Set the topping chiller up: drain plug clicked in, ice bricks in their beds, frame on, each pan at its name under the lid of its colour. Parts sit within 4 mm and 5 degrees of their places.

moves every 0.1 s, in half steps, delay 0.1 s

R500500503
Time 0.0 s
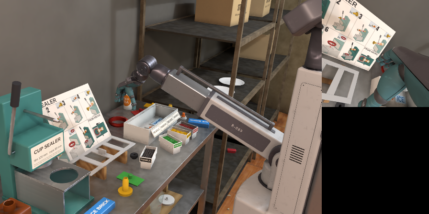C523 R470651619500600500429500570093t515490622i521603619m504605623r487605619l472601598e514611594

hold
Ri501500500r500493502l500498501
Ri502500500m501500500r500464501l501481507
Rm502500500r501442485l504457503
Rm502500500r503439464l509440482
Ri501500500r504461461l509451468
Rr503483472l507474470
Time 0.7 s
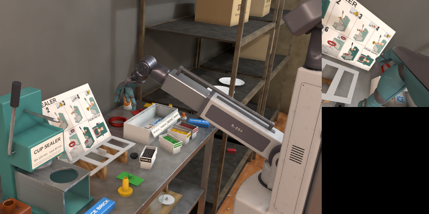C523 R470651619500600500429500570093t515490622i523603619m506605623r488548608l475559602e514611594

Rl503492483
Rr500499494
R513504518500504500500t500504500i500497501m500496500l501499497
R527512543500510500500t500507500i500494502m500493500r500500498l501500499
R545520569500516500500t500510500i500491503m500490500
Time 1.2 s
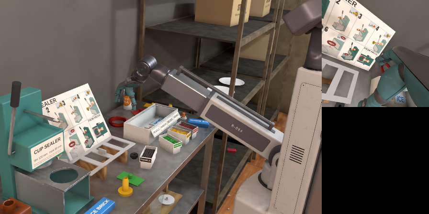C523 R471651620500600500429500571093t515491622i524603619m506604623r491532579l481532571e514611594

R558526590500524500500t500511500i500492502m500489500
R567530603500528500500t500511500i500491502m500489500
R567530606500530500500t500511500i500491501m500489500
R568532608500530500500t500510500i500490501m500489500
R568530608500530500500t500507500i500489500m500489500
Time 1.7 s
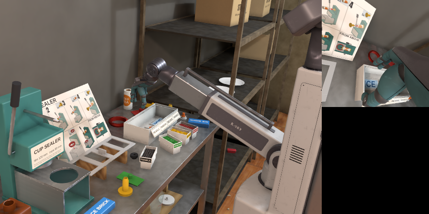C523 R485658643499600499446500584067t515507622i524589623m506588623r491532578l482532571e524617610

R570532609501530499500t500506500i500489500m500489500
R569532605501530499500t500505500i500490500m500495500
R569532605501530499500t500506500i500496500m500495500
R570532609501530499500t500507500i500497500
R568530608501530499500t500502499i500496500m500495499r500499499l501500499
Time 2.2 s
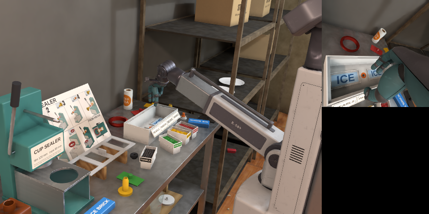C523 R503666670499600499470500595043t515517622i524574623m506575623r491532578l482532571e533624629

R568530608501530499500t501517495i499487498m500488496r500499496l501499497
R566532605501530499500t500498500i499500500m500501500r500500499l501500500
R567532606501530499500t499499501i500504500l500500501
R568532608500530500500t499494502
R569530605500530500500m500502501r500500501
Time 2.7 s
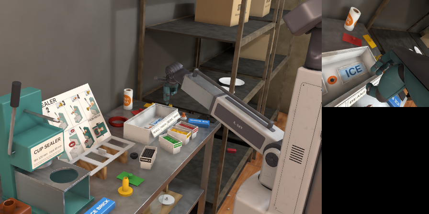C523 R521674698500600500497500600032t515523621i523570623m506571622r491531577l482532570e541631652

R568532608501530499500
R567532606501530499500
R566532605501530499500
R563534599501528499500
R550538578501522499500
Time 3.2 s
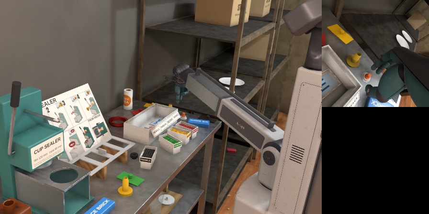C523 R539683725500600499523501597036t515522622i524573623m506573623r491531578l482532570e548637676

R528544547501514499500
R511536522501508499500
hold
hold
hold
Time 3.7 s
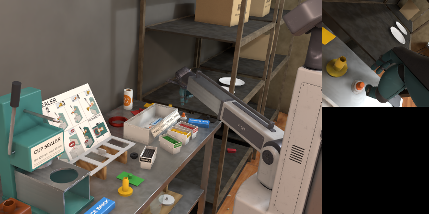C523 R546691737500600500535500594036t515522622i524573623m506573623r491531578l482532570e551644688

R500500500
hold
R500506500
R501526499
R504550496
R504564496
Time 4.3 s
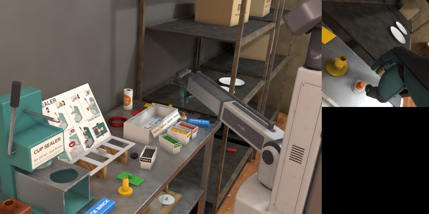C523 R546693737500600500535500594036t515522622i524573623m506573623r491531578l482532570e551646687

R504566496
R501556499
R500542500
R500522500
hold
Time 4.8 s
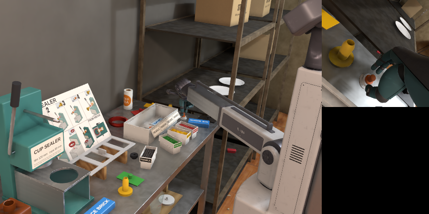C523 R547708736500600500535500594036t515522622i524573623m506573623r491531578l482532570e552660686

hold
hold
Rt500503500i500499500m500497500
Rt500505500i500496500m500494500
Rt500505500
Rt500505500i500496500m500494500
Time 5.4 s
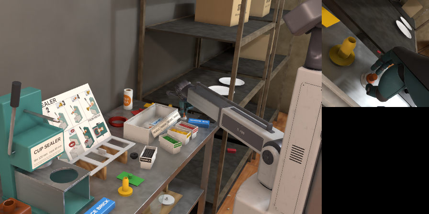C523 R547709736500600500535500594030t515525622i524571623m506569623r491531578l482532570e552660686

Rt500504500i500496500m500494500
Rt500504500i500496500m500494500
Rt500504500i500496500m500494500
Rt500504500i500496500m500494500
Rt500504500i500496500m500494500
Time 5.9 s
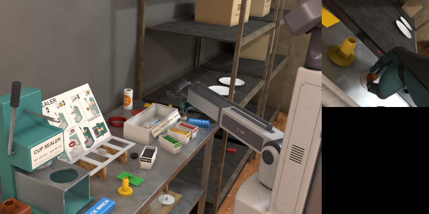C523 R547709736500600500535500594016t515531622i524565623m506560623r491531578l482532570e552660686

Rt500504500i500496500m500494500
Rt500499500i500496499m500499499
Ri500496499
hold
Ri501500500
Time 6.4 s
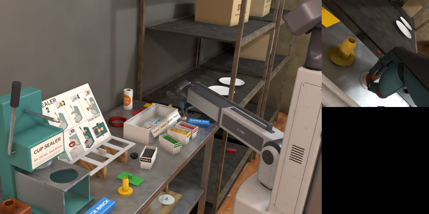C523 R547709736500600500535500594012t515531622i524559622m506557623r491531578l482532570e552660686

Rt500501500i500501500
hold
hold
hold
Rt500507498i500503501m500498499r500500499
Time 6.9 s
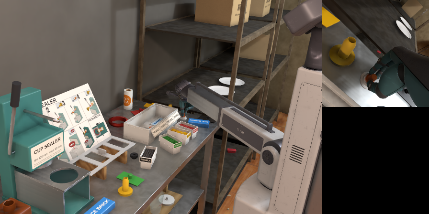C523 R547709736500600500535500594012t515532622i524560622m506557623r491531578l482532570e552660686

Rt501512496i499500500m500495498r500499496l501500497
Rl502499496
R499498501i499497499m500494497r500499496
R499492501t500509497i500496499m500493497r500499496l502500496
R500472500t500511497i500495499m499492497r500499496l502500496
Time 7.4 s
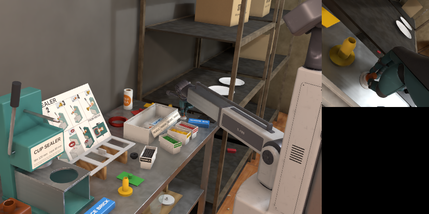C523 R547708736500600500535500594008t516536621i523562622m506557622r492531575l483531566e552660686

R499448499500498500500t500512496i499494499m499491496r500499496
R493420495500490500500r500499496l501499496
R487400488500480500500i499492498m500494497r500499496l500499496
R472400474499462501500t500512496i499491498m500494498r500499496
R456416459499448501500t500513495r500499496l500500498
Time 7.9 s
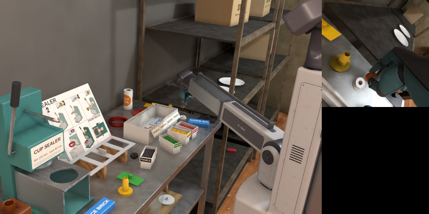C523 R544688733500600500520500598005t516537621i524561623m506554622r492529569l483530559e553642683

R441448442500442500500r500500496l500501498
R431476430500440500500t500516494i498491498m500493497r500500496
R425502427499440501500t501518493i498490498m500492496
R424520429499440501500t501519492i498490497r500500497
R424530429499440501500
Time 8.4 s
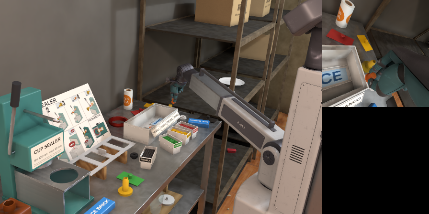C523 R529681718501600500473500596005t516537622i524561623m507554622r492528565l483531557e552636672

R425534427500440503500i498489497
R425534427500440503500
R427534429499442501500
R429536432499442501500
R434538438499446501500
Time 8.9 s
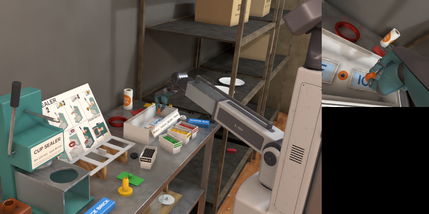C523 R510689699500600501428500569005t516537622i524561623m507554622r492528564l483531557e547643662

R453546456499458501500
R473548476497472500500
R489532491
R497512497499496501500
hold
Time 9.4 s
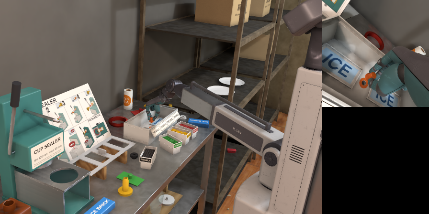C523 R501698690500600500412500547005t516537622i524561623m507554622r492528564l483531557e542651660

hold
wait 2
R500500503
R501500504
hold
hold
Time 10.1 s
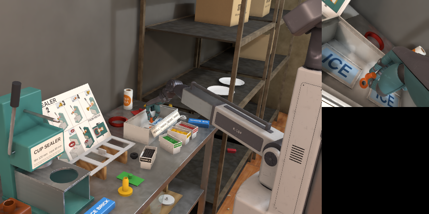C523 R501699691500600500412500547005t516537622i524561623m507554622r492528564l483531557e542651661

R500502500
R501512504
R505524509499500501500
R505530509
R502528506
R500524503
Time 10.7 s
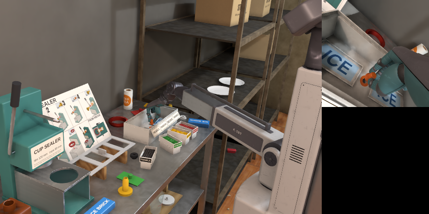C523 R502703692499600499412500547005t516537622i524561623m507554622r492528564l483531557e543655662

R501518501
R501514501
R500514500
R500514500
R500520500t501517493
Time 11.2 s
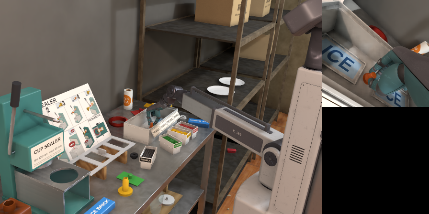C523 R502707692499600499412499547005t516538621i524561623m507553622r492528564l483531557e543659662

R500526500
R501530499
R500532497t503518492i498488497m499493497
R499526499t503520491m499498500
R497526500t503519492m499497499
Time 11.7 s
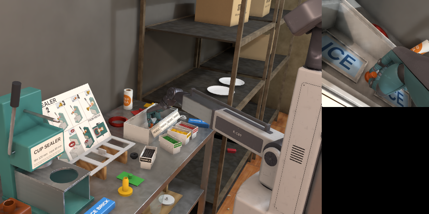C523 R502710692499600500412499547001t515539621i524562623m506548619r492528564l483531557e543661662

R497528500
hold
hold
R497522500t502510497i499495499m500499500r500500499
R499518499t501500500i500501500m500501500r500500501
R499514499t500499500r499500500
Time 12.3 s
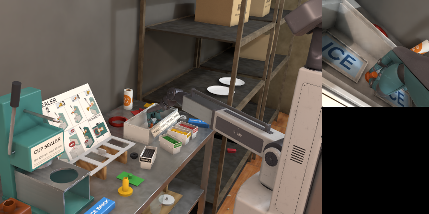C523 R502710692498600500412499547001t514538621i524562623m505546618r492528565l483531557e543661663

R499508499i500501500r500500499
R499506499499500499500t500499500i500501500m500502500r500500499
R499498499t500499500i500502501
R500474500t501495500i500506500m500507501r500500501
R504442502499504499500t501490501i500510500m500519504r500500504l500500502
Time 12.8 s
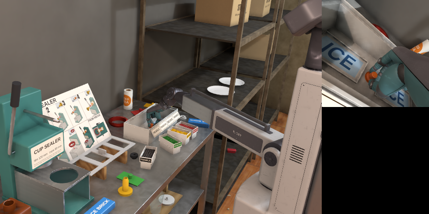C523 R502709692499600499412499547005t514536621i524564623m505548618r492528565l483531557e543661662

R518410508499520499500t501488501i500511500m501526504r499502509l500500509
R537396515499536499500t501488500i500510499m501522503l500500506
R564410524499548496500t500488500i500509499m501515501r499502507l499501509
R587432532499554496500t500488500i500510499m501510500r500501503
R605462541497558497500t500488500i500511500m500510500r500501503l500501506
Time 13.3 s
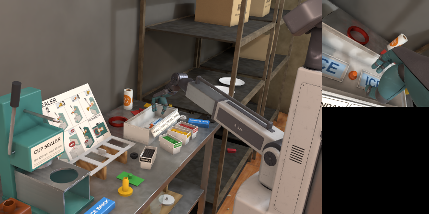C523 R515686697500600498431502573047t515518622i524581623m506579622r491531576l482531567e550640660

R615486543496558496500t500488500i500511499m500510500r500501502l500501502
R618500543496556496500t500492500i500506499l500501502
R618506543496556496500i500502500l500501502
R619508544497558497500i500499500
R619510544497558497500
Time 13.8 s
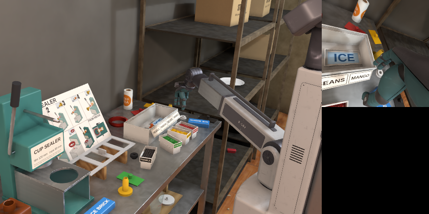C523 R541684706500600494471506596068t515506622i524591622m506588622r491532578l482532570e563638662

R615510543496556496500i500499500
R607512539496552496500
R576526529497540497500
R544538517499524499500
R517530507499510499500
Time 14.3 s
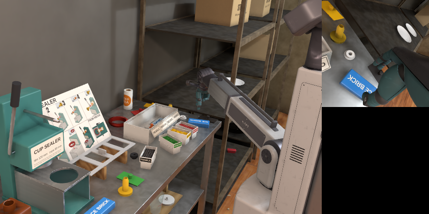C523 R566688715498600491514509599068t515506622i524589622m506588622r491532578l482532570e576640668

hold
hold
hold
R500528497500502500500
R499556493
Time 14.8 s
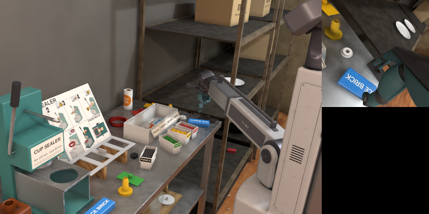C523 R567691715498600491516509598068t515506622i524589623m506588622r491532578l482532570e576643669

R499574490500502500500
R501578492
R500568494500502500500
R499548499
R499526501
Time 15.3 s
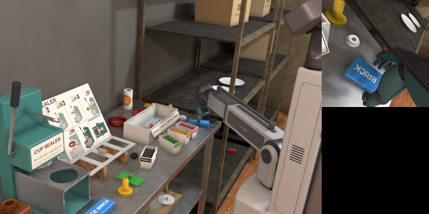C523 R568709713498600491518509598068t515506622i524589623m506588622r491532578l482532570e576657667

hold
hold
hold
Rt500503500i500493500m500496500
Rt500504500i500492500m500495500
Rt500504500i500492500m500495500
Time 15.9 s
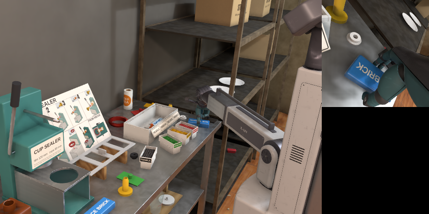C523 R568711713498600491518509598064t515507622i524586623m506587623r491532578l482532570e576660667

Rt500503500i500493500m500495500
Rt500502500i500493500m500495500
Rt500503500i500498500m500495500
Rt500499500m500496500
Rm500496500
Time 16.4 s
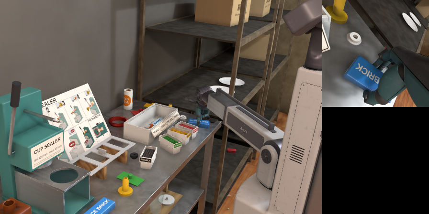C523 R568711713498600491518509598053t515511622i524579623m506579623r491532578l482532570e576660667

Rt500505500i500497500m500498500
Rt501515498i499493500m500495499r500499496l501499498
Rt501523496i499490499m500492498l501499496
Rt501523495i499489499m500490497r500499496l502499496
Ri499487499m500488498r500499496l502500496
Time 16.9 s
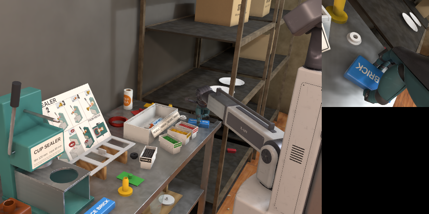C523 R568711713498600491518509598050t515513622i524578623m506579623r491531575l482531567e576660667

R500498500r500499496l502500496
R500486500r500499496l501499496
R499468501m500487497r500499496l501499496
R496442501500498500500r500499496l500499496
R493412501500494500500
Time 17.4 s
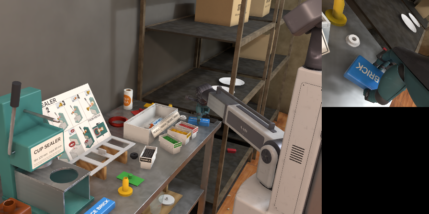C523 R567706713498600491518509598050t515514622i524579623m507579623r492530571l484530561e576657667

R482400500500482500500r500499496l500500498
R465400499500464500500
R445412498500450500500r500500496l501501498
R425432497500444500500
R408456496500444500500
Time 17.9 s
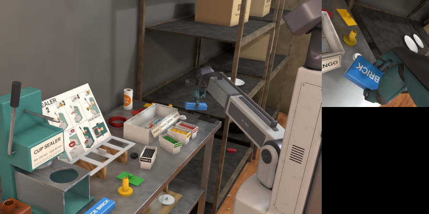C523 R559683713501600491490509599050t515514622i524579623m507579623r492529566l483531557e575637667

R398476494500444500500r500500497
R396494493499444501500
R394504495499444501500
R394510495499444501500
R393514493499444501500
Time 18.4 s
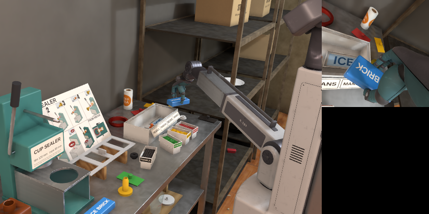C523 R533678711506600493443509582050t515514622i524579623m507579623r492529565l484531556e562632672

R401526494500444503500
R411544493500446503500
R435556496499456501500
R465560499499474501500
R489546499501488501500
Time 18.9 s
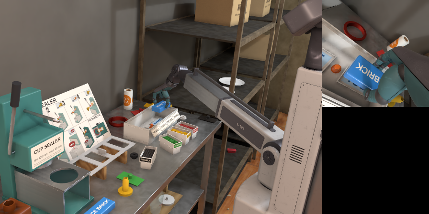C523 R511688710508600495414509549050t515514622i524579623m507579623r492529564l484531556e546638680

R500524500
hold
hold
hold
R501522504499502501500
R501544510
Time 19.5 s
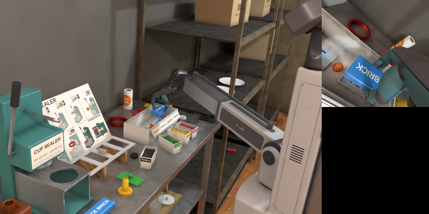C523 R511692710508600496412508547050t515514622i524579623m507579623r492529564l484531556e546644680

R501556510500502500500
R501552507
R501540501
R500526500
R499518501
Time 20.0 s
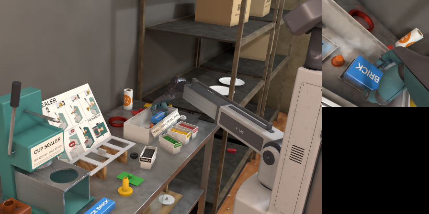C523 R511705711507600496413508548050t515514622i524578623m507579623r492529564l484531556e546654682

R499512501
hold
R500502500
R500502500500500500500
hold
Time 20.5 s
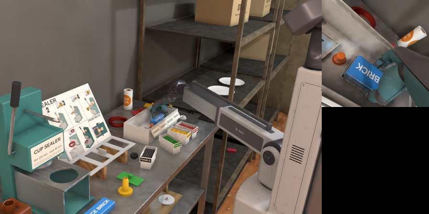C523 R511708711507600496413508548050t515514622i524578623m507578623r492529564l484531556e546657681

Rt501516497i499490499m499490497
Rt500506499i500497500m500497499r500500499
R500500503t500499500i500501500m500501500r500500499l499500500
Rr499500500l499500500
R499500501t500499500i500501500m500501500r499500500l501500500
R499498501t500499500i500501500m500501500r501500500l501500500
R499494501t500497500i500503500m500504500r501500500
R499466499t500494499i500507500m500509499r500500503l500500502
R495434491m500511499r499501507l499500509
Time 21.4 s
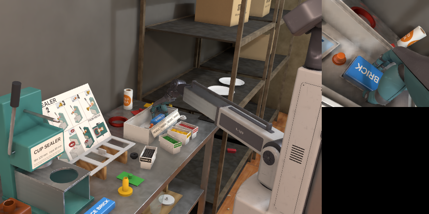C523 R511705711507600496413508548058t515509622i524583623m507581623r493529565l483531556e546655681

R489410470501500501500t500499500m500511499r499501505l500499509
R484406442m500504500l499501509
R477422411501500501500m500498500r500501503l500501504
R470452388t500501500r500501503l500501503
R467472375500500503500r500501503l500501502
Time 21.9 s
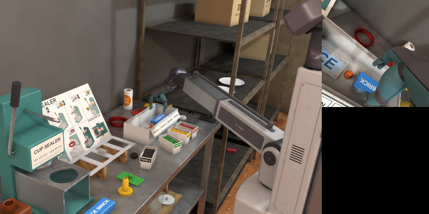C523 R506686694506600498413506548065t515507622i524587623m507589623r492530574l482531566e543639664

R467480372500500503500r499501503l500501502
R468484373500500503500r499501503l500501502
R467484372500500503500l500501502
R467484375r500500502l500501502
R465484373500500503500
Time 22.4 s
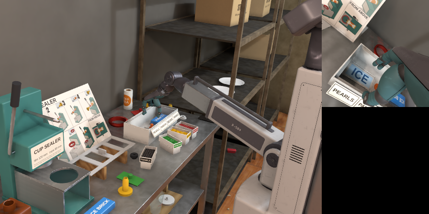C523 R499681663503600499413504549065t515508622i524587623m507588623r491532577l482532568e540636639

R467486375
R467484375500498503500l501500502
R467484375
R467484375500500503500l500500501
R467484375500500503500r500500499
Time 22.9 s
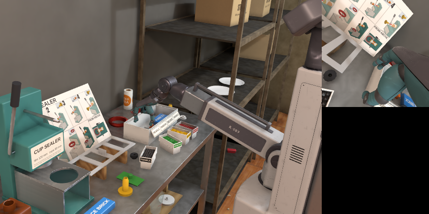C523 R490677630502600500412502548065t515508622i524587623m507588623r491531579l482533570e536634609

R467484375
R465484373500498503500
R465484373
R467484375500500503500
R468484376500500503500
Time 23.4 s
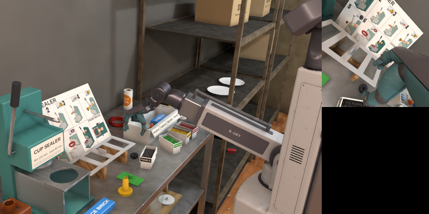C523 R480673593499600501412499548065t515508622i524587623m507588623r491531578l482533570e529631575

R468484376
R467484375500498503500
R467484375
R467484375500500503500
R465484373
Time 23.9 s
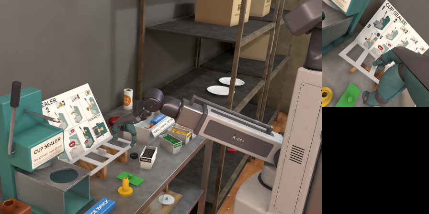C523 R473669563498600502412497548065t515508622i524587623m507588623r491531578l482533570e525628554

R467484375500500503500
R467488375
R467496375498498504500
R468520382
R471548395
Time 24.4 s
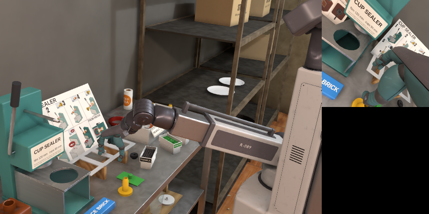C523 R464666529495600503412494548065t515508622i524587623m507588623r491531578l482533570e517626525

R478580421500500503500
R488600450
R496594477
R499566496
R499536501
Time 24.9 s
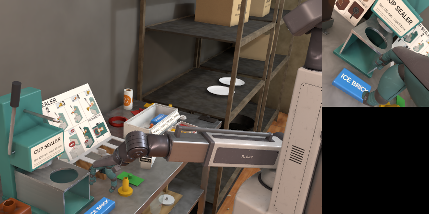C523 R460687514494600504413493548065t515508622i524587623m507588623r491531578l482533570e513642510

R500512503
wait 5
R500498503
hold
hold
hold
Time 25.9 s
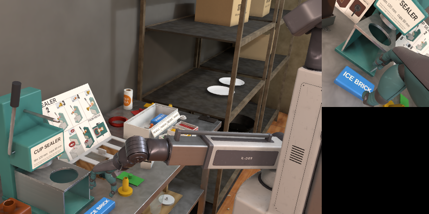C523 R460690514494600503413493548065t515508622i524587623m507588623r491531578l482533570e513646510

R497526500
R493554498500502500500
R492574497
R495576497
R499566499
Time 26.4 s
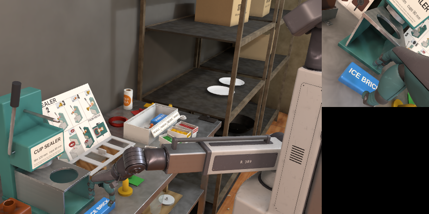C523 R459702513494600503413493549065t515508622i524587623m507588623r491531578l482533570e512654509

R500548500
R500526503
hold
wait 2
Rt500503500i500497500m500496500
Rt500505500i500496500m500495500
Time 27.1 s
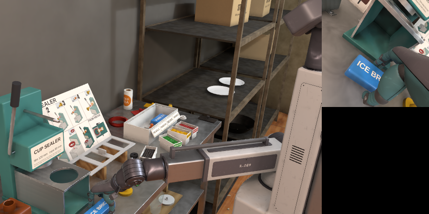C523 R459710513494600503413493549065t515508622i524587623m507588623r491531578l482533570e512663509

Ri500496500m500495500
Ri500501500m500495500
Rm500495500
Rt500502500m499500500
Rt500503500m500501500
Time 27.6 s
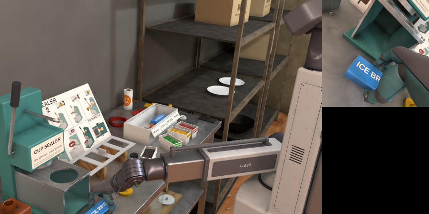C523 R458710513494600503413493549056t515513622i524585623m507581623r491531578l482533570e512663509

Ri499498500m500498500
Rt501511498i499494500m500492499r500499496l501499498
Rt501518496i499490500m500488498l502499496
R501498501t501519496i499491500r500499496
R501496501t501520496i500491500m499487498r500499496l502500496
R500482503m499486497r500499496l501499496
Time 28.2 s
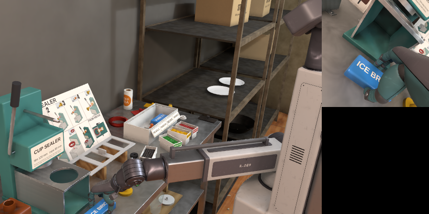C523 R459710513494600503413493549050t516516622i523582623m507581623r491531575l483532567e512663508

R499462501r500499496l501499496
R500434503m500487497r500499496l501499496
R503406503r500499496l501500496
R512394516i499493500r500499496
R526398541t500520495r500499496l500500498
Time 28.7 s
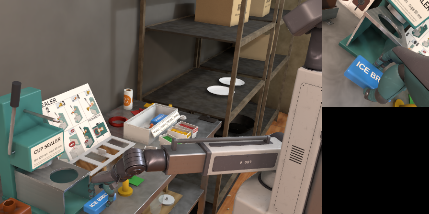C523 R459698513494600503413493549050t516516622i524581623m506580623r492529570l484530560e512652509

R541424573r500500496l500500498
R553458603
R558486617r500500497
R558496620
R553498621r500500497
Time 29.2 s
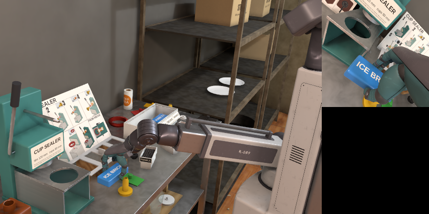C523 R470682532493600503413493549050t515516622i523581623m506580623r492528566l483531557e523640525

R549498622
R537498627
R523496632501500499500
R514496634
R516498633
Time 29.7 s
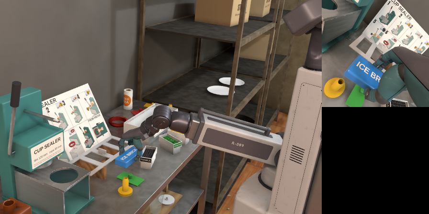C523 R480682564494600503413493548050t515516622i523581623m506580623r492528565l483531556e534640551

R523498629
R530498628
R537498630
R543498625
R540498624
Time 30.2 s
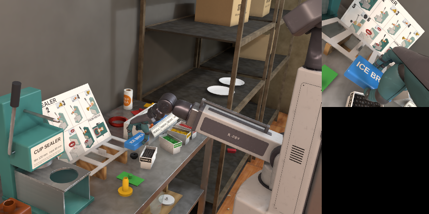C523 R487681597494600503413493548050t515516622i523581623m506580623r492528565l483531556e539640578

R527498628
R513498630
R506498634500500500500
R503496633
R500496633
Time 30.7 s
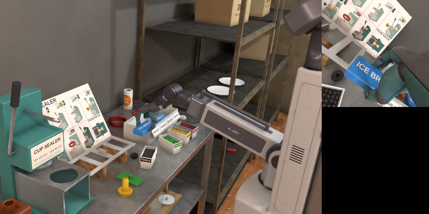C523 R493681634494600502413493548050t515516622i523581623m506580623r492528565l483531556e541639611

R500498633
R500500633
R498510622
R496526607503498500500
R497544578
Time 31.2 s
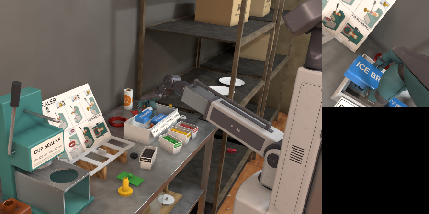C523 R493681664494600502413493548050t515516622i523581623m506580623r492528565l483531556e539639635

R498554540
R498544510
R500522500
hold
hold
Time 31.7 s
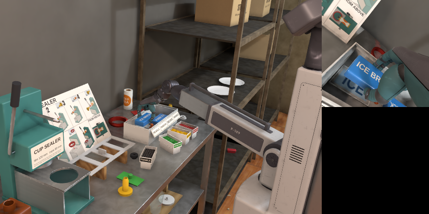C523 R492692675494600503412493547050t515516622i523581623m506580623r492528565l483531556e538647645

hold
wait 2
R499500499
hold
hold
R501498501
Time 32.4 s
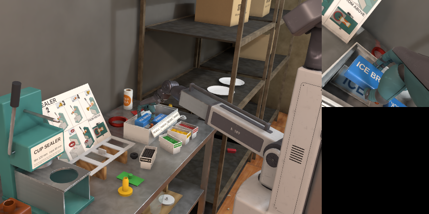C523 R492692674494600504412493547050t515516622i523581623m506580623r492528565l483531556e538647644

hold
R500502500
R496522496
R495544491499498501500
R495556491
R498554494500498500500
R497542497
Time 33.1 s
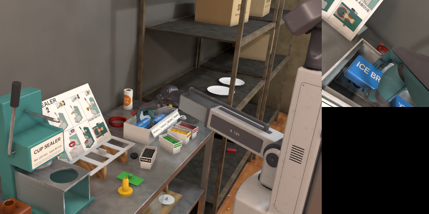C523 R491700673493600503412493546050t515516622i523581623m506580623r492528565l483531556e537654643

R500526500
R501516501
R501512501
R500508500
hold
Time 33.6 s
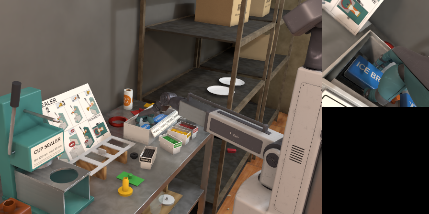C523 R491707672493600503412493546050t515516622i523581623m506580623r492528565l483531556e537660643

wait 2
Rt500510499i500496500m500493499r500500499
R501498501t500501500i500501500m500501500r500499500l501500500
Rt500499500r499500500l500500499
Ri500501500m500501500r500500499l499500500
Rt500499500i500501500l500500501
R500494500i500501500m500501500l500500501
R500468500t500496500i500504500m500504500
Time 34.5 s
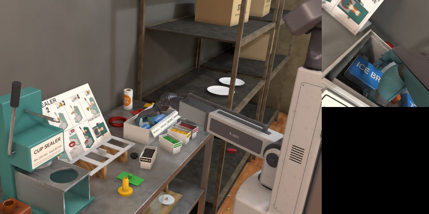C523 R491707672493600503412493546054t515513622i523583623m506582623r492528565l483531556e537660643

R497436497499504499500t500497500i500503500
R490406482499518499500t500496500m500504500r500500503l500500502
R478392463499534499500i500501500r500501506l500500508
R464404435499546499500l500500507
R452426412499552499500r499502508l500501509
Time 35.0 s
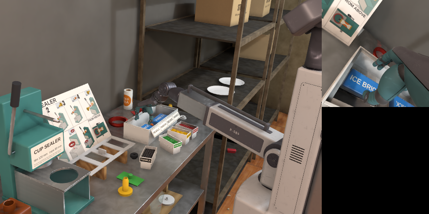C523 R489689668495600503418494557063t515509622i523587623m506587623r492528568l483530559e534645637

R441454394499556499500r499502506l500501506
R437476390497554497500r499502505l500501505
R435488384497554497500l500502504
R434494382497554500500r500501502l500501502
R436496385497554500500l500501502
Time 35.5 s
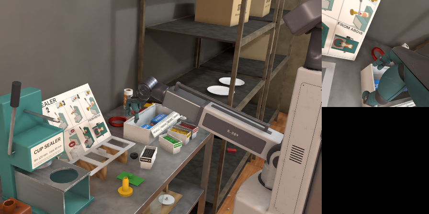C523 R475678641498600503453496588064t515508622i523587623m506587623r491531577l482532568e513635606

R436496385496554498500l500500502
R436496385496554498500
R435496384496554498500
R438496387496554501500
R444500397496550501500
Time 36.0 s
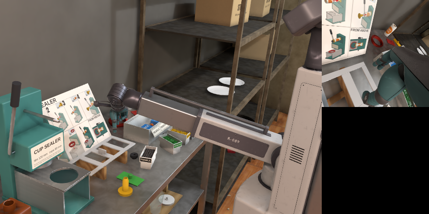C523 R457676608500600502505498600064t515508622i523587623m506587623r491532579l482532570e480632572

R459518427496536498500
R474532459496522498500
R490528485497510500500
hold
hold
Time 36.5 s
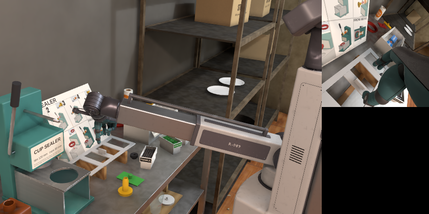C523 R449681594500600501529499596064t515508622i523587623m506587623r491532579l482532570e469635563

hold
hold
hold
R501500504
hold
hold
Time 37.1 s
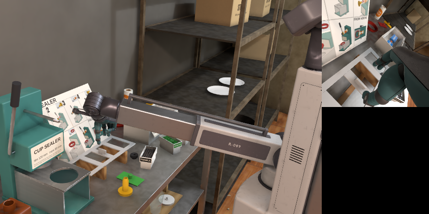C523 R449681594500600500529500596064t515508622i523587623m506587623r491532579l482532570e469636563

hold
R497520500t500504500m500497500
R494542500t500507500i500497500m500493500
R494556500t500510500i500493500m500490500
R497556500t500509500i500491500m500489500
R499546501t500507500i500491500m500489500
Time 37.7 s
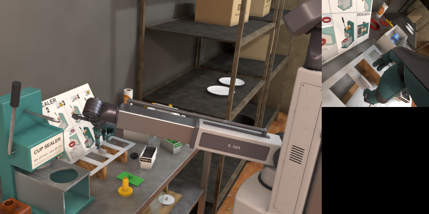C523 R448688593500600500529500596053t515514622i523584623m506581623r491532579l482532570e469642563

R500536503i500491500m500494500
R500520503t500504500i500492500m500494500
Rt500504500i500493500
R501500501t500502500
Rt500504499i500495499m500496499r500499499l501500500
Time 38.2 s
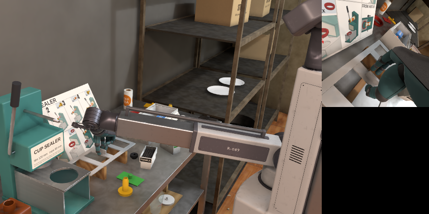C523 R448696593500600500529500596032t515523622i523571623m506569623r491532579l482532570e468649563

Rt500501500i500499500m500499500
Rt500502500i500499500r500500499l500501500
Rt500503500i501497500m500497500
Rt500505500i500494500m500495500
Rt500505500i500494500m500495500
Rt500505500i500495499m500495500
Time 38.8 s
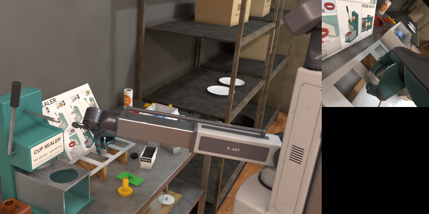C523 R448696593500600500529500596022t515527622i524564623m506564623r491532578l482533570e468649563

Rt500505500i500496499m500495500
Rt500505500i500497499m500495500
Rt500505500i500499500m500495500
Rt500505500m500495500
Rt500505500m500495500
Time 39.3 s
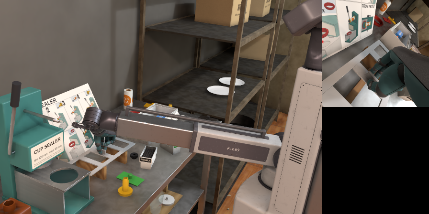C523 R448696593500600500529500596008t515535622i524559622m506557623r491532578l482533570e469649563

Rt500505500i500498500m500496500
Rt499500500i500496499m500500499
Ri500495499
Rt500506498i500499500m499495498
Rt501515494i499497499m499492497r500499497l501499498
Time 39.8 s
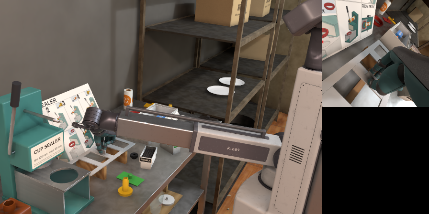C523 R448696593500600500529500596004t515536623i524557622m507555623r491532578l482533570e469649563

Rt502521491i498494498m499490496r500499496l501499496
Rt502521491i498492498m499489495r500499496l502499496
Rt502519492r500499496l502500496
R501496501r500499496l502500496
R500484503r500499496l501499496
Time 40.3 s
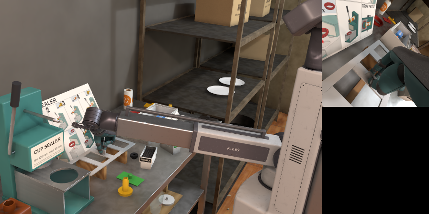C523 R448696593500600500529500596001t515539622i523557622m506553623r491531574l483532565e468649563

R501466504r500499496l501499496
R508446515r500499496l500499496
R518428532
R533434559r500499496l500500498
R547456587
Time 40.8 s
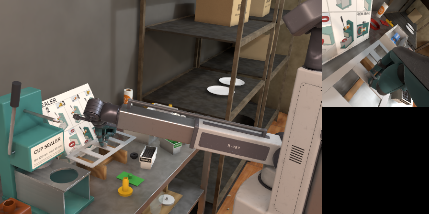C523 R450686596500600500529500596001t515539622i523557622m506553623r492529569l483530559e470640565

R556478606r500500496l500501498
R560490610
R561496612500498500500
R561498612m500489494r500500497
R561496612
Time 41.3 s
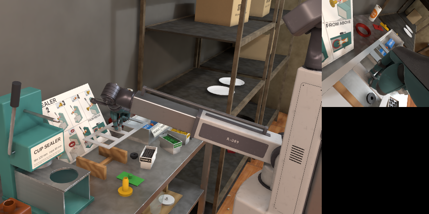C523 R464679622500600500528500596001t515539622i523557622m506553623r492529565l483531556e483634587

R561496612
R561496612
R561496612
R560496610
R561496612
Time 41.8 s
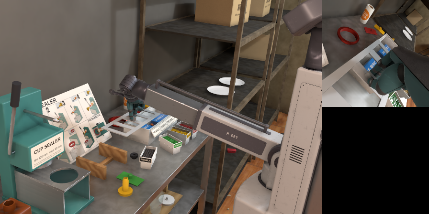C523 R479679650500600500528501596001t517538622i523556621m509553623r492529564l483531556e497634612

R560494610500498500500
R561494612t500519492i499495499m496488494
R560496610
R560498607
R549508585
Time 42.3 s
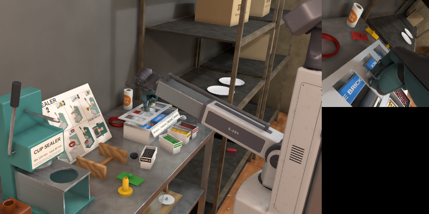C523 R495678679500600499527501596001t515538622i523556622m502552623r492529564l483531556e510633637

R529526551
R511530525
R504518507t499519492i499494498
hold
R500498500
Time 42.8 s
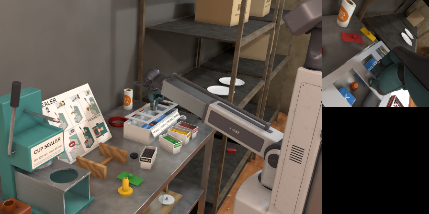C523 R502683692500600499527501596001t516538622i523557622m502551623r492529564l483531556e516637648

hold
R499502501499496499500
R497510503495492497500t498519492i499493498m503489494
R497516505492490497500
R498518504493492498500
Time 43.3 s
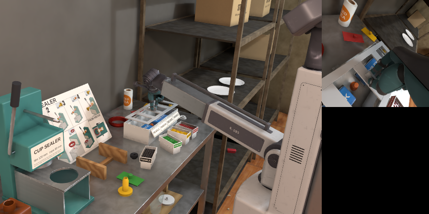C523 R501683692501600498524502597001t515538622i523557622m502551623r492529564l483531556e516638648

R500518503t498518492m503488493
R500518500
R500514503
R498510507t496519492m499490495
R498508507501500501500m498491495
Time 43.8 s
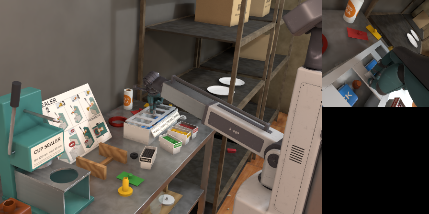C523 R501688692502600495521504598001t516538623i523556622m508551623r492529564l483531556e516641650

R500508503504500502500
R501510499505500503500
R502514496507500505500
R502514496505498503500
R501514499
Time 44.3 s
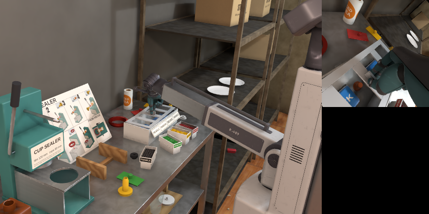C523 R501690693500600499521501598001t516538622i523556622m508552623r492529564l483531556e517643648

R501514499500500500500
hold
hold
R500508500i500494498m497488494
R501502501
R501498501
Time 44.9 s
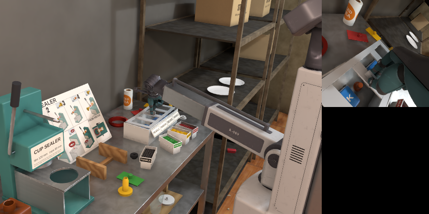C523 R501690693499600501520500598001t516539622i523557622m508553623r492529564l483531556e517644647

R501494501
R500494500
hold
Ri499496499
hold
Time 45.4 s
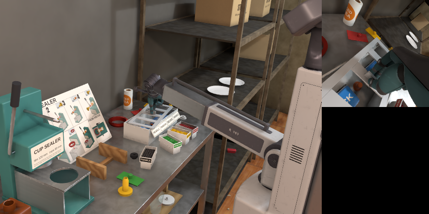C523 R501689692499600500520500598001t515538623i524556621m508553623r492529564l483531556e517643647

R501498501500502500500
R501494501497512503500
R503490500497522505500t497518492m497487493
R503488500497520505500
R501490501497514503500
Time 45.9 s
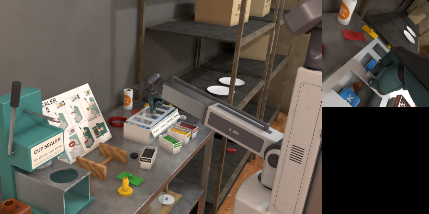C523 R501688692497600499530502595001t515538623i524556622m509553623r492529564l483531556e516642648

R501500501
R501510501
R505512503t498518492m496486492
R507510505
R505508503500500497500
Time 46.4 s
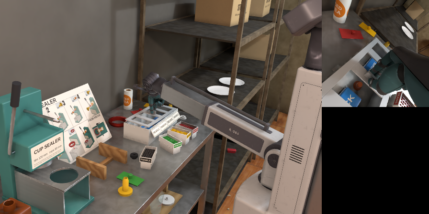C523 R502689692496600498534503594001t515538623i524556622m508553623r492529564l483531556e515642649

R501510501500500494500
R497512500501500492500
R496512501501500492500
R496508501
hold
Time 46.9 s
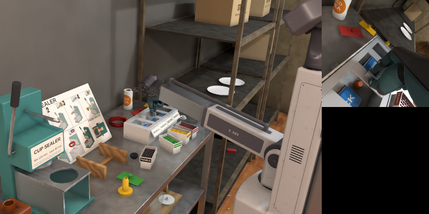C523 R502692693501600499534501594001t515538623i524556621m508553623r492529564l483531556e513645649

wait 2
R501502501t499516494i500502501m498490495
Rt498497502i503525502m498500498r499501505l500500502
Rt498466504i502548496m500527502r497515534l500502519
Rt498438493i499564482m500556495r493556551l494527543
Rt503440486i498551476m498572482r497590534l486569537
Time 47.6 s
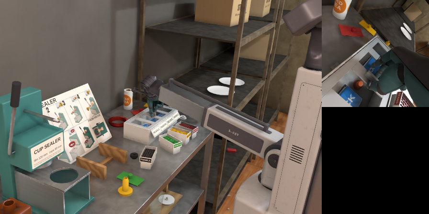C523 R502692692502600499534501594042t513521627i526590623m508567624r489534585l483531567e513645649

Rt501455479i496528480m496551481r499584506l486586506
Rt499478486i497511490m496524486l489567481
Rt500490492i498503496m498507494r501518491l498530480
Rt501497496m499505496r500510493l501510489
Rl501504494
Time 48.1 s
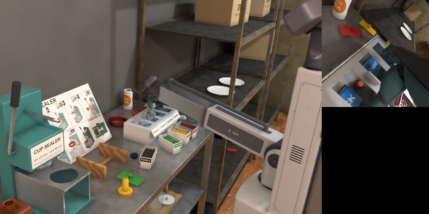C523 R502692692502600499534501594093t514464607i521630600m504629605r488626604l467621581e513645649

R500488500t500502501i500495505m500496504r500498502l502497504
R500466500t500507504i500492508m500491508r500492507l503492509
R501452501t500508508i500489510m500488510r500489510l503490511
R501454501t500511508i500489508r500490508l501496504
R500466503t500510506i500494504m500495504r500496503l501498502
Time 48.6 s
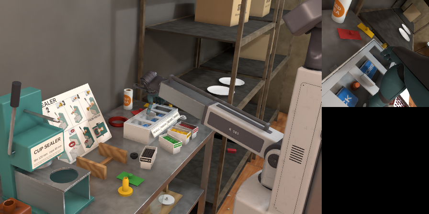C523 R502685692502600499534501594093t515470611i521621608m504622612r488622609l471614588e513640649

Rt500505503i500496503m500496503r500497502l500498502
hold
R501500501t500501500
Rt500499499i500498501m500499500
Rt500505502i500496501m500498500
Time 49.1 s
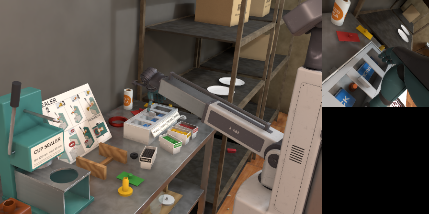C523 R502682692502600499534501594093t515478616i521615612m504617616r488618612l471612590e513636649

Rt500501500i500500499m500500499
Ri500501499m500501500 B496493500
Rt500498499 B490481500
Ri500501500 B484467500
B480458500
B477453500
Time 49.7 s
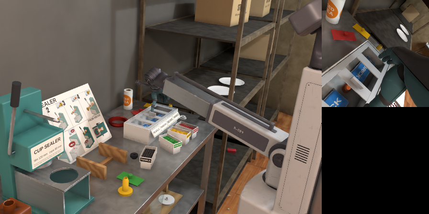C523 R509682695502600499534501594093t515479616i521615612m504617616r488617612l471612590e520636652

B477454501
B480460501
B485469500
B492482500
hold
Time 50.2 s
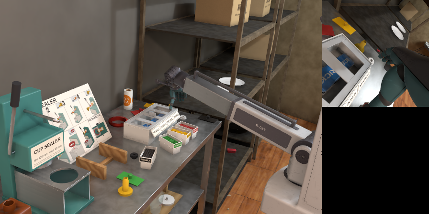C523 R532682703501600498534501594093t515478616i521615612m504617616r488617612l471612590e543636660

hold
hold
hold
hold
R496502471500486500500
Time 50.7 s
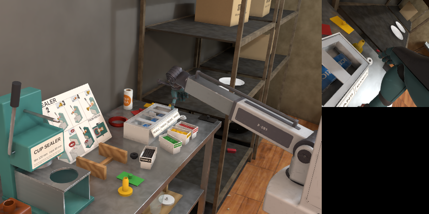C523 R533682704502600499534501594093t515478616i521615612m504617616r488617612l471612590e544636660

R491504436500472500500
R488504401500456500500
R486506387501448501500
R482508377500442503500
R484508376499440501500
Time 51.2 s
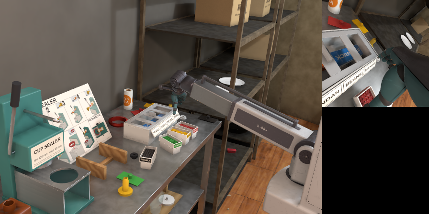C523 R530683686502600500506500600093t515478616i521615612m504617616r488617612l471612590e551638643

R482508374499440501500
R484508376499440501500
R484508379499440501500
R484506386497444503500
R486504408497456503500
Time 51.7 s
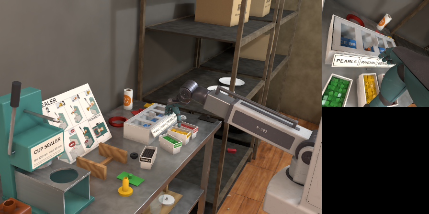C523 R526685653501600501454499589093t515478616i521615612m504617616r488617612l471612590e562640617

R489504433499470501500
R494502466497484500500
hold
hold
R500500503
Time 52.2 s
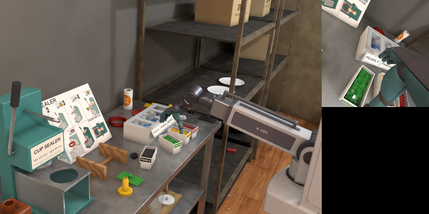C523 R524686638500600500434500575093t515478616i521615612m504617616r488617612l471612590e566641608

R501504501
R504524499500502500500
R507548496
R506562495500502500500
R504564496
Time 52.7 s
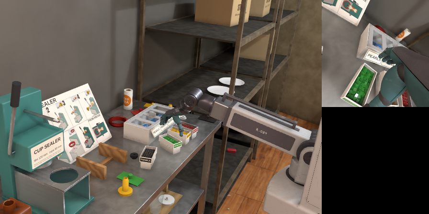C523 R525690637500600500435500576093t515478616i521615612m504617616r488617612l471612590e567645607

R504556499500502500500
R503542500
R501524501
hold
hold
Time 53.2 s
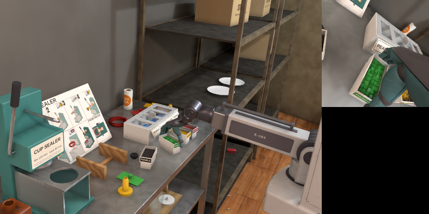C523 R525703636500600500436500577093t515478616i521616612m504617616r488617612l471612590e568655606

hold
Rt500504502m500496503r500497502l500498502
Rt500505502m500494503r500495503l500497503
Rm500494503r500495503l500495504
Rm500499500r500496503l500495503
Rr500496503l500496503
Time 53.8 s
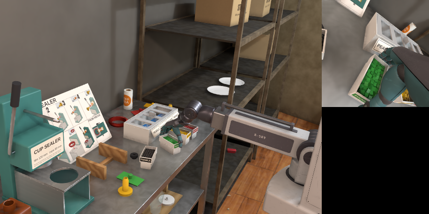C523 R525703636500600500436500577093t515483618i521615612m504612619r488613615l471608594e568655606

Rt500501501r500498502l500495503
Rt500501501i500501500r500501499l500496503
Rt500503502l501496503
Rt500503502
Rt500503502l500498501
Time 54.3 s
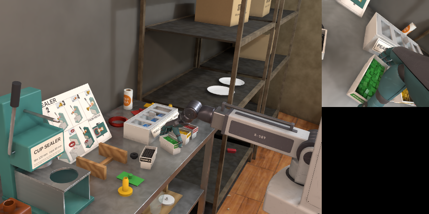C523 R525703636500600500436500577093t515485620i521616612m504613618r488613615l472602598e568655606

Rt500502501l500497501
Rt500504501l500498501
Rt500504501l500501500
hold
Rt500501500i500496502m500499500l500505497
Rt500508501i500493503m500497501r500499501
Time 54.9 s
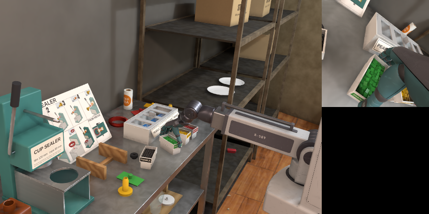C523 R525703636500600500436500577093t515489621i521616612m504613618r488613615l472601599e568655606

Rt500517502i500490504m500495501r500498501
Rt501521502i499490503m500494501r500497501
Ri499490503m500495501r500496502
R500498503r500497501
R500486503t500519502
R500468503r500497501
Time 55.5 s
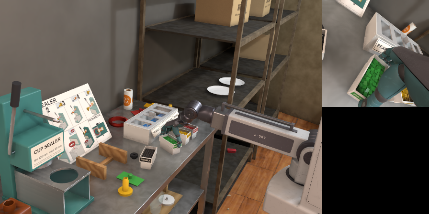C523 R525703636500600500436500577093t516492621i521612613m504611618r488612616l472604597e568655606

R501446501t499519502r500498501
R501422501
R494404511500496500500
R484396527500492500500
R470412551499486501500
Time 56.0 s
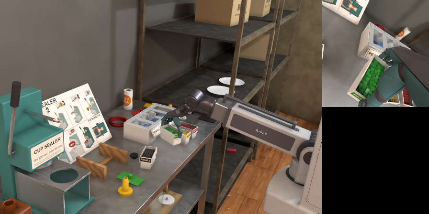C523 R525687637500600500435500576093t515492622i521612613m504611618r488612616l472604597e567643607

R454444578499480501500
R443474598500478500500
R438490605500478500500
R437496607500478500500
R438498605501480501500
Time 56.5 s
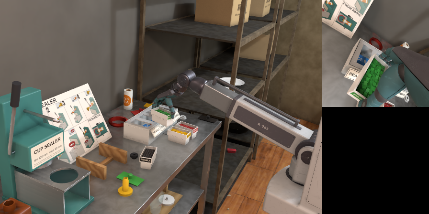C523 R513674656501600500423501564093t515492622i521612613m504611618r488612616l472604597e556631628

R438498602501480501500
R442498597501480501500
R454508578500484503500t499519502i501491504
R474528547500490503500
R492532518
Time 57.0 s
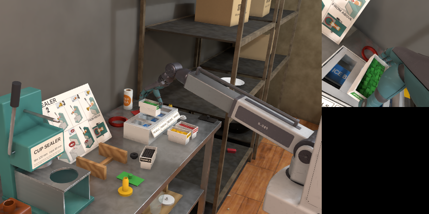C523 R498674681500600500413501549093t515492622i521612613m504611618r488612616l472604597e542630655

R498518504
hold
hold
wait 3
R503498500
hold
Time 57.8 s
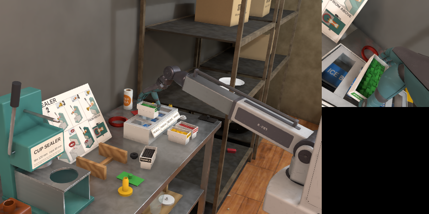C523 R496678683500600500412500548093t515492622i522612614m504611618r488612616l472604597e541634657

hold
R500498500
hold
hold
R504502502500496500500
R507506502499494501500i499491503m500495502
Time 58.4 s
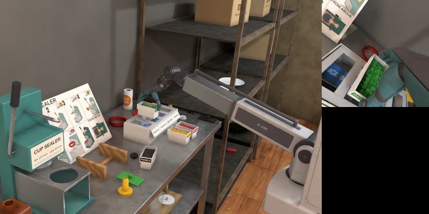C523 R496678683500600500412500548093t515492622i522612614m504611618r488612616l472604597e541634657

R507508502
R506510500500496500500
R503516500
R501522501
R501528501
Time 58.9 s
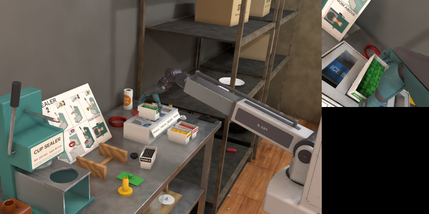C523 R497681683499600500410500544093t515492622i521612614m504611619r488612616l472604597e543636658

R501534501
R501532501
R501524499
R501516499
R500510500
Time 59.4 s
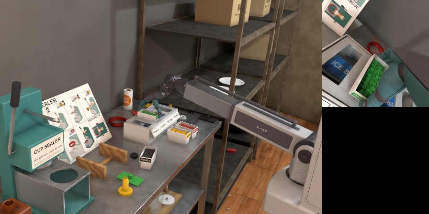C523 R498690683500600500410500544093t514492622i521612614m504611619r488612616l472604597e543644658

R501504501
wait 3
Rt500510502i500496502m500497501r500498501
Rt501500500i500501500m500501500r501500500
R500500503t500499500r500501500
Rt500499499i500500499m500501499r500501499l500501499
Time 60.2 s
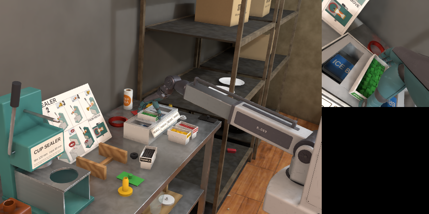C523 R498691683499600500410499544093t515492622i521613614m504612619r488612616l472604597e543644658

Ri500500499m500501499r500501499l500502499
R500494500t499499499i500501498m500502498r500502499l500502498
R502468496499506501500t501496498i500504497m500503497r500504497l500504497
R501442486500514500500t498496498m500503498r500503498
R500434452500530500500t498494498i500502499l500504497
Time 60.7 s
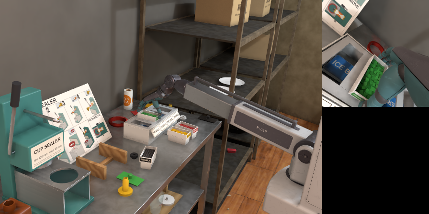C523 R498688683499600499411500546093t515489620i521615611m504614617r488615614l472607595e543642657

R501444414500546500500t497494498i500499501l500505496
R501470387500554500500t499494498i500498502
R502492375499556499500t500495498l500502498
R501504374499556499500t502497499
R501506374501556499500t502498499m500501500
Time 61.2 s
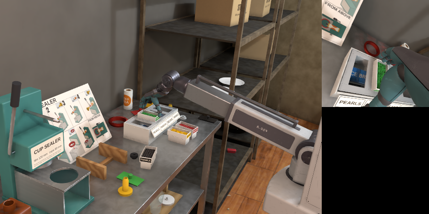C523 R498678660499600499435500576093t513481617i521615612m504616616r488617613l471613590e540633629

R499506372501556499500
R501506371499558499500
R501506371499558499500
R502508373499556499500
R501508374499556499500
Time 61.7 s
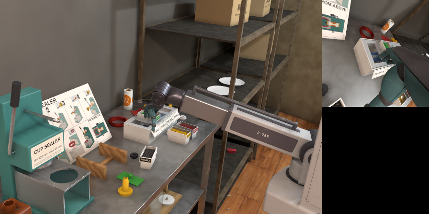C523 R498679627499600500481499598093t515479616i521615612m504617616r488617613l472612590e531635594

R502512384497552497500
R499524418497540497500
R500536455499524499500
R500528482499510499500
hold
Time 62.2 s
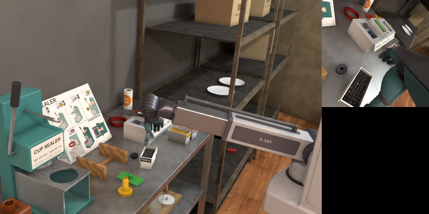C523 R499684603499600501520499598093t515479616i521615612m504617616r488617613l472612590e522639572

hold
hold
R497524503
R496550504
R496566504
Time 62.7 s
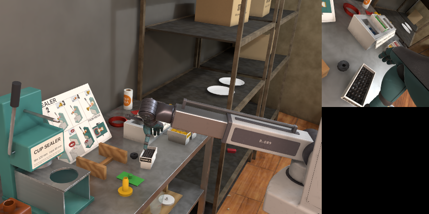C523 R498688602500600500521500598093t515479616i521615612m504617616r488617613l472612590e521641571

R496566504
R497558503
R500542503
R501522501
hold
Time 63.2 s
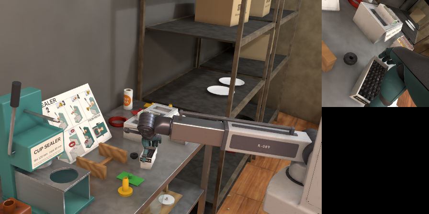C523 R498703602500600500521500598093t515479616i521615612m504617616r488617613l472612590e520654571

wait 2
R500500503t500503502i500496503m500496503r500496503l500498502
Rt500505502i500495503m500494503r500494504l500497503
Ri500494503m500494503r500494504l500496503
Ri500499500m500494503r500493504l500495504
Rr500493503l500496503
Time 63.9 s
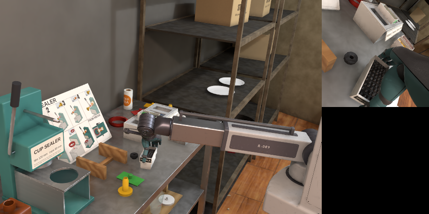C523 R498703602500600500521500598093t515483618i521611615m504612619r488612616l472610593e520655572

Rt500501501i500501500m500496503r500498501l500495504
Rt500502501i500501499m500496502l500495503
Rt500503502m500495502l500495503
Rt500504503m500495501l500496503
Rt500504501i500498501m500499500r500497501l500499501
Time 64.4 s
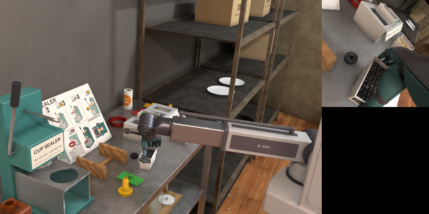C523 R498703602500600500521500598093t515485619i521612614m504606622r488609618l472602598e520655571

Rt500513502i500494503m500497500r500496501
Rt500522503i500490504m500494501r500496502
Rt500522503i500491503m500492501r500497501
R501498501i500491503m501489502r500495502l500499500
R501486501t498520502r500492503
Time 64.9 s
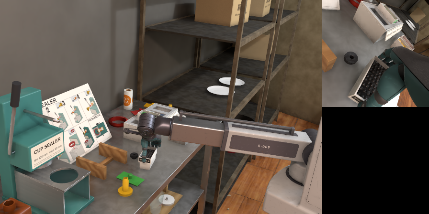C523 R498703602500600500521500598093t516489621i521608615m503607622r488609618l471601599e520655572

R500468503r500494502
R498444507500494500500
R498422513500486500500t496520502r501493502
R498410528500474500500r501494502
R494410548500460500500
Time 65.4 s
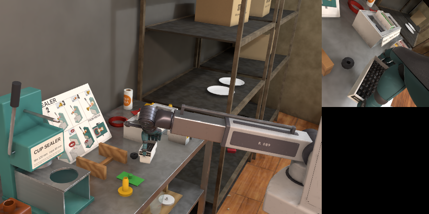C523 R497690604500600500514500599093t516489621i521608616m504606622r488608618l471600599e522642574

R490422567500450500500
R488442583500446500500
R487462594500446500500
R486478603500446500500t496519502m501489502
R483490605499448501500
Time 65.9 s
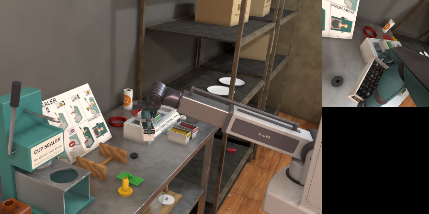C523 R494675623501600500469500595093t516489621i521608616m504606622r488608618l471600599e530630595

R485496607500448503500
R483496608500446503500
R486496608501446501500
R485498607501448501500
R485500601499450501500
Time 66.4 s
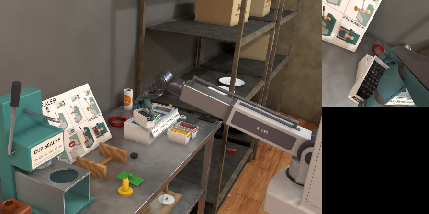C523 R490673647501600500432501573093t515488621i521608616m504606622r488608618l471600599e533629619

R488510583499458501500
R494526553500472503500
R498530525501486501500
R501516510500494500500
hold
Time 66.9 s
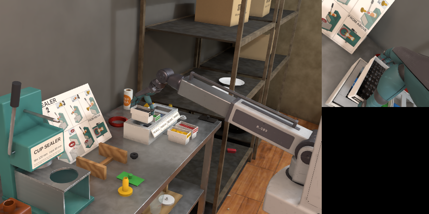C523 R488678665500600500412500548093t515488621i521608616m504606622r488608618l471600599e534633641

Rt496518502m501488502
hold
R499502501
R497506503500498500500
R497508503500496500500
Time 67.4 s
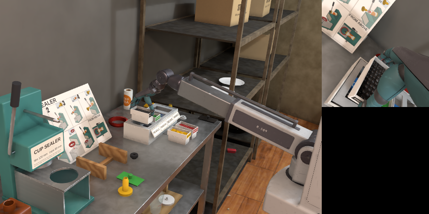C523 R487678665500600500412500547093t514488621i521608616m504606623r488608618l471600599e534633642

R498508504499496501500
R500514503
R501520501500498500500
R501526501
R501532501
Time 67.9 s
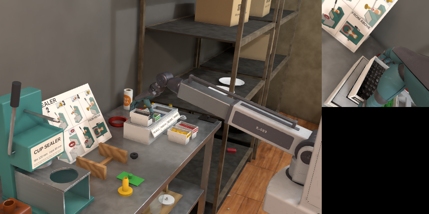C523 R487683665500600500411500545093t514488621i521608616m504606623r488608618l471600599e534637643

R501534501t498517502m500488502r500493502
R503528500
R501520501
R501512501
R501506501
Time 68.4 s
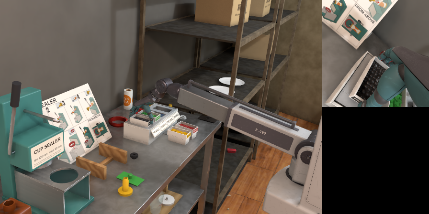C523 R487690665500600500411500545093t515488621i521607616m504606623r488607618l471600599e534643642

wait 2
Rt498509501i500496501m500494501r500497501
Rt499500500i500501500m500501500r500501500
Rt500499500l500501500
Rt500499499i500500499m500500499r500500499l500501499
Rt500499499i500500499m500500499r500501499l500502499
R501494501t500499499i500501499m500501499
R503470500t500495497i500505497m500505497r500505497l500505497
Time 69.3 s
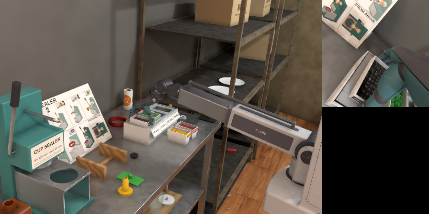C523 R487691665500600500411500545093t515486620i521609615m503608622r487609617l471601598e534644642

R513446499t501492495i500509494m500509494r500507496l500508494
R544438496500502500500t500493496i500507495l500508494
R580446491t499497498i500504498l500506495
R607468488500502500500i500500501r500501499
R620494488500502500500i500499502
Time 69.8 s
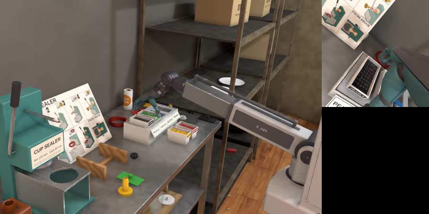C523 R496679664500600500411500546093t515478616i521618609m503617616r487616613l471610592e542635641

R621508486500504500500i500498502
R623510485i500498501
R618512486499502499500i500498501
R610516486499502499500
R576526492
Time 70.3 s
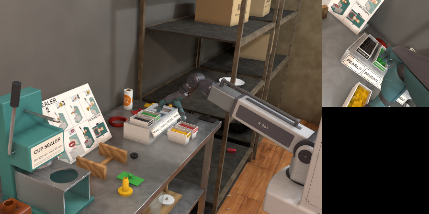C523 R527680660499600500412499548093t515479616i521615612m503617615r487617612l471612591e571636634

R541536498
R514528501
hold
hold
hold
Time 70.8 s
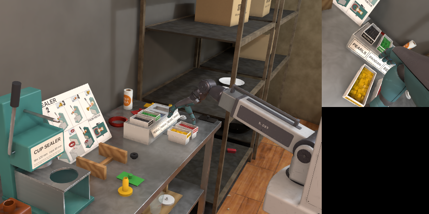C523 R537685659499600500412499548093t515479616i521615612m503617615r487617612l471612591e581641632

R497524503
R494550502
R494566502500502500500
R497564503
R499556501
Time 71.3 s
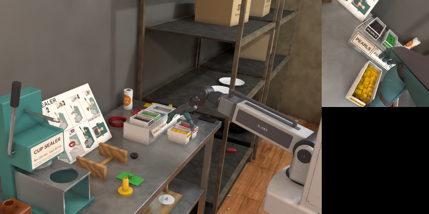C523 R536696659500600500413500549093t515479616i521615612m503617615r487617612l471612591e580648632

R500542500
R500524500
hold
hold
hold
Rt500503502i500497502m501497502r500497502l500499501
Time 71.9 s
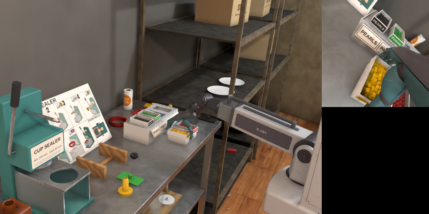C523 R536703659500600500413500549093t515479616i521615612m503617615r487617612l471612591e580655631

Rt500505502i500495503m501495503r500496503l500498502
Rt500504502r500496503l500497503
Ri500501500m500496503r500495503l500495504
Rt500501501m500496503r500494503l500495504
Rt500502501i500502499m500496503r500496502l501495503
Rt500502501m500495503r500501500l501495503
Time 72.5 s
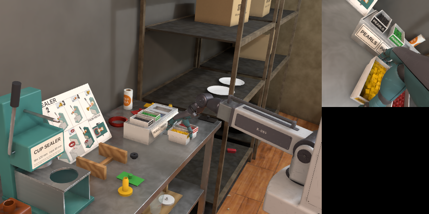C523 R536703659500600500413500549093t515483618i521613614m504611620r487611616l471606595e580655631

Rt500503502m500495502r500501499l500495503
Rt500503502m500494501r500501499l500497502
Rt500503502m500499500
Rt500504500i500496501m500498500
Rt501513502i500492503m500496501
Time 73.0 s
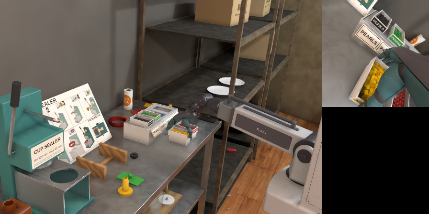C523 R536703659500600500413500549093t514485620i521614613m504607622r487611616l472600599e580655631

Rt501521503i500489504m500492502r500499501
Rt500521503i500491503m500491502
Ri500492503m500489502r500498501
R500498503i500491503m500488502r500497501
R500486503r500496501
R501466501t499520502r500498501
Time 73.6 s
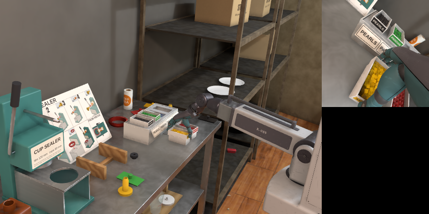C523 R536703659500600500413500549093t516489621i521608615m504607622r487609617l472600599e580655631

R498436504
R496408511
R491392526
R484388546t497519502m501488502r500497501
R473400572
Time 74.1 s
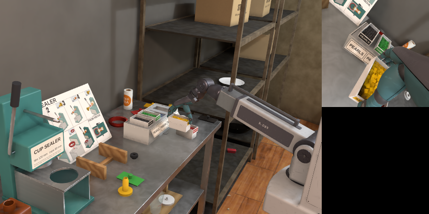C523 R535682662500600500413500549093t516489621i521608615m504607622r487609617l472600599e579641634

R464422596
R459450611500498500500
R457474621
R456490622
R454498626
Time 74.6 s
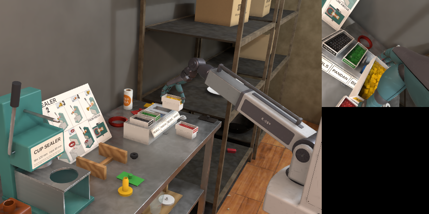C523 R525667688500600500412500548093t515489621i521608615m504607622r487609617l472600599e568625658

R456510619
R459530611
R469548580
R486556542
R496546514
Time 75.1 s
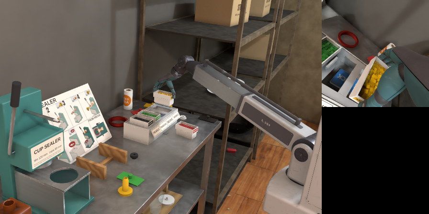C523 R515674715500600500412500548093t515489621i521608615m504607622r487609617l472600599e556628685

R501522501
R500506500
hold
hold
R500502500500496500500
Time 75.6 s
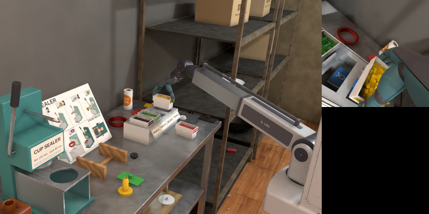C523 R515678716500600500412500548093t515489621i521608615m504607622r487609617l472600599e556633686

R497506500
R497508503501496499500
R499508501
R500514500t497518502m501487502r501498501
R500522500
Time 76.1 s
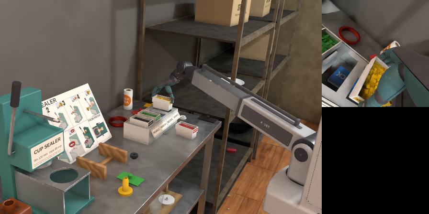C523 R514681716500600501411500546093t515489621i521608615m504607622r487609617l472600599e555635687

R500530500
R501534501i499492503r500496502
R501532501
R500524500
R500516500m500487502r500494502
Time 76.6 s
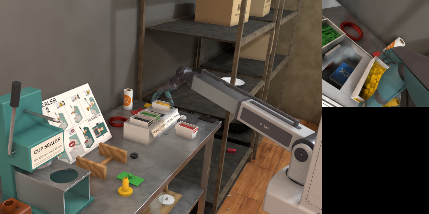C523 R514689716500600501411500546093t514489621i521608616m505607622r488609618l472600599e556642686

R500510500
R501504501
hold
Rt499518502r500496501
hold
R500502500t499514502i500494502m500490502r500497501
Rt499505501i500498501m500497501r500499501
R500500500t499500500i500501500m500501500r500501500
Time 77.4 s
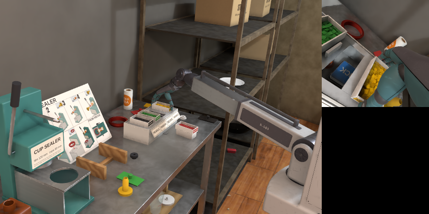C523 R514690715500600501411500546093t515489621i521609616m504607622r487609618l472600599e556644686

Rt499499499l500501499
Ri500500499m500500499r500500499l500502499
R500498503t500499499i500500499m500501499r500501499
R501494501t500497498i500503497m500503497r500503498l500503498
R503470497t501492496i500507495m500508494r500507496l500506495
R509446489500502500500t501492496i500507496l500508494
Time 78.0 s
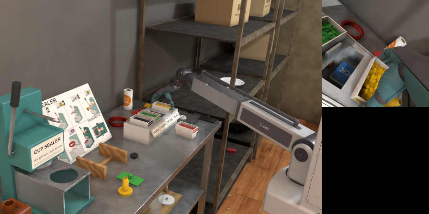C523 R514688715500600501411500546093t514484619i521613612m504612619r487613615l472604596e556642686

R531438465500506500500t500495497i500504498m500505497l500507495
R555444438499508501500i500501500
R570470417499510501500i500499501l500502498
R578494407499510499500i500498502
R580508406499510499500
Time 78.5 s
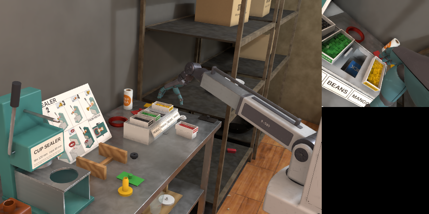C523 R526678702499600501414499551093t514479616i521617611m504617616r487617613l472612591e565633674

R581510404499510499500
R579512409499510499500
R573514414497508500500
R552526441497506500500
R528536468499504499500
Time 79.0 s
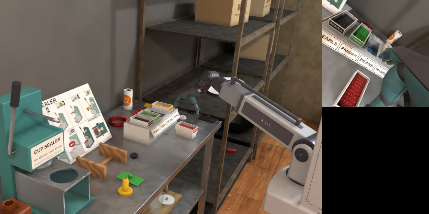C523 R547682677499600500419499559093t514479616i521615612m504617616r487617613l472612590e587638645

R509530489
hold
hold
hold
hold
R497524503
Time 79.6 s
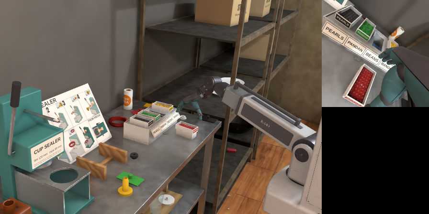C523 R548685676500600500420500559093t514479616i521615612m504617616r487617613l472612590e588641643

R494550502
R494566502
R497566503
R499556501
R500544500
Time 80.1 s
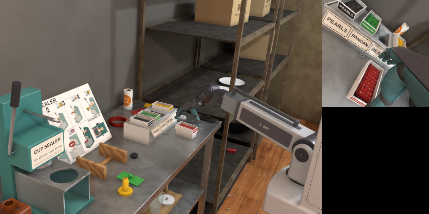C523 R547697676500600500420500559093t514479616i521615612m504617616r487617613l472612590e587650644

R500524500
hold
hold
hold
Rt501503502i500494503m500496502r500495503l500497503
Rt501505502i500493504m500495503r500493504l500496504
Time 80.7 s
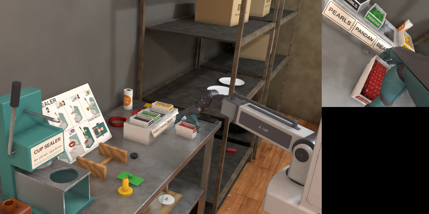C523 R547703676500600500420500559093t514479616i521615612m504617616r487617613l472612590e587655643

Rt501504502m500495503r500493504l500495504
Ri500500499m500496503r500494503l500496503
Rt500501501i500502499m500495503r500495503l500496503
Rt500502501m500495503r501500500l500496503
Rt500503502m500495503r500501499l500495503
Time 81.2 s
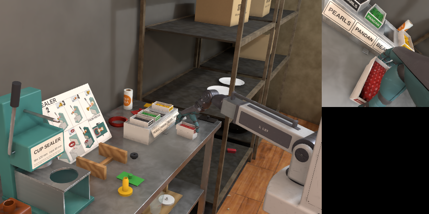C523 R547703676500600500420500559093t515483618i521611614m504610620r487609618l471606595e587655643

Rt500504502m500495501r500501499l500495503
Rt500504502m500499500
Rt500507501i500494502m500497500l500499501
Rt500515503i500490504m500495502r500499501
Rt501522503i500487504m500491502r500498501
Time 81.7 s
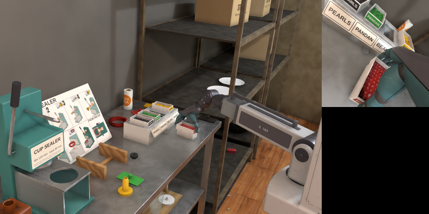C523 R547703676500600500420500559093t515486620i521611615m504607622r487610617l471600599e587655643

Rm500490502r500497501
R500498503t500522503i500489504m501488502r500496502l500499501
R500486503r500497501
R500464500
R499434501t498521502r500496501
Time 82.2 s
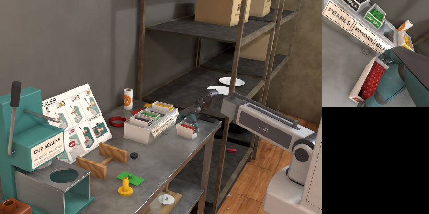C523 R547702676500600500420500559093t516488621i521608616m504606623r487609618l471599600e587654644

R497404503
R485386510500498500500r500498501
R465380520500494500500
R437398537500492500500
R412426551500490500500t497520502m501487502r501496501
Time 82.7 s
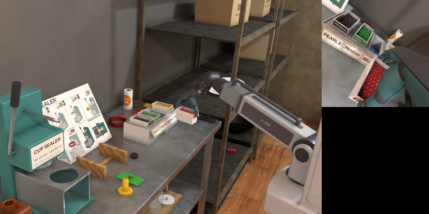C523 R544678678500600500418500558093t516489621i521608616m504607623r487609618l471599600e584634646

R393456560500490500500
R384480565499492501500
R385504564500492503500r500498501
R396528560501492501500
R419546545501492501500
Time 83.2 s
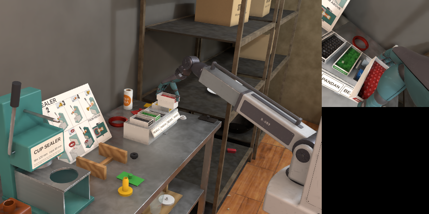C523 R517667692500600499414501551093t516489621i521608617m504607623r488609617l471599600e559624664

R457558524
R488546508t497519502r500496502
R501526501501500501500
hold
Rr500494502
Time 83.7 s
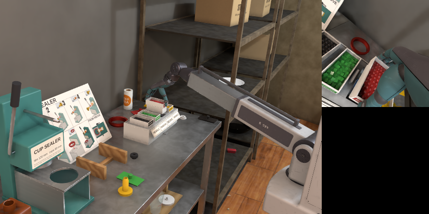C523 R506678698500600500412500548093t515489621i521608617m504607623r488609618l471599600e548633671

hold
R499500501
R497504503500498500500
R496508504
R498508504501498499500
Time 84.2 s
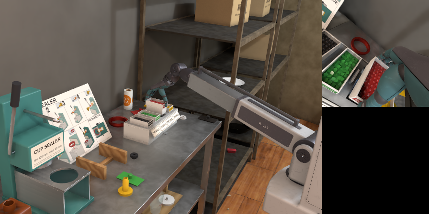C523 R505679699500600500412500547093t515488621i521608617m504606623r488608618l471599600e548634671

R500510503
R501516501
R501526501
R500534500
R500534500
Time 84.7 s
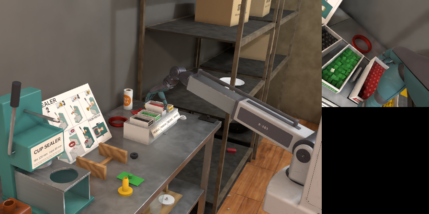C523 R505684699500600501411500547093t515488621i521608617m504606623r488608618l471599600e548637671

R500528500
R501520501
R501514501
R501506501
hold
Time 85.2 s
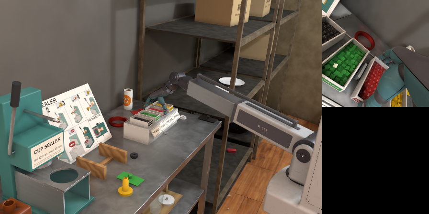C523 R505690699500600501411500547093t515488621i521608617m504606623r488608618l471599600e548644671

hold
Rt499509501i500495501m500493501r500498501
Rt499500500i500501500m500501500r500501500
Rt500499500
Ri500501500r500500499l500501499
Rt500499499i500500499m500500499r500500499
R501494501i500500499m500501499r500501499l500502499
R505466503t500495496i500504496m500505496r500505497l500504497
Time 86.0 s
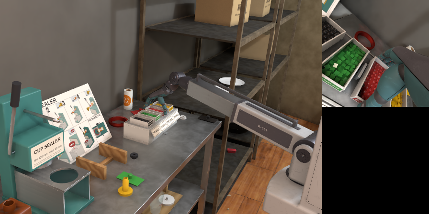C523 R505690699501600501411500547093t516486621i521610616m504608622r488610617l471600599e548644671

R515440508t501491495i500507495m500509494r500508495l500509493
R550434523t499493496i500506496r500506496l501508494
R584448541499502501500i500502499m500504497l500507494
R610476552499504501500i500499501l500504497
R617504557
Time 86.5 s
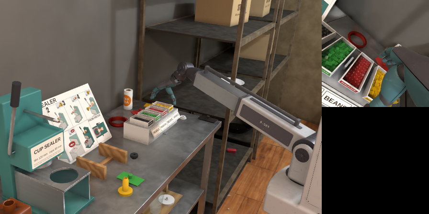C523 R517677705500600500412500547093t515478616i522616611m504617616r487617612l472610592e557633675

R621516559499504499500
R613518555l500501499
R591514543
R565510531501502499500
R534506518
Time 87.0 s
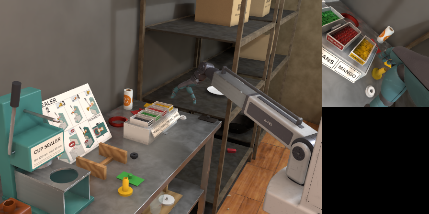C523 R545681718500600500413500549093t515478616i521615612m504617616r487617612l471612590e581636686

hold
hold
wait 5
Rt500501500
Rt500503502i501497502m500498501r500493503l500499501
Rt502506504i502493505m501494504r500463506l500487509
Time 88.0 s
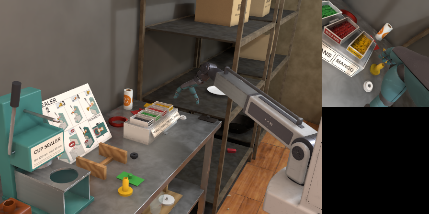C523 R547681719500600501413500550093t515478616i521615612m504617616r487617612l471612590e585636687

R499500501t500509505i502490506m502491505r501434493l504452512
Rt499509505i501491505m502491506r503427467l508430493
Rt501506503r504452463l509438475
Rr502479472
Rt500501500r501495489l504488481
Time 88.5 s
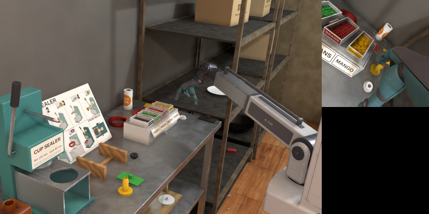C523 R547681719500600500413500550093t515489622i523604619m506607623r490537591l478544591e585636687

Rm500499500r501497495
R515506508500502500500t499504500i500497501m500496500l502498495
R541514520500508500500t500507500i500494502m500493500r500499498
R572526533499514501500t500510500i500491503m500490500
R595536541499518501500t500511500i500491503m500489500
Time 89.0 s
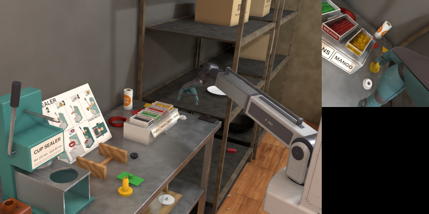C523 R551683721500600501415500552093t515493622i523601620m506602623r492531579l481532571e588638688

R609540548500520500500t500511500i500490502m500489500
R614542551501522499500t500511500i500490501m500489500
R599536546501520499500t500510500i500489501m500489500
R576528535499514499500t500508500i500489500m500489500
R545518521499508499500t500506500i500489500m500489500
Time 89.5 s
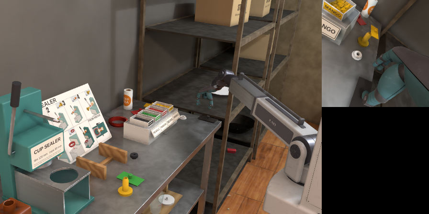C523 R579693734499600500426499567057t515511622i523583623m506583623r491531578l481532571e611647695

R519506510t500505500i500490500m500489500
Rt500506500i500496500m500494500
Rt500507500i500496500m500496500
Rt500508500
Rt500501499i500495500m500496499r500500499l501500499
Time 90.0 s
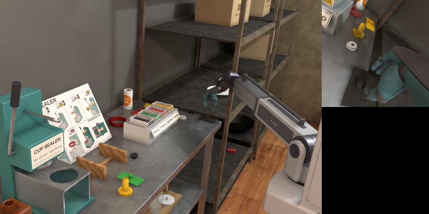C523 R583694735500600500427500569038t515519622i523573623m506572623r491531578l481532571e613648696

Rt500500499i500499500m500499500l501500500
R499506499t500502500
R501526492500502500500
R502544487500504500500
R502554487m500501500
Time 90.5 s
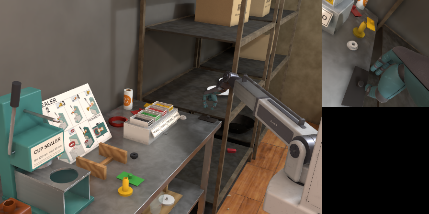C523 R583697735500600500428500569031t515524622i523570623m506570623r491531578l482532571e613649695

R502556490500502500500
R500548497
R500536500
R500518500
hold
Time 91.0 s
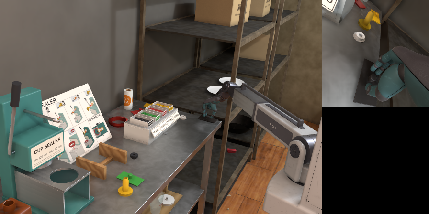C523 R584709733500600500429500570031t516525622i523571623m506571623r491531578l482532571e614660692

hold
Rt499501500i500498500m500499500
Rt499505500i500495500m500495500
R499500501t500506500i500494500m500494500
Ri500494500m500494500
Rt500505500i500494500m500494500
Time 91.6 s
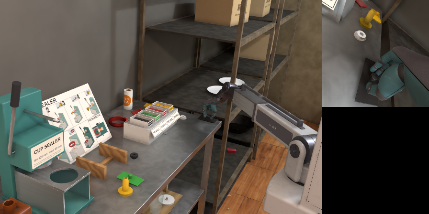C523 R584710733500600500429500570023t515528622i523566623m506567623r491531578l482532571e614661692

Rt500505500i500494499m500494500
Rt500505500i500495499m500494500
Rt500500499i500495499m500498500
Rm500499499
Rt500505498i499500500m500496498
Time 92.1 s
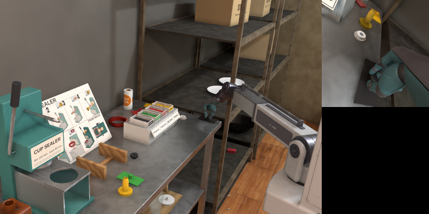C523 R584710733500600500429500570012t515533623i524559622m506561624r491531578l482532571e613661692

Rt501512497i500499500m500494498r500499497l501500498
Rt501514496i500498500m500493498r500499496l502499496
Rt501511497r500499496
R500498500i499497499r500499496l502500496
R500496500r500499496l502500496
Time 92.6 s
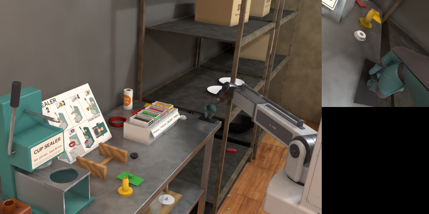C523 R584710733500600500429500570010t516534622i524558622m506560624r491530575l482531567e613661692

R499482501r500499496l501499496
R499462501i499496499r500499496l501499496
R496434498t500511496m499492496r500499496l501500496
R490408495r500499496l501500497
R475396484r500499496l501500498
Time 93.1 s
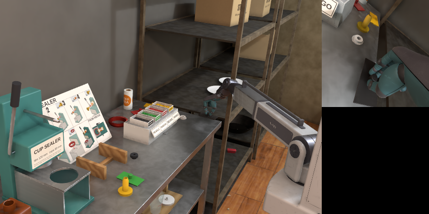C523 R583702733500600500429500570010t516534622i523558622m506560624r492529570l483530561e613654692

R459392472t500512496r500500496l500500498
R438408456t500513496i499495499m500492497
R418428444r500500497l500501499
R404454433r500500497
R397476428
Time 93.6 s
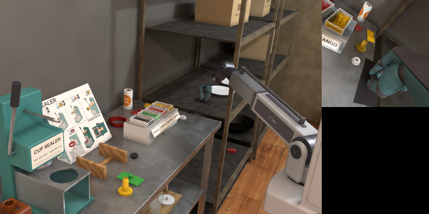C523 R571677724500600500429500570010t515534622i523558622m506560623r492528566l483530557e603633684

R394490428
R393496427
R394500425500498500500
R395500427
R394500428
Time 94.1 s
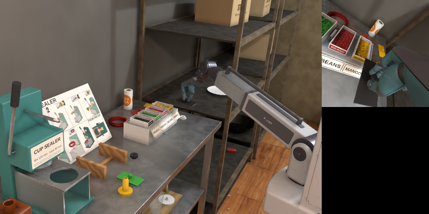C523 R544674704501600500429500570010t515534622i523558622m506560623r492528565l483531557e580630668

R393498427
R394500425
R395498427
R395498427500498503500
R395498427
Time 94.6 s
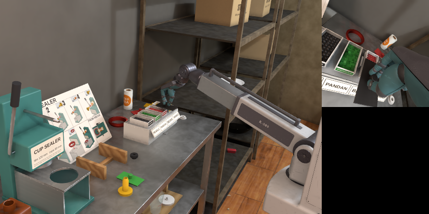C523 R516674685501600500428500570010t515534622i523558622m506560623r492528565l483531557e556630651

R397502428
R399502431
R425514449
R454530469
R481530487
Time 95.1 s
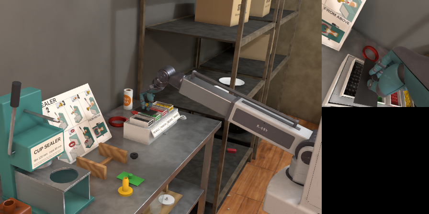C523 R491675667500600500428500569010t515534622i523558622m506560623r492528565l483531557e534630637

hold
hold
R503500503
hold
hold
hold
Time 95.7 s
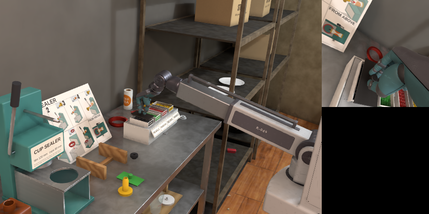C523 R488679665500600500428500569010t515534622i523558622m506560623r492528565l483531557e532634635

R503498503
hold
R503500503
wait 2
R497502505498498504500
R493506507495498507500
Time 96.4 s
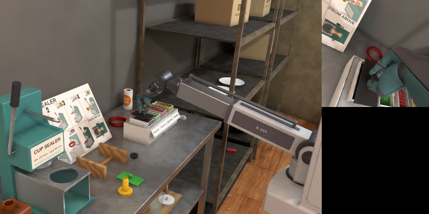C523 R489679665500600500428500569010t515534622i523558622m506560623r492528565l483531557e532634636

R493508507495498507500
R496510504497498505500
R500512503
R501514501
R505510503
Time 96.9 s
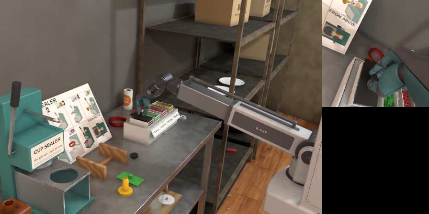C523 R487681666495600497427498568010t515534622i523558622m506560623r492528565l483531557e533637638

R508506503
R505504503502500496500
R501504501505500493500
R496506501506500492500
R494506500506500492500
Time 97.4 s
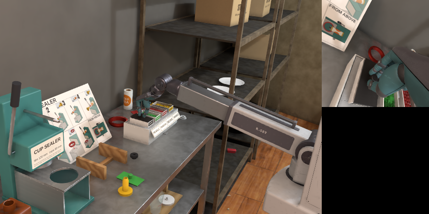C523 R488683666498600500427499568010t515534622i523558622m506560623r492528565l483531557e533638637

R496504501503500495500
hold
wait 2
R501500501t500506498i500498500m500496499
Rt501500500i500501500m500499500r500500501
R500498500t500499500m500501500r500500501
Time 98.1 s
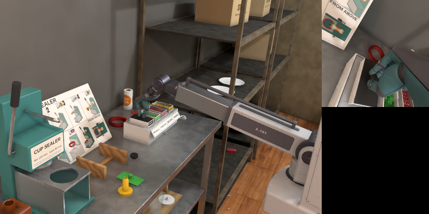C523 R487684666501600502427500568010t515534622i523558622m506560624r492528565l483531557e530638636

Rr500500499
Rt500499499i500501500m500501499r500500499
Ri500501500m500501499
R500498503t500495500i500506501m500505500r500500501
R501490501t500493500i500509501m500508500r500500503l500500502
R502464496t500493500i500509500m500508500r499502506l500500509
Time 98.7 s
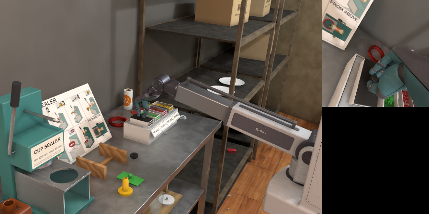C523 R487683666501600502427500568016t515531622i523561623m506563623r492528565l483531557e530638636

R501440483t500496500r499502507l499500506
R498444446i501503500l499501509
R496466405500502500500r500501503
R496494378r500501503l500501506
R495516371497502500500r500501503
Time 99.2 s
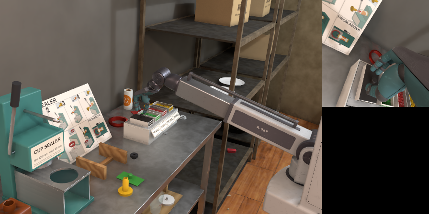C523 R487673655501600502427500568031t515524622i524570623m506571623r491530574l482531567e530629626

R494526369r500501503
R495528371499502501500
R495526371
R494526372l500501501
R494528369497500500500
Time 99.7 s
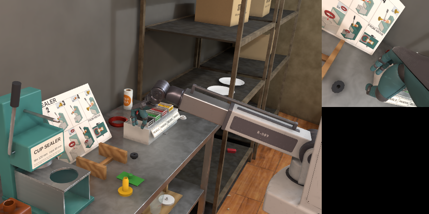C523 R486679621500600502428499570031t515524622i524570623m506571623r492532578l482532570e531634596

R495528374497502500500
R495526371
R495526371
R495528374497502500500
R495530382
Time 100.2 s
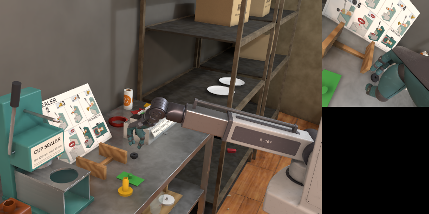C523 R484686587500600501429500571031t515524622i524570623m506571623r492532578l481532571e531640567

R496536420
R499542456
R498528486
R500510497
hold
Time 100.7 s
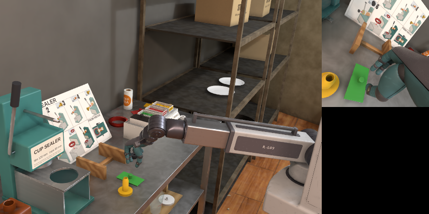C523 R484694568500600500430500571031t515524622i524570623m506571623r492532578l481532571e530648551

hold
hold
R500500503
R498500504
R497500503
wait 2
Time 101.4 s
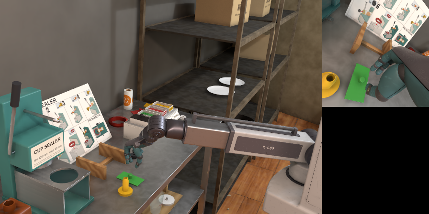C523 R483695568500600500430500571031t515524622i524570623m506571623r492532578l481532571e530648552

hold
R496520504
R491542505500502500500
R490554504
R494556502500502500500
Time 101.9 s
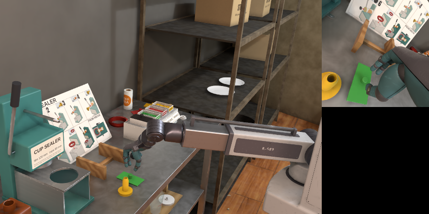C523 R482700568501600500430500572031t515524622i524570623m506571623r492532578l481532571e529651552

R499548501
R500538503
R500520503
hold
hold
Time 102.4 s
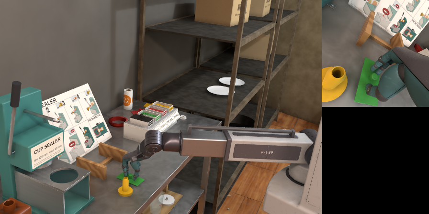C523 R481710568500600500431500572031t515524622i524570623m506571623r492532578l481532571e528661552

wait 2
Rt500502500i500497500m501497500
Rt500505500i500493500m500494500
Rt500505500
Rt500505500i500493499m500494500
Rt500505500i500494499m500494500
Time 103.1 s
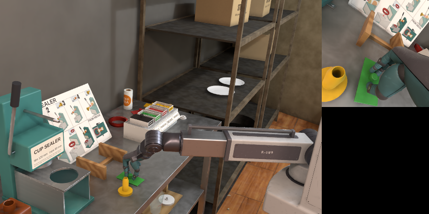C523 R482710568500600500431500572021t515529622i524564623m506566623r492532578l481532571e528661552

Rt500504500m500494500
Rt500505500m500494500
Rt499500500i500497500
Ri500495499m500499499
Ri500495499
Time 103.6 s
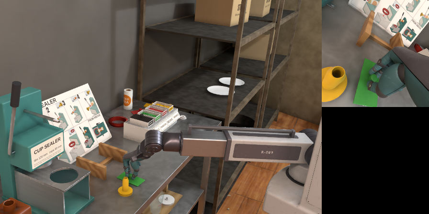C523 R482710568500600500431500572012t515531623i524558622m506560624r492532578l481532571e528661552

Rt500503499i499499500m500497499
Rt501509498i499499500m500494499r500499498l501500499
Rt502513496i499497499m500493498r500499496l502499496
Ri499496499
Rt501511496r500499496l502499496
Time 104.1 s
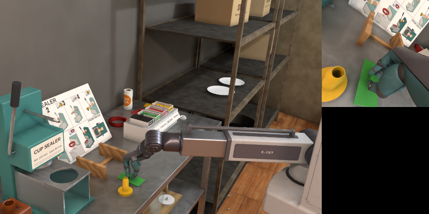C523 R482710568500600500431500572010t515532622i524556622m506559624r492531576l482532568e528661552

R499498501m499493497r500499496l502499496
R500492503r500499496l501499496
R500474503r500499496l501499496
R502454506m500493497r500499496l501499496
R502426517t500510497r500499496l501500497
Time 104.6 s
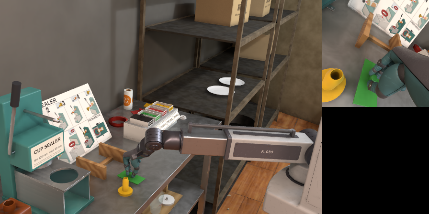C523 R481706568500600500431500572010t515532622i524556622m506558624r492530571l484530562e528659552

R504408534r500499496
R507406563r500499496l500501499
R513420593500498500500t501512496r500500496l500501499
R516440614t501513496i499496499m500492497r500500496l500501499
R518456623t501514495i499495498m500492496l500501499
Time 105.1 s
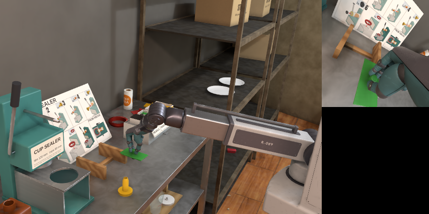C523 R484684586500600500430500571010t515532622i524556621m506558624r492529566l483531558e530639567

R518466626500498500500r500500497
R517468629m499491496
R516468630
R516470627
R519470630501498501500
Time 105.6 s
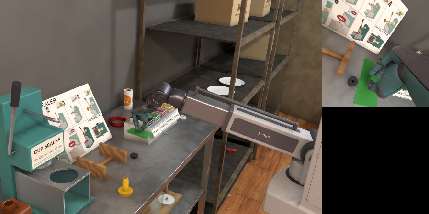C523 R488676615500600500429501571009t515533622i524556621m506558623r492529564l483531557e533633589

R519468627
R519468627
R517470629
R517470629500498500500
R519468630
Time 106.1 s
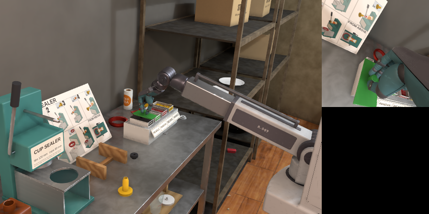C523 R492668648500600500428500570009t515533622i524556621m506558623r492529564l483531557e536626618

R520474629
R519488624
R515526607
R512562583501498499500
R507574547
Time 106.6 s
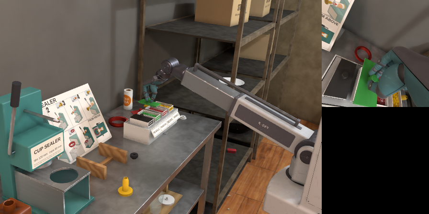C523 R497670680500600499427501568009t515533622i524556621m506558623r492529564l483531557e538626649

R504564520
R501536501501500501500
hold
hold
hold
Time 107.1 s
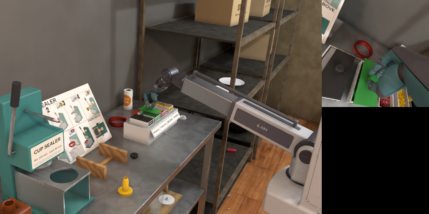C523 R497678683500600500427500568009t515533622i524556621m506558623r492529564l483531557e539634651

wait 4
R499502501500500503500
R497506503501500507500
R498508504501500507500
R500510503
R500512503500500503500
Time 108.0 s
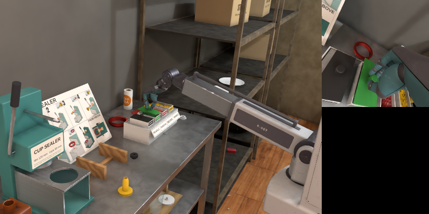C523 R496679683497600501427497568009t515533622i524556621m506558623r492529564l483531557e540635651

R501512501
R505510503
R508506503500500497500
R505504503502500496500
R500504500505500493500
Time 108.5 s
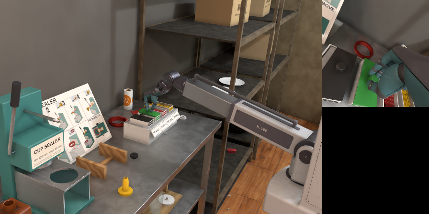C523 R497682683496600501427497568009t515533622i524556621m506559623r492529564l483531557e541638651

R496506498506500492500
R494506500505500490500
R496504501
R499502501t500514495i499496499
hold
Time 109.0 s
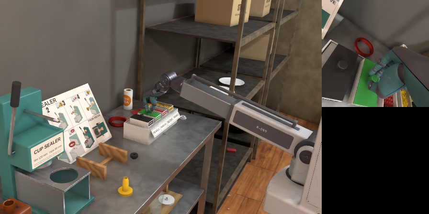C523 R496684683502600504427499568009t515533622i524556621m506559623r492529564l483531557e537638650

hold
Rt500507498i500498499m500495498r500500499
R501498501t501500500i500500499m500499500r500500501
Rt500499500i500501500m500501500r499500500
Rr500500499
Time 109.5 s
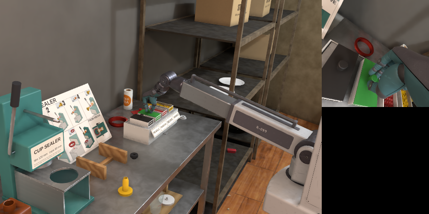C523 R496684683502600504427499568011t515532622i524557621m506559624r492529564l483531557e537638649

Rt500500499i500501500m500501499r500500499
R501498501t500499500i500501500m500501500
R501496501t500495500i500505501m500505500r500500501
R501490501500498500500t500493500i500512501m500511499r500500503l499501504
R505472509500488500500i500512501m500509499r499502509l499500506
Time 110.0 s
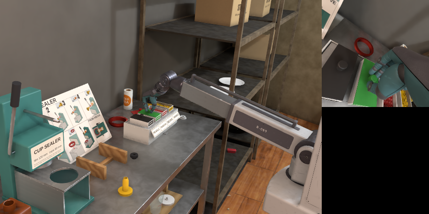C523 R496683683502600504427499568016t515530622i524559622m506562624r492529565l483531557e538638649

R516454521499478501500t500497500l500500510
R537460542496462501500r499502508l500501507
R553478560496452501500i500500501r500501505l500501506
R552492558497456503500r500501503l500501502
R540496545499468501500t500501500l500500502
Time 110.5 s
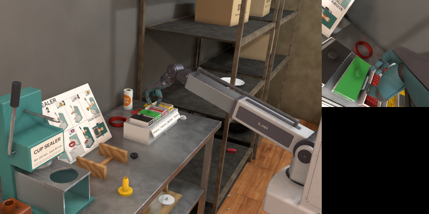C523 R504675692501600503410499544032t515524622i524571623m506571623r492531576l482532567e549631666

R521500524499482499500r500500501l500500502
Rl500500503
R501500501500500500500l500500502
hold
B501500500
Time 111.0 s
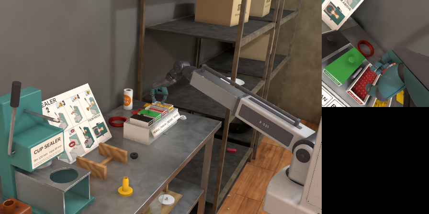C523 R508675696500600503406499534031t515525622i524570623m506571623r492531578l482532570e552631671

B507500500
B518500500
B531499500
B543499500
B552498500
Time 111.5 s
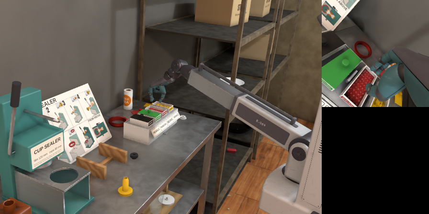C523 R504675700500600503406499534031t515525622i524570623m506571623r492531578l482532570e547631676

B558498500
R501500501 B561498500
B560499500
B557499500
B551499500
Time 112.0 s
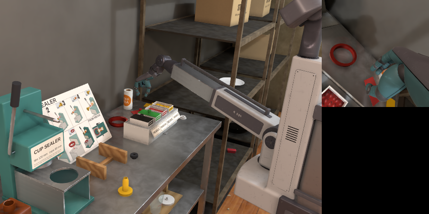C523 R483675722500600503406499534031t515525622i524570623m506571623r492531578l482532570e527631697

B542499500
B530499500
B517499500
hold
hold
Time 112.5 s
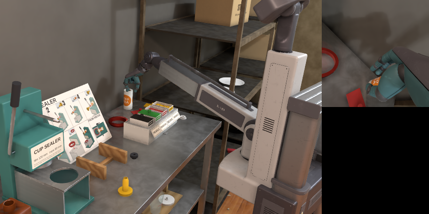C523 R469676736500600503406500534031t515525622i524570623m506571623r492531578l482532570e513631710

hold
hold
R517520519500486500500
R537542536497472500500
R553564554494458500500
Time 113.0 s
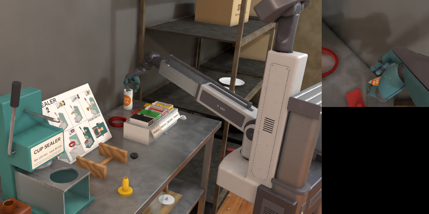C523 R470676737500600503405499531031t515525622i524570623m506571623r492531578l482532570e514632712

R556576557494450500500
R541572544497460500500
R523558523497474500500
R509534508499486499500
R503510503500496500500
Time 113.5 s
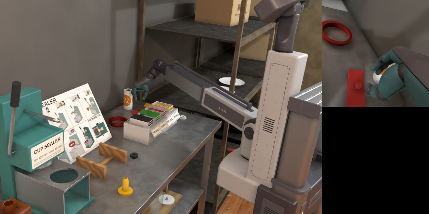C523 R481693748500600500400500497031t515525622i524570623m506571623r492531578l482532570e523647732

hold
hold
R506520498500502500500
R509542495500504500500
R509554495
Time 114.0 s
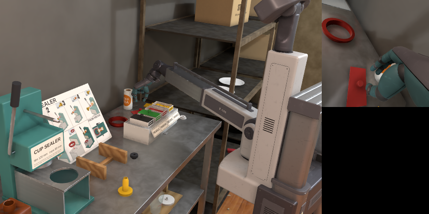C523 R482698747500600500400500496031t515525622i524570623m506571623r492531578l482532570e524651732

R504554496500502500500
R503548497
R501536499
R501520501
R501508501
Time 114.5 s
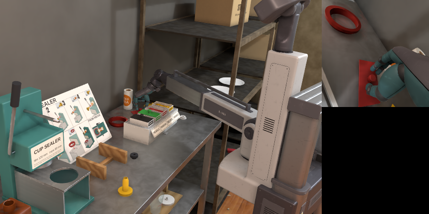C523 R483709747500600500400500497031t515525622i524570623m506571623r492531578l482532570e525660731

hold
hold
Rt500502500i500494499m500499500
Rt500505500i500491499m500495500
Rt500505500
Rt500505500m500495500
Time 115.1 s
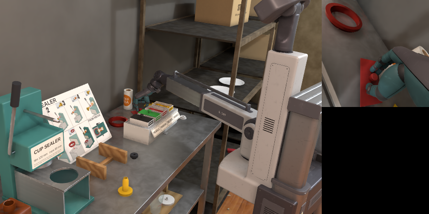C523 R483710747500600500400500497026t515527622i524565623m506569623r492531578l482532570e525661731

Rt500504500i500497500m500495500
Rt500504500m500495500
Rt500504500i500498500m500495500
Rt500505500i500497499m500495500
Rt499500500i500495499m500500499
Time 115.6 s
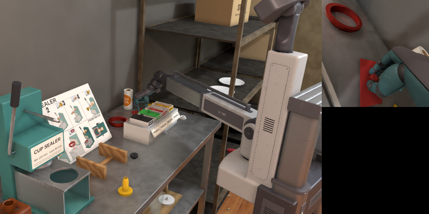C523 R483710747500600500400500497013t515533622i524560622m506562623r492531578l482532570e525661731

Rt500501499i499500500m500499499
R500500500t500507498i499499500m500496499r500500499
Rt501512496i499497499m500494498r500499496l501499497
Ri499496499l502499496
R500498500i499496499m499494498r500499496
R500494500r500499496l502500496
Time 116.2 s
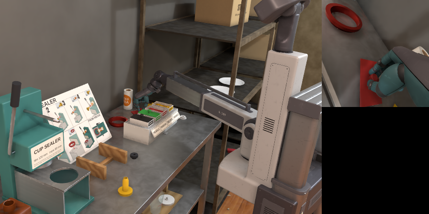C523 R483710747500600500400500497010t515534622i524559622m507561623r492531576l482531568e525661731

R500476503r500499496l501499496
R500456503i499495499r500499496l501499496
R501428499500502500500r500499496l501499496
R503406495500506500500r500499496
R510394481500524500500t500509497i499496499r500499496l500500498
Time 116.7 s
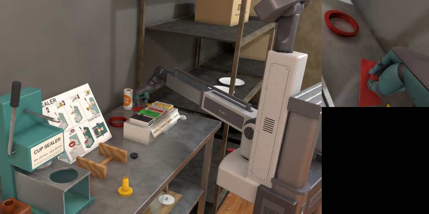C523 R483701747500600500400500498010t515534622i524558622m506561623r492529571l484530561e525653730

R516396464500542500500r500499496l500501498
R528412441500552500500t501510496m500493497r500500496
R536432423500554500500t501512496i499495499l500501499
R544456411500556500500t501513496m500492497r500500497l500501499
R546474404500556500500r500500497
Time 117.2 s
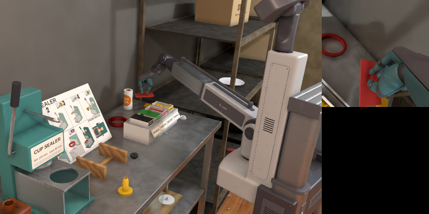C523 R489677735500600500405500533010t515534622i523558622m506560623r492528566l483531558e531633710

R547490400500556500500
R547496400499554499500t501513495
R547502402499554499500
R543506409499550499500
R531520435499538499500
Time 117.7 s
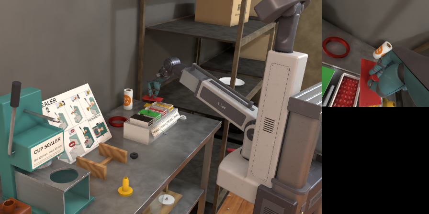C523 R501674709499600500433500574010t515535622i523558622m506560623r492528564l483531556e540631675

R516532464499524499500
R505528488499512499500
Rt500511496i500496499m500493497
R499502501t500509497i500497499m500494497
hold
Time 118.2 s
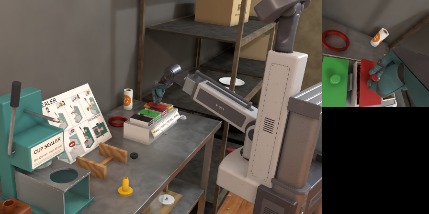C523 R506679700500600500449500586010t515534622i524558622m506560623r492528564l483531556e542636662

hold
R500504503497496500500
R500508503494492500500
R500510503494492500500
R499510501
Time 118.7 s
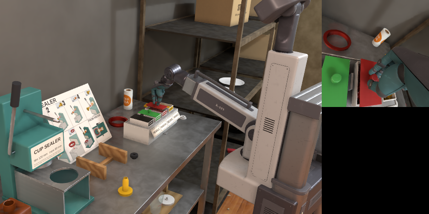C523 R506679699500600498447502585010t515534622i524558622m506561623r492528564l483531556e542636663

R500512503
R500514503
R500512506
R498508507
R498504507503500500500
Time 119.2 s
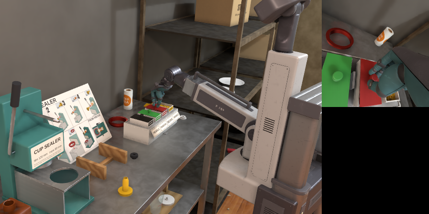C523 R506682700500600497445503584010t515534622i524558622m506561623r492528564l483531556e542638664

R499504501508498501500
R500506497511498501500
R502506496511500501500
R500504497
hold
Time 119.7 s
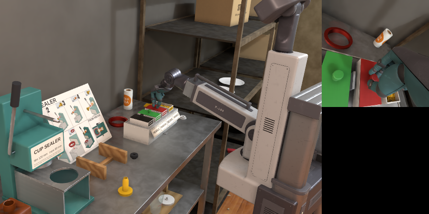C523 R505684700500600504445497583010t515534622i524558622m506561623r492528564l483531556e543641662

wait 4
R501504504
hold
hold
Rt500511496i499496499m500492497
Rt500512496
Rt500510497m500494498
R500502503t500503499i500499500m500498499
R500500503t500499500i500501500m500501500r500500501
Rr500500501
Rt500499500i500501500m500501500r500500499
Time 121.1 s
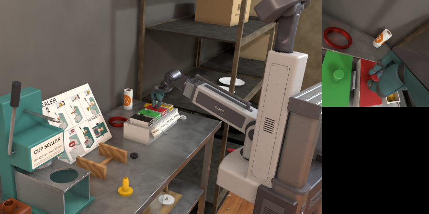C523 R505684700500600505445496583012t515533622i524559622m506562623r492528565l483531557e543641661

Rt500499500i500501501m500501500r500500499
Rt500497500i500503501m500503500
R501498501t500493500i500510501m500507500r500500503l500499504
R500492503t500492500i500511501m500509500l500500504
R500468506t500495500i500508500m500505500r499502507l500500509
R499448514500496500500r499501506l500500505
R497448548499490499500l500501508
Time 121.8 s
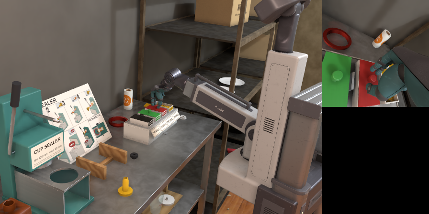C523 R505681700500600505445496583030t515525622i524570624m506571623r492529569l483531561e542639662

R496466586497486500500r500501503
R496494610497484500500r500501503l500501505
R495518619499482501500r500501503
R493532619499480501500
R494534620500480500500r500501501l500501502
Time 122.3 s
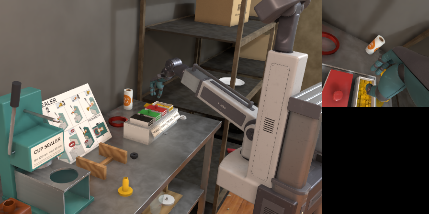C523 R504675721500600503435498576031t515525622i524571623m506570623r492531577l482532569e541633683

R495536622499482499500
R497536620499482499500
R494536620499482501500
R494534617499482501500
R494534614500482500500
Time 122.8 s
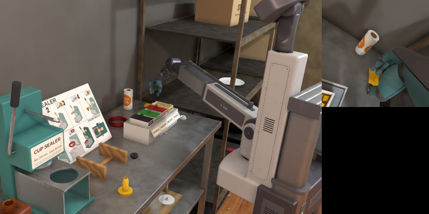C523 R502685755500600501422500562031t515525622i524571623m506570623r492532578l482532570e540640723

R495538603500484500500
R497542569500490500500
R499542535500494500500
R501528513
hold
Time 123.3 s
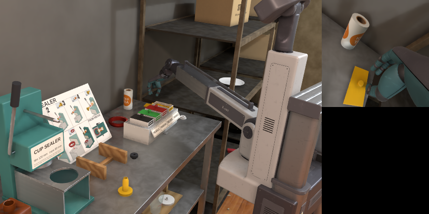C523 R502694773501600500416501554031t515525622i524571623m506570623r492532578l482532570e539647740

hold
hold
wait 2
R499498499
hold
hold
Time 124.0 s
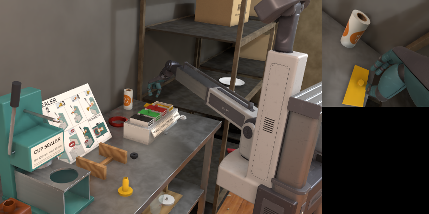C523 R502695773500600500416500554031t515525622i524571623m506570623r492532578l482532570e539648740

hold
R502520496
R502542493
R501554492
R499552496500498500500
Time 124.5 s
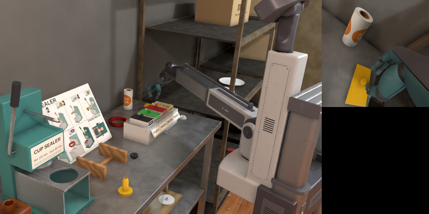C523 R502699772500600500416500554031t515525622i524571623m506570623r492532578l482532570e539652739

R500546497
R500536500
R501522501
hold
hold
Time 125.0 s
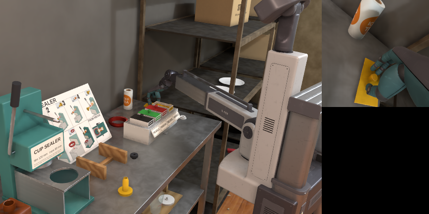C523 R502710772500600500415500553031t515525622i524571623m506570623r492532578l482532570e539661738

hold
Rt500504500i499497500m500495500
Rt500506500i499495500m500494500
Rm500494500
Rt500505500i500495500m500494500
Rt500505500i500495500m500494500
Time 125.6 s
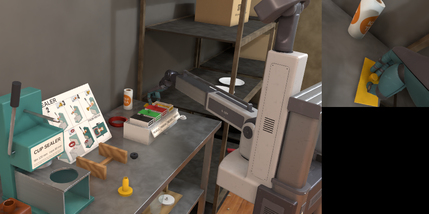C523 R502710772500600500415500553021t515529622i523566623m506565623r492532578l482532570e539661738

Rt500505500i500495500m500494500
Rt500502499i500495499
Rt500500499i500495499m500499499
hold
Ri500499500
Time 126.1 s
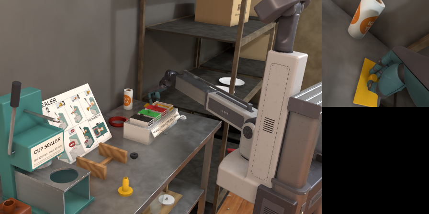C523 R502710772500600500415500553013t515532622i524559622m506560624r492532578l482532570e539661738

Rt500505499i500502501m500496499
Rt501510497i499500500m500494498r500499497l501500498
Rt501514495i499496499m499492497r500499496l501499496
Rt501509497i500497499m499494497r500499496l502499496
R500498500r500499496l501499496
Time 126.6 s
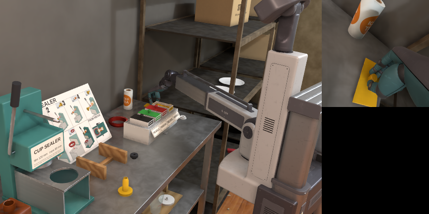C523 R502710772500600500415500553011t515534621i523559622m506559623r492531576l483532567e539661738

R500496500t500508498m500494498r500499496l501499496
R500484500r500499496l501499496
R500466500r500499496l501500496
R500438494500502500500r500499496l501500496
R502410485500504500500
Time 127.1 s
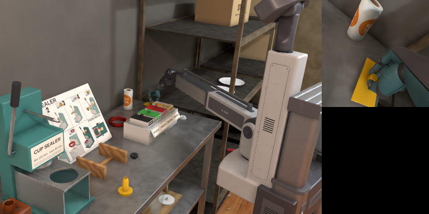C523 R502705772500600500415500553011t516533622i524559622m506559623r492529571l484531561e539655738

R508396461500506500500t499508497r500499496l500500497
R516396433500510500500
R521416409500512500500r500500496
R525440390499510501500t499510497i499497500m500493497r500500497
R528464377497510500500t500511496i499496499r500500497
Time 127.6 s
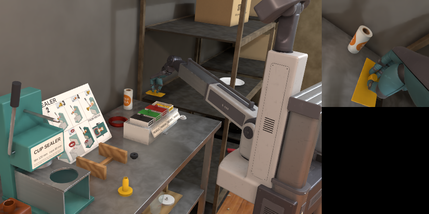C523 R505681756500600501420500560011t516533622i524559622m506559623r492528566l483531557e543635718

R529478370499512499500t500512496m500492497
R529482370499512499500
R529484373499510499500r499501498
R525498395499508499500
R514522431499506501500
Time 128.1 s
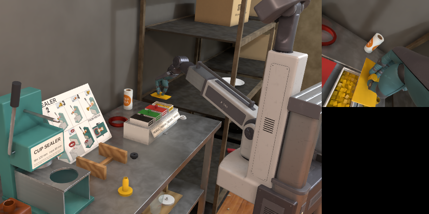C523 R513675723500600501426500567010t515534622i524559622m506559624r492529565l483531557e551632685

R506528468
R504518489t499509497r500500498
R501506499499500499500t499507498i499498500m500494497
hold
hold
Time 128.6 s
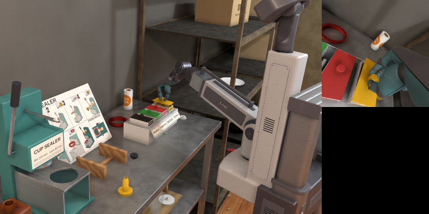C523 R515679716500600500427500569011t515533622i524559622m507559624r492529564l483531557e553636681

R498504504498492504500t499508497
R498506507497486508500
R498508507497488508500
R500510506500492506500
R500512503500496503500
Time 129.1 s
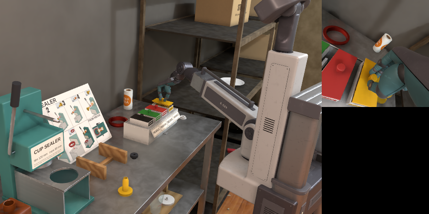C523 R514680717495600498423498563011t515533622i523559622m507559623r492529564l483531557e555638684

R500514503
R503512503
R505508503
R504504502502500496500
R500504500505500493500
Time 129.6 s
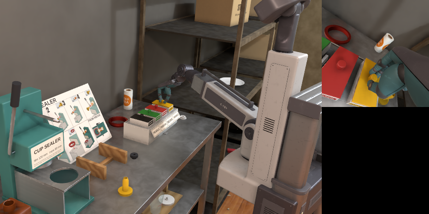C523 R515683717495600498422497562011t515533622i523559622m507559623r492529564l483531557e556640684

R497506500506500492500
R494508500505500490500
hold
hold
R499502501501500499500
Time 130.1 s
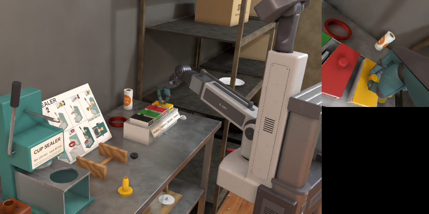C523 R515684717501600502422500562011t515533622i523559622m507559623r492529564l483531557e553640683

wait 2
R500500503t500507498m499495498r500500499
Rt500502500i500499500m500498500l500500501
Rt500499500i500501500m500501500r499500500l500500499
Rr499500500l501500500
R501500501i500501500m500501499r500500499l501500500
Rt500499500i500501501m500501500r501500500
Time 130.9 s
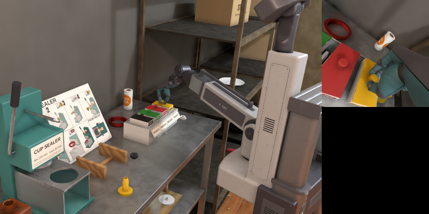C523 R514684717502600503422500562014t515531622i523560622m507561623r492529565l483531556e552640682

R500498503t500497500i500504501m500503500
R499492501t500493500i500508501m500509500r500500503l500500505
R499470501t500493500i500509501m500510500r499501506
R503446500t500496500i500507500m500507500l499501509
R516420494i500503500l500501506
R532406485r500501503
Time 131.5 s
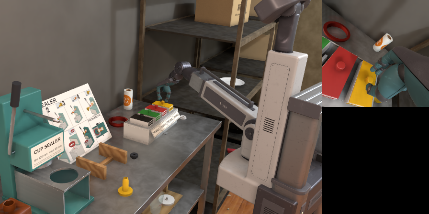C523 R515678717502600503422500562030t515524622i523569624m507570623r492529570l483531561e552635683

R551412473r500501503l500501502
R563428466r500501503l500501502
R559450470r499501503l500501502
R542466479r499501503l500501502
R520484490l500501502
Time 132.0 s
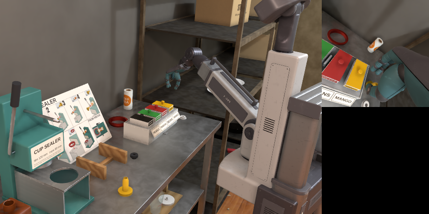C523 R527658710501600503422499562031t515524622i523570623m507571623r492531575l482532566e563619676

R507496499r500500502l500500502
Rl500500502
hold
Rl500500502
hold
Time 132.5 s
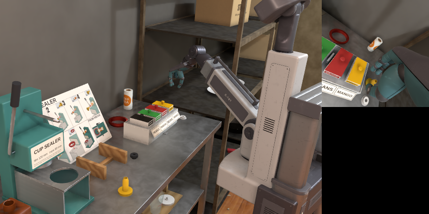C523 R530656709502600503422500562031t515524622i523570623m507571623r491531578l482532569e566617675

hold
hold
hold
hold
hold
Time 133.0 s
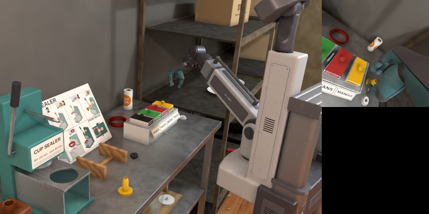C523 R530656709502600503422500562031t515524622i523570623m507571623r491531578l482532570e566617675

hold
R500500503
done
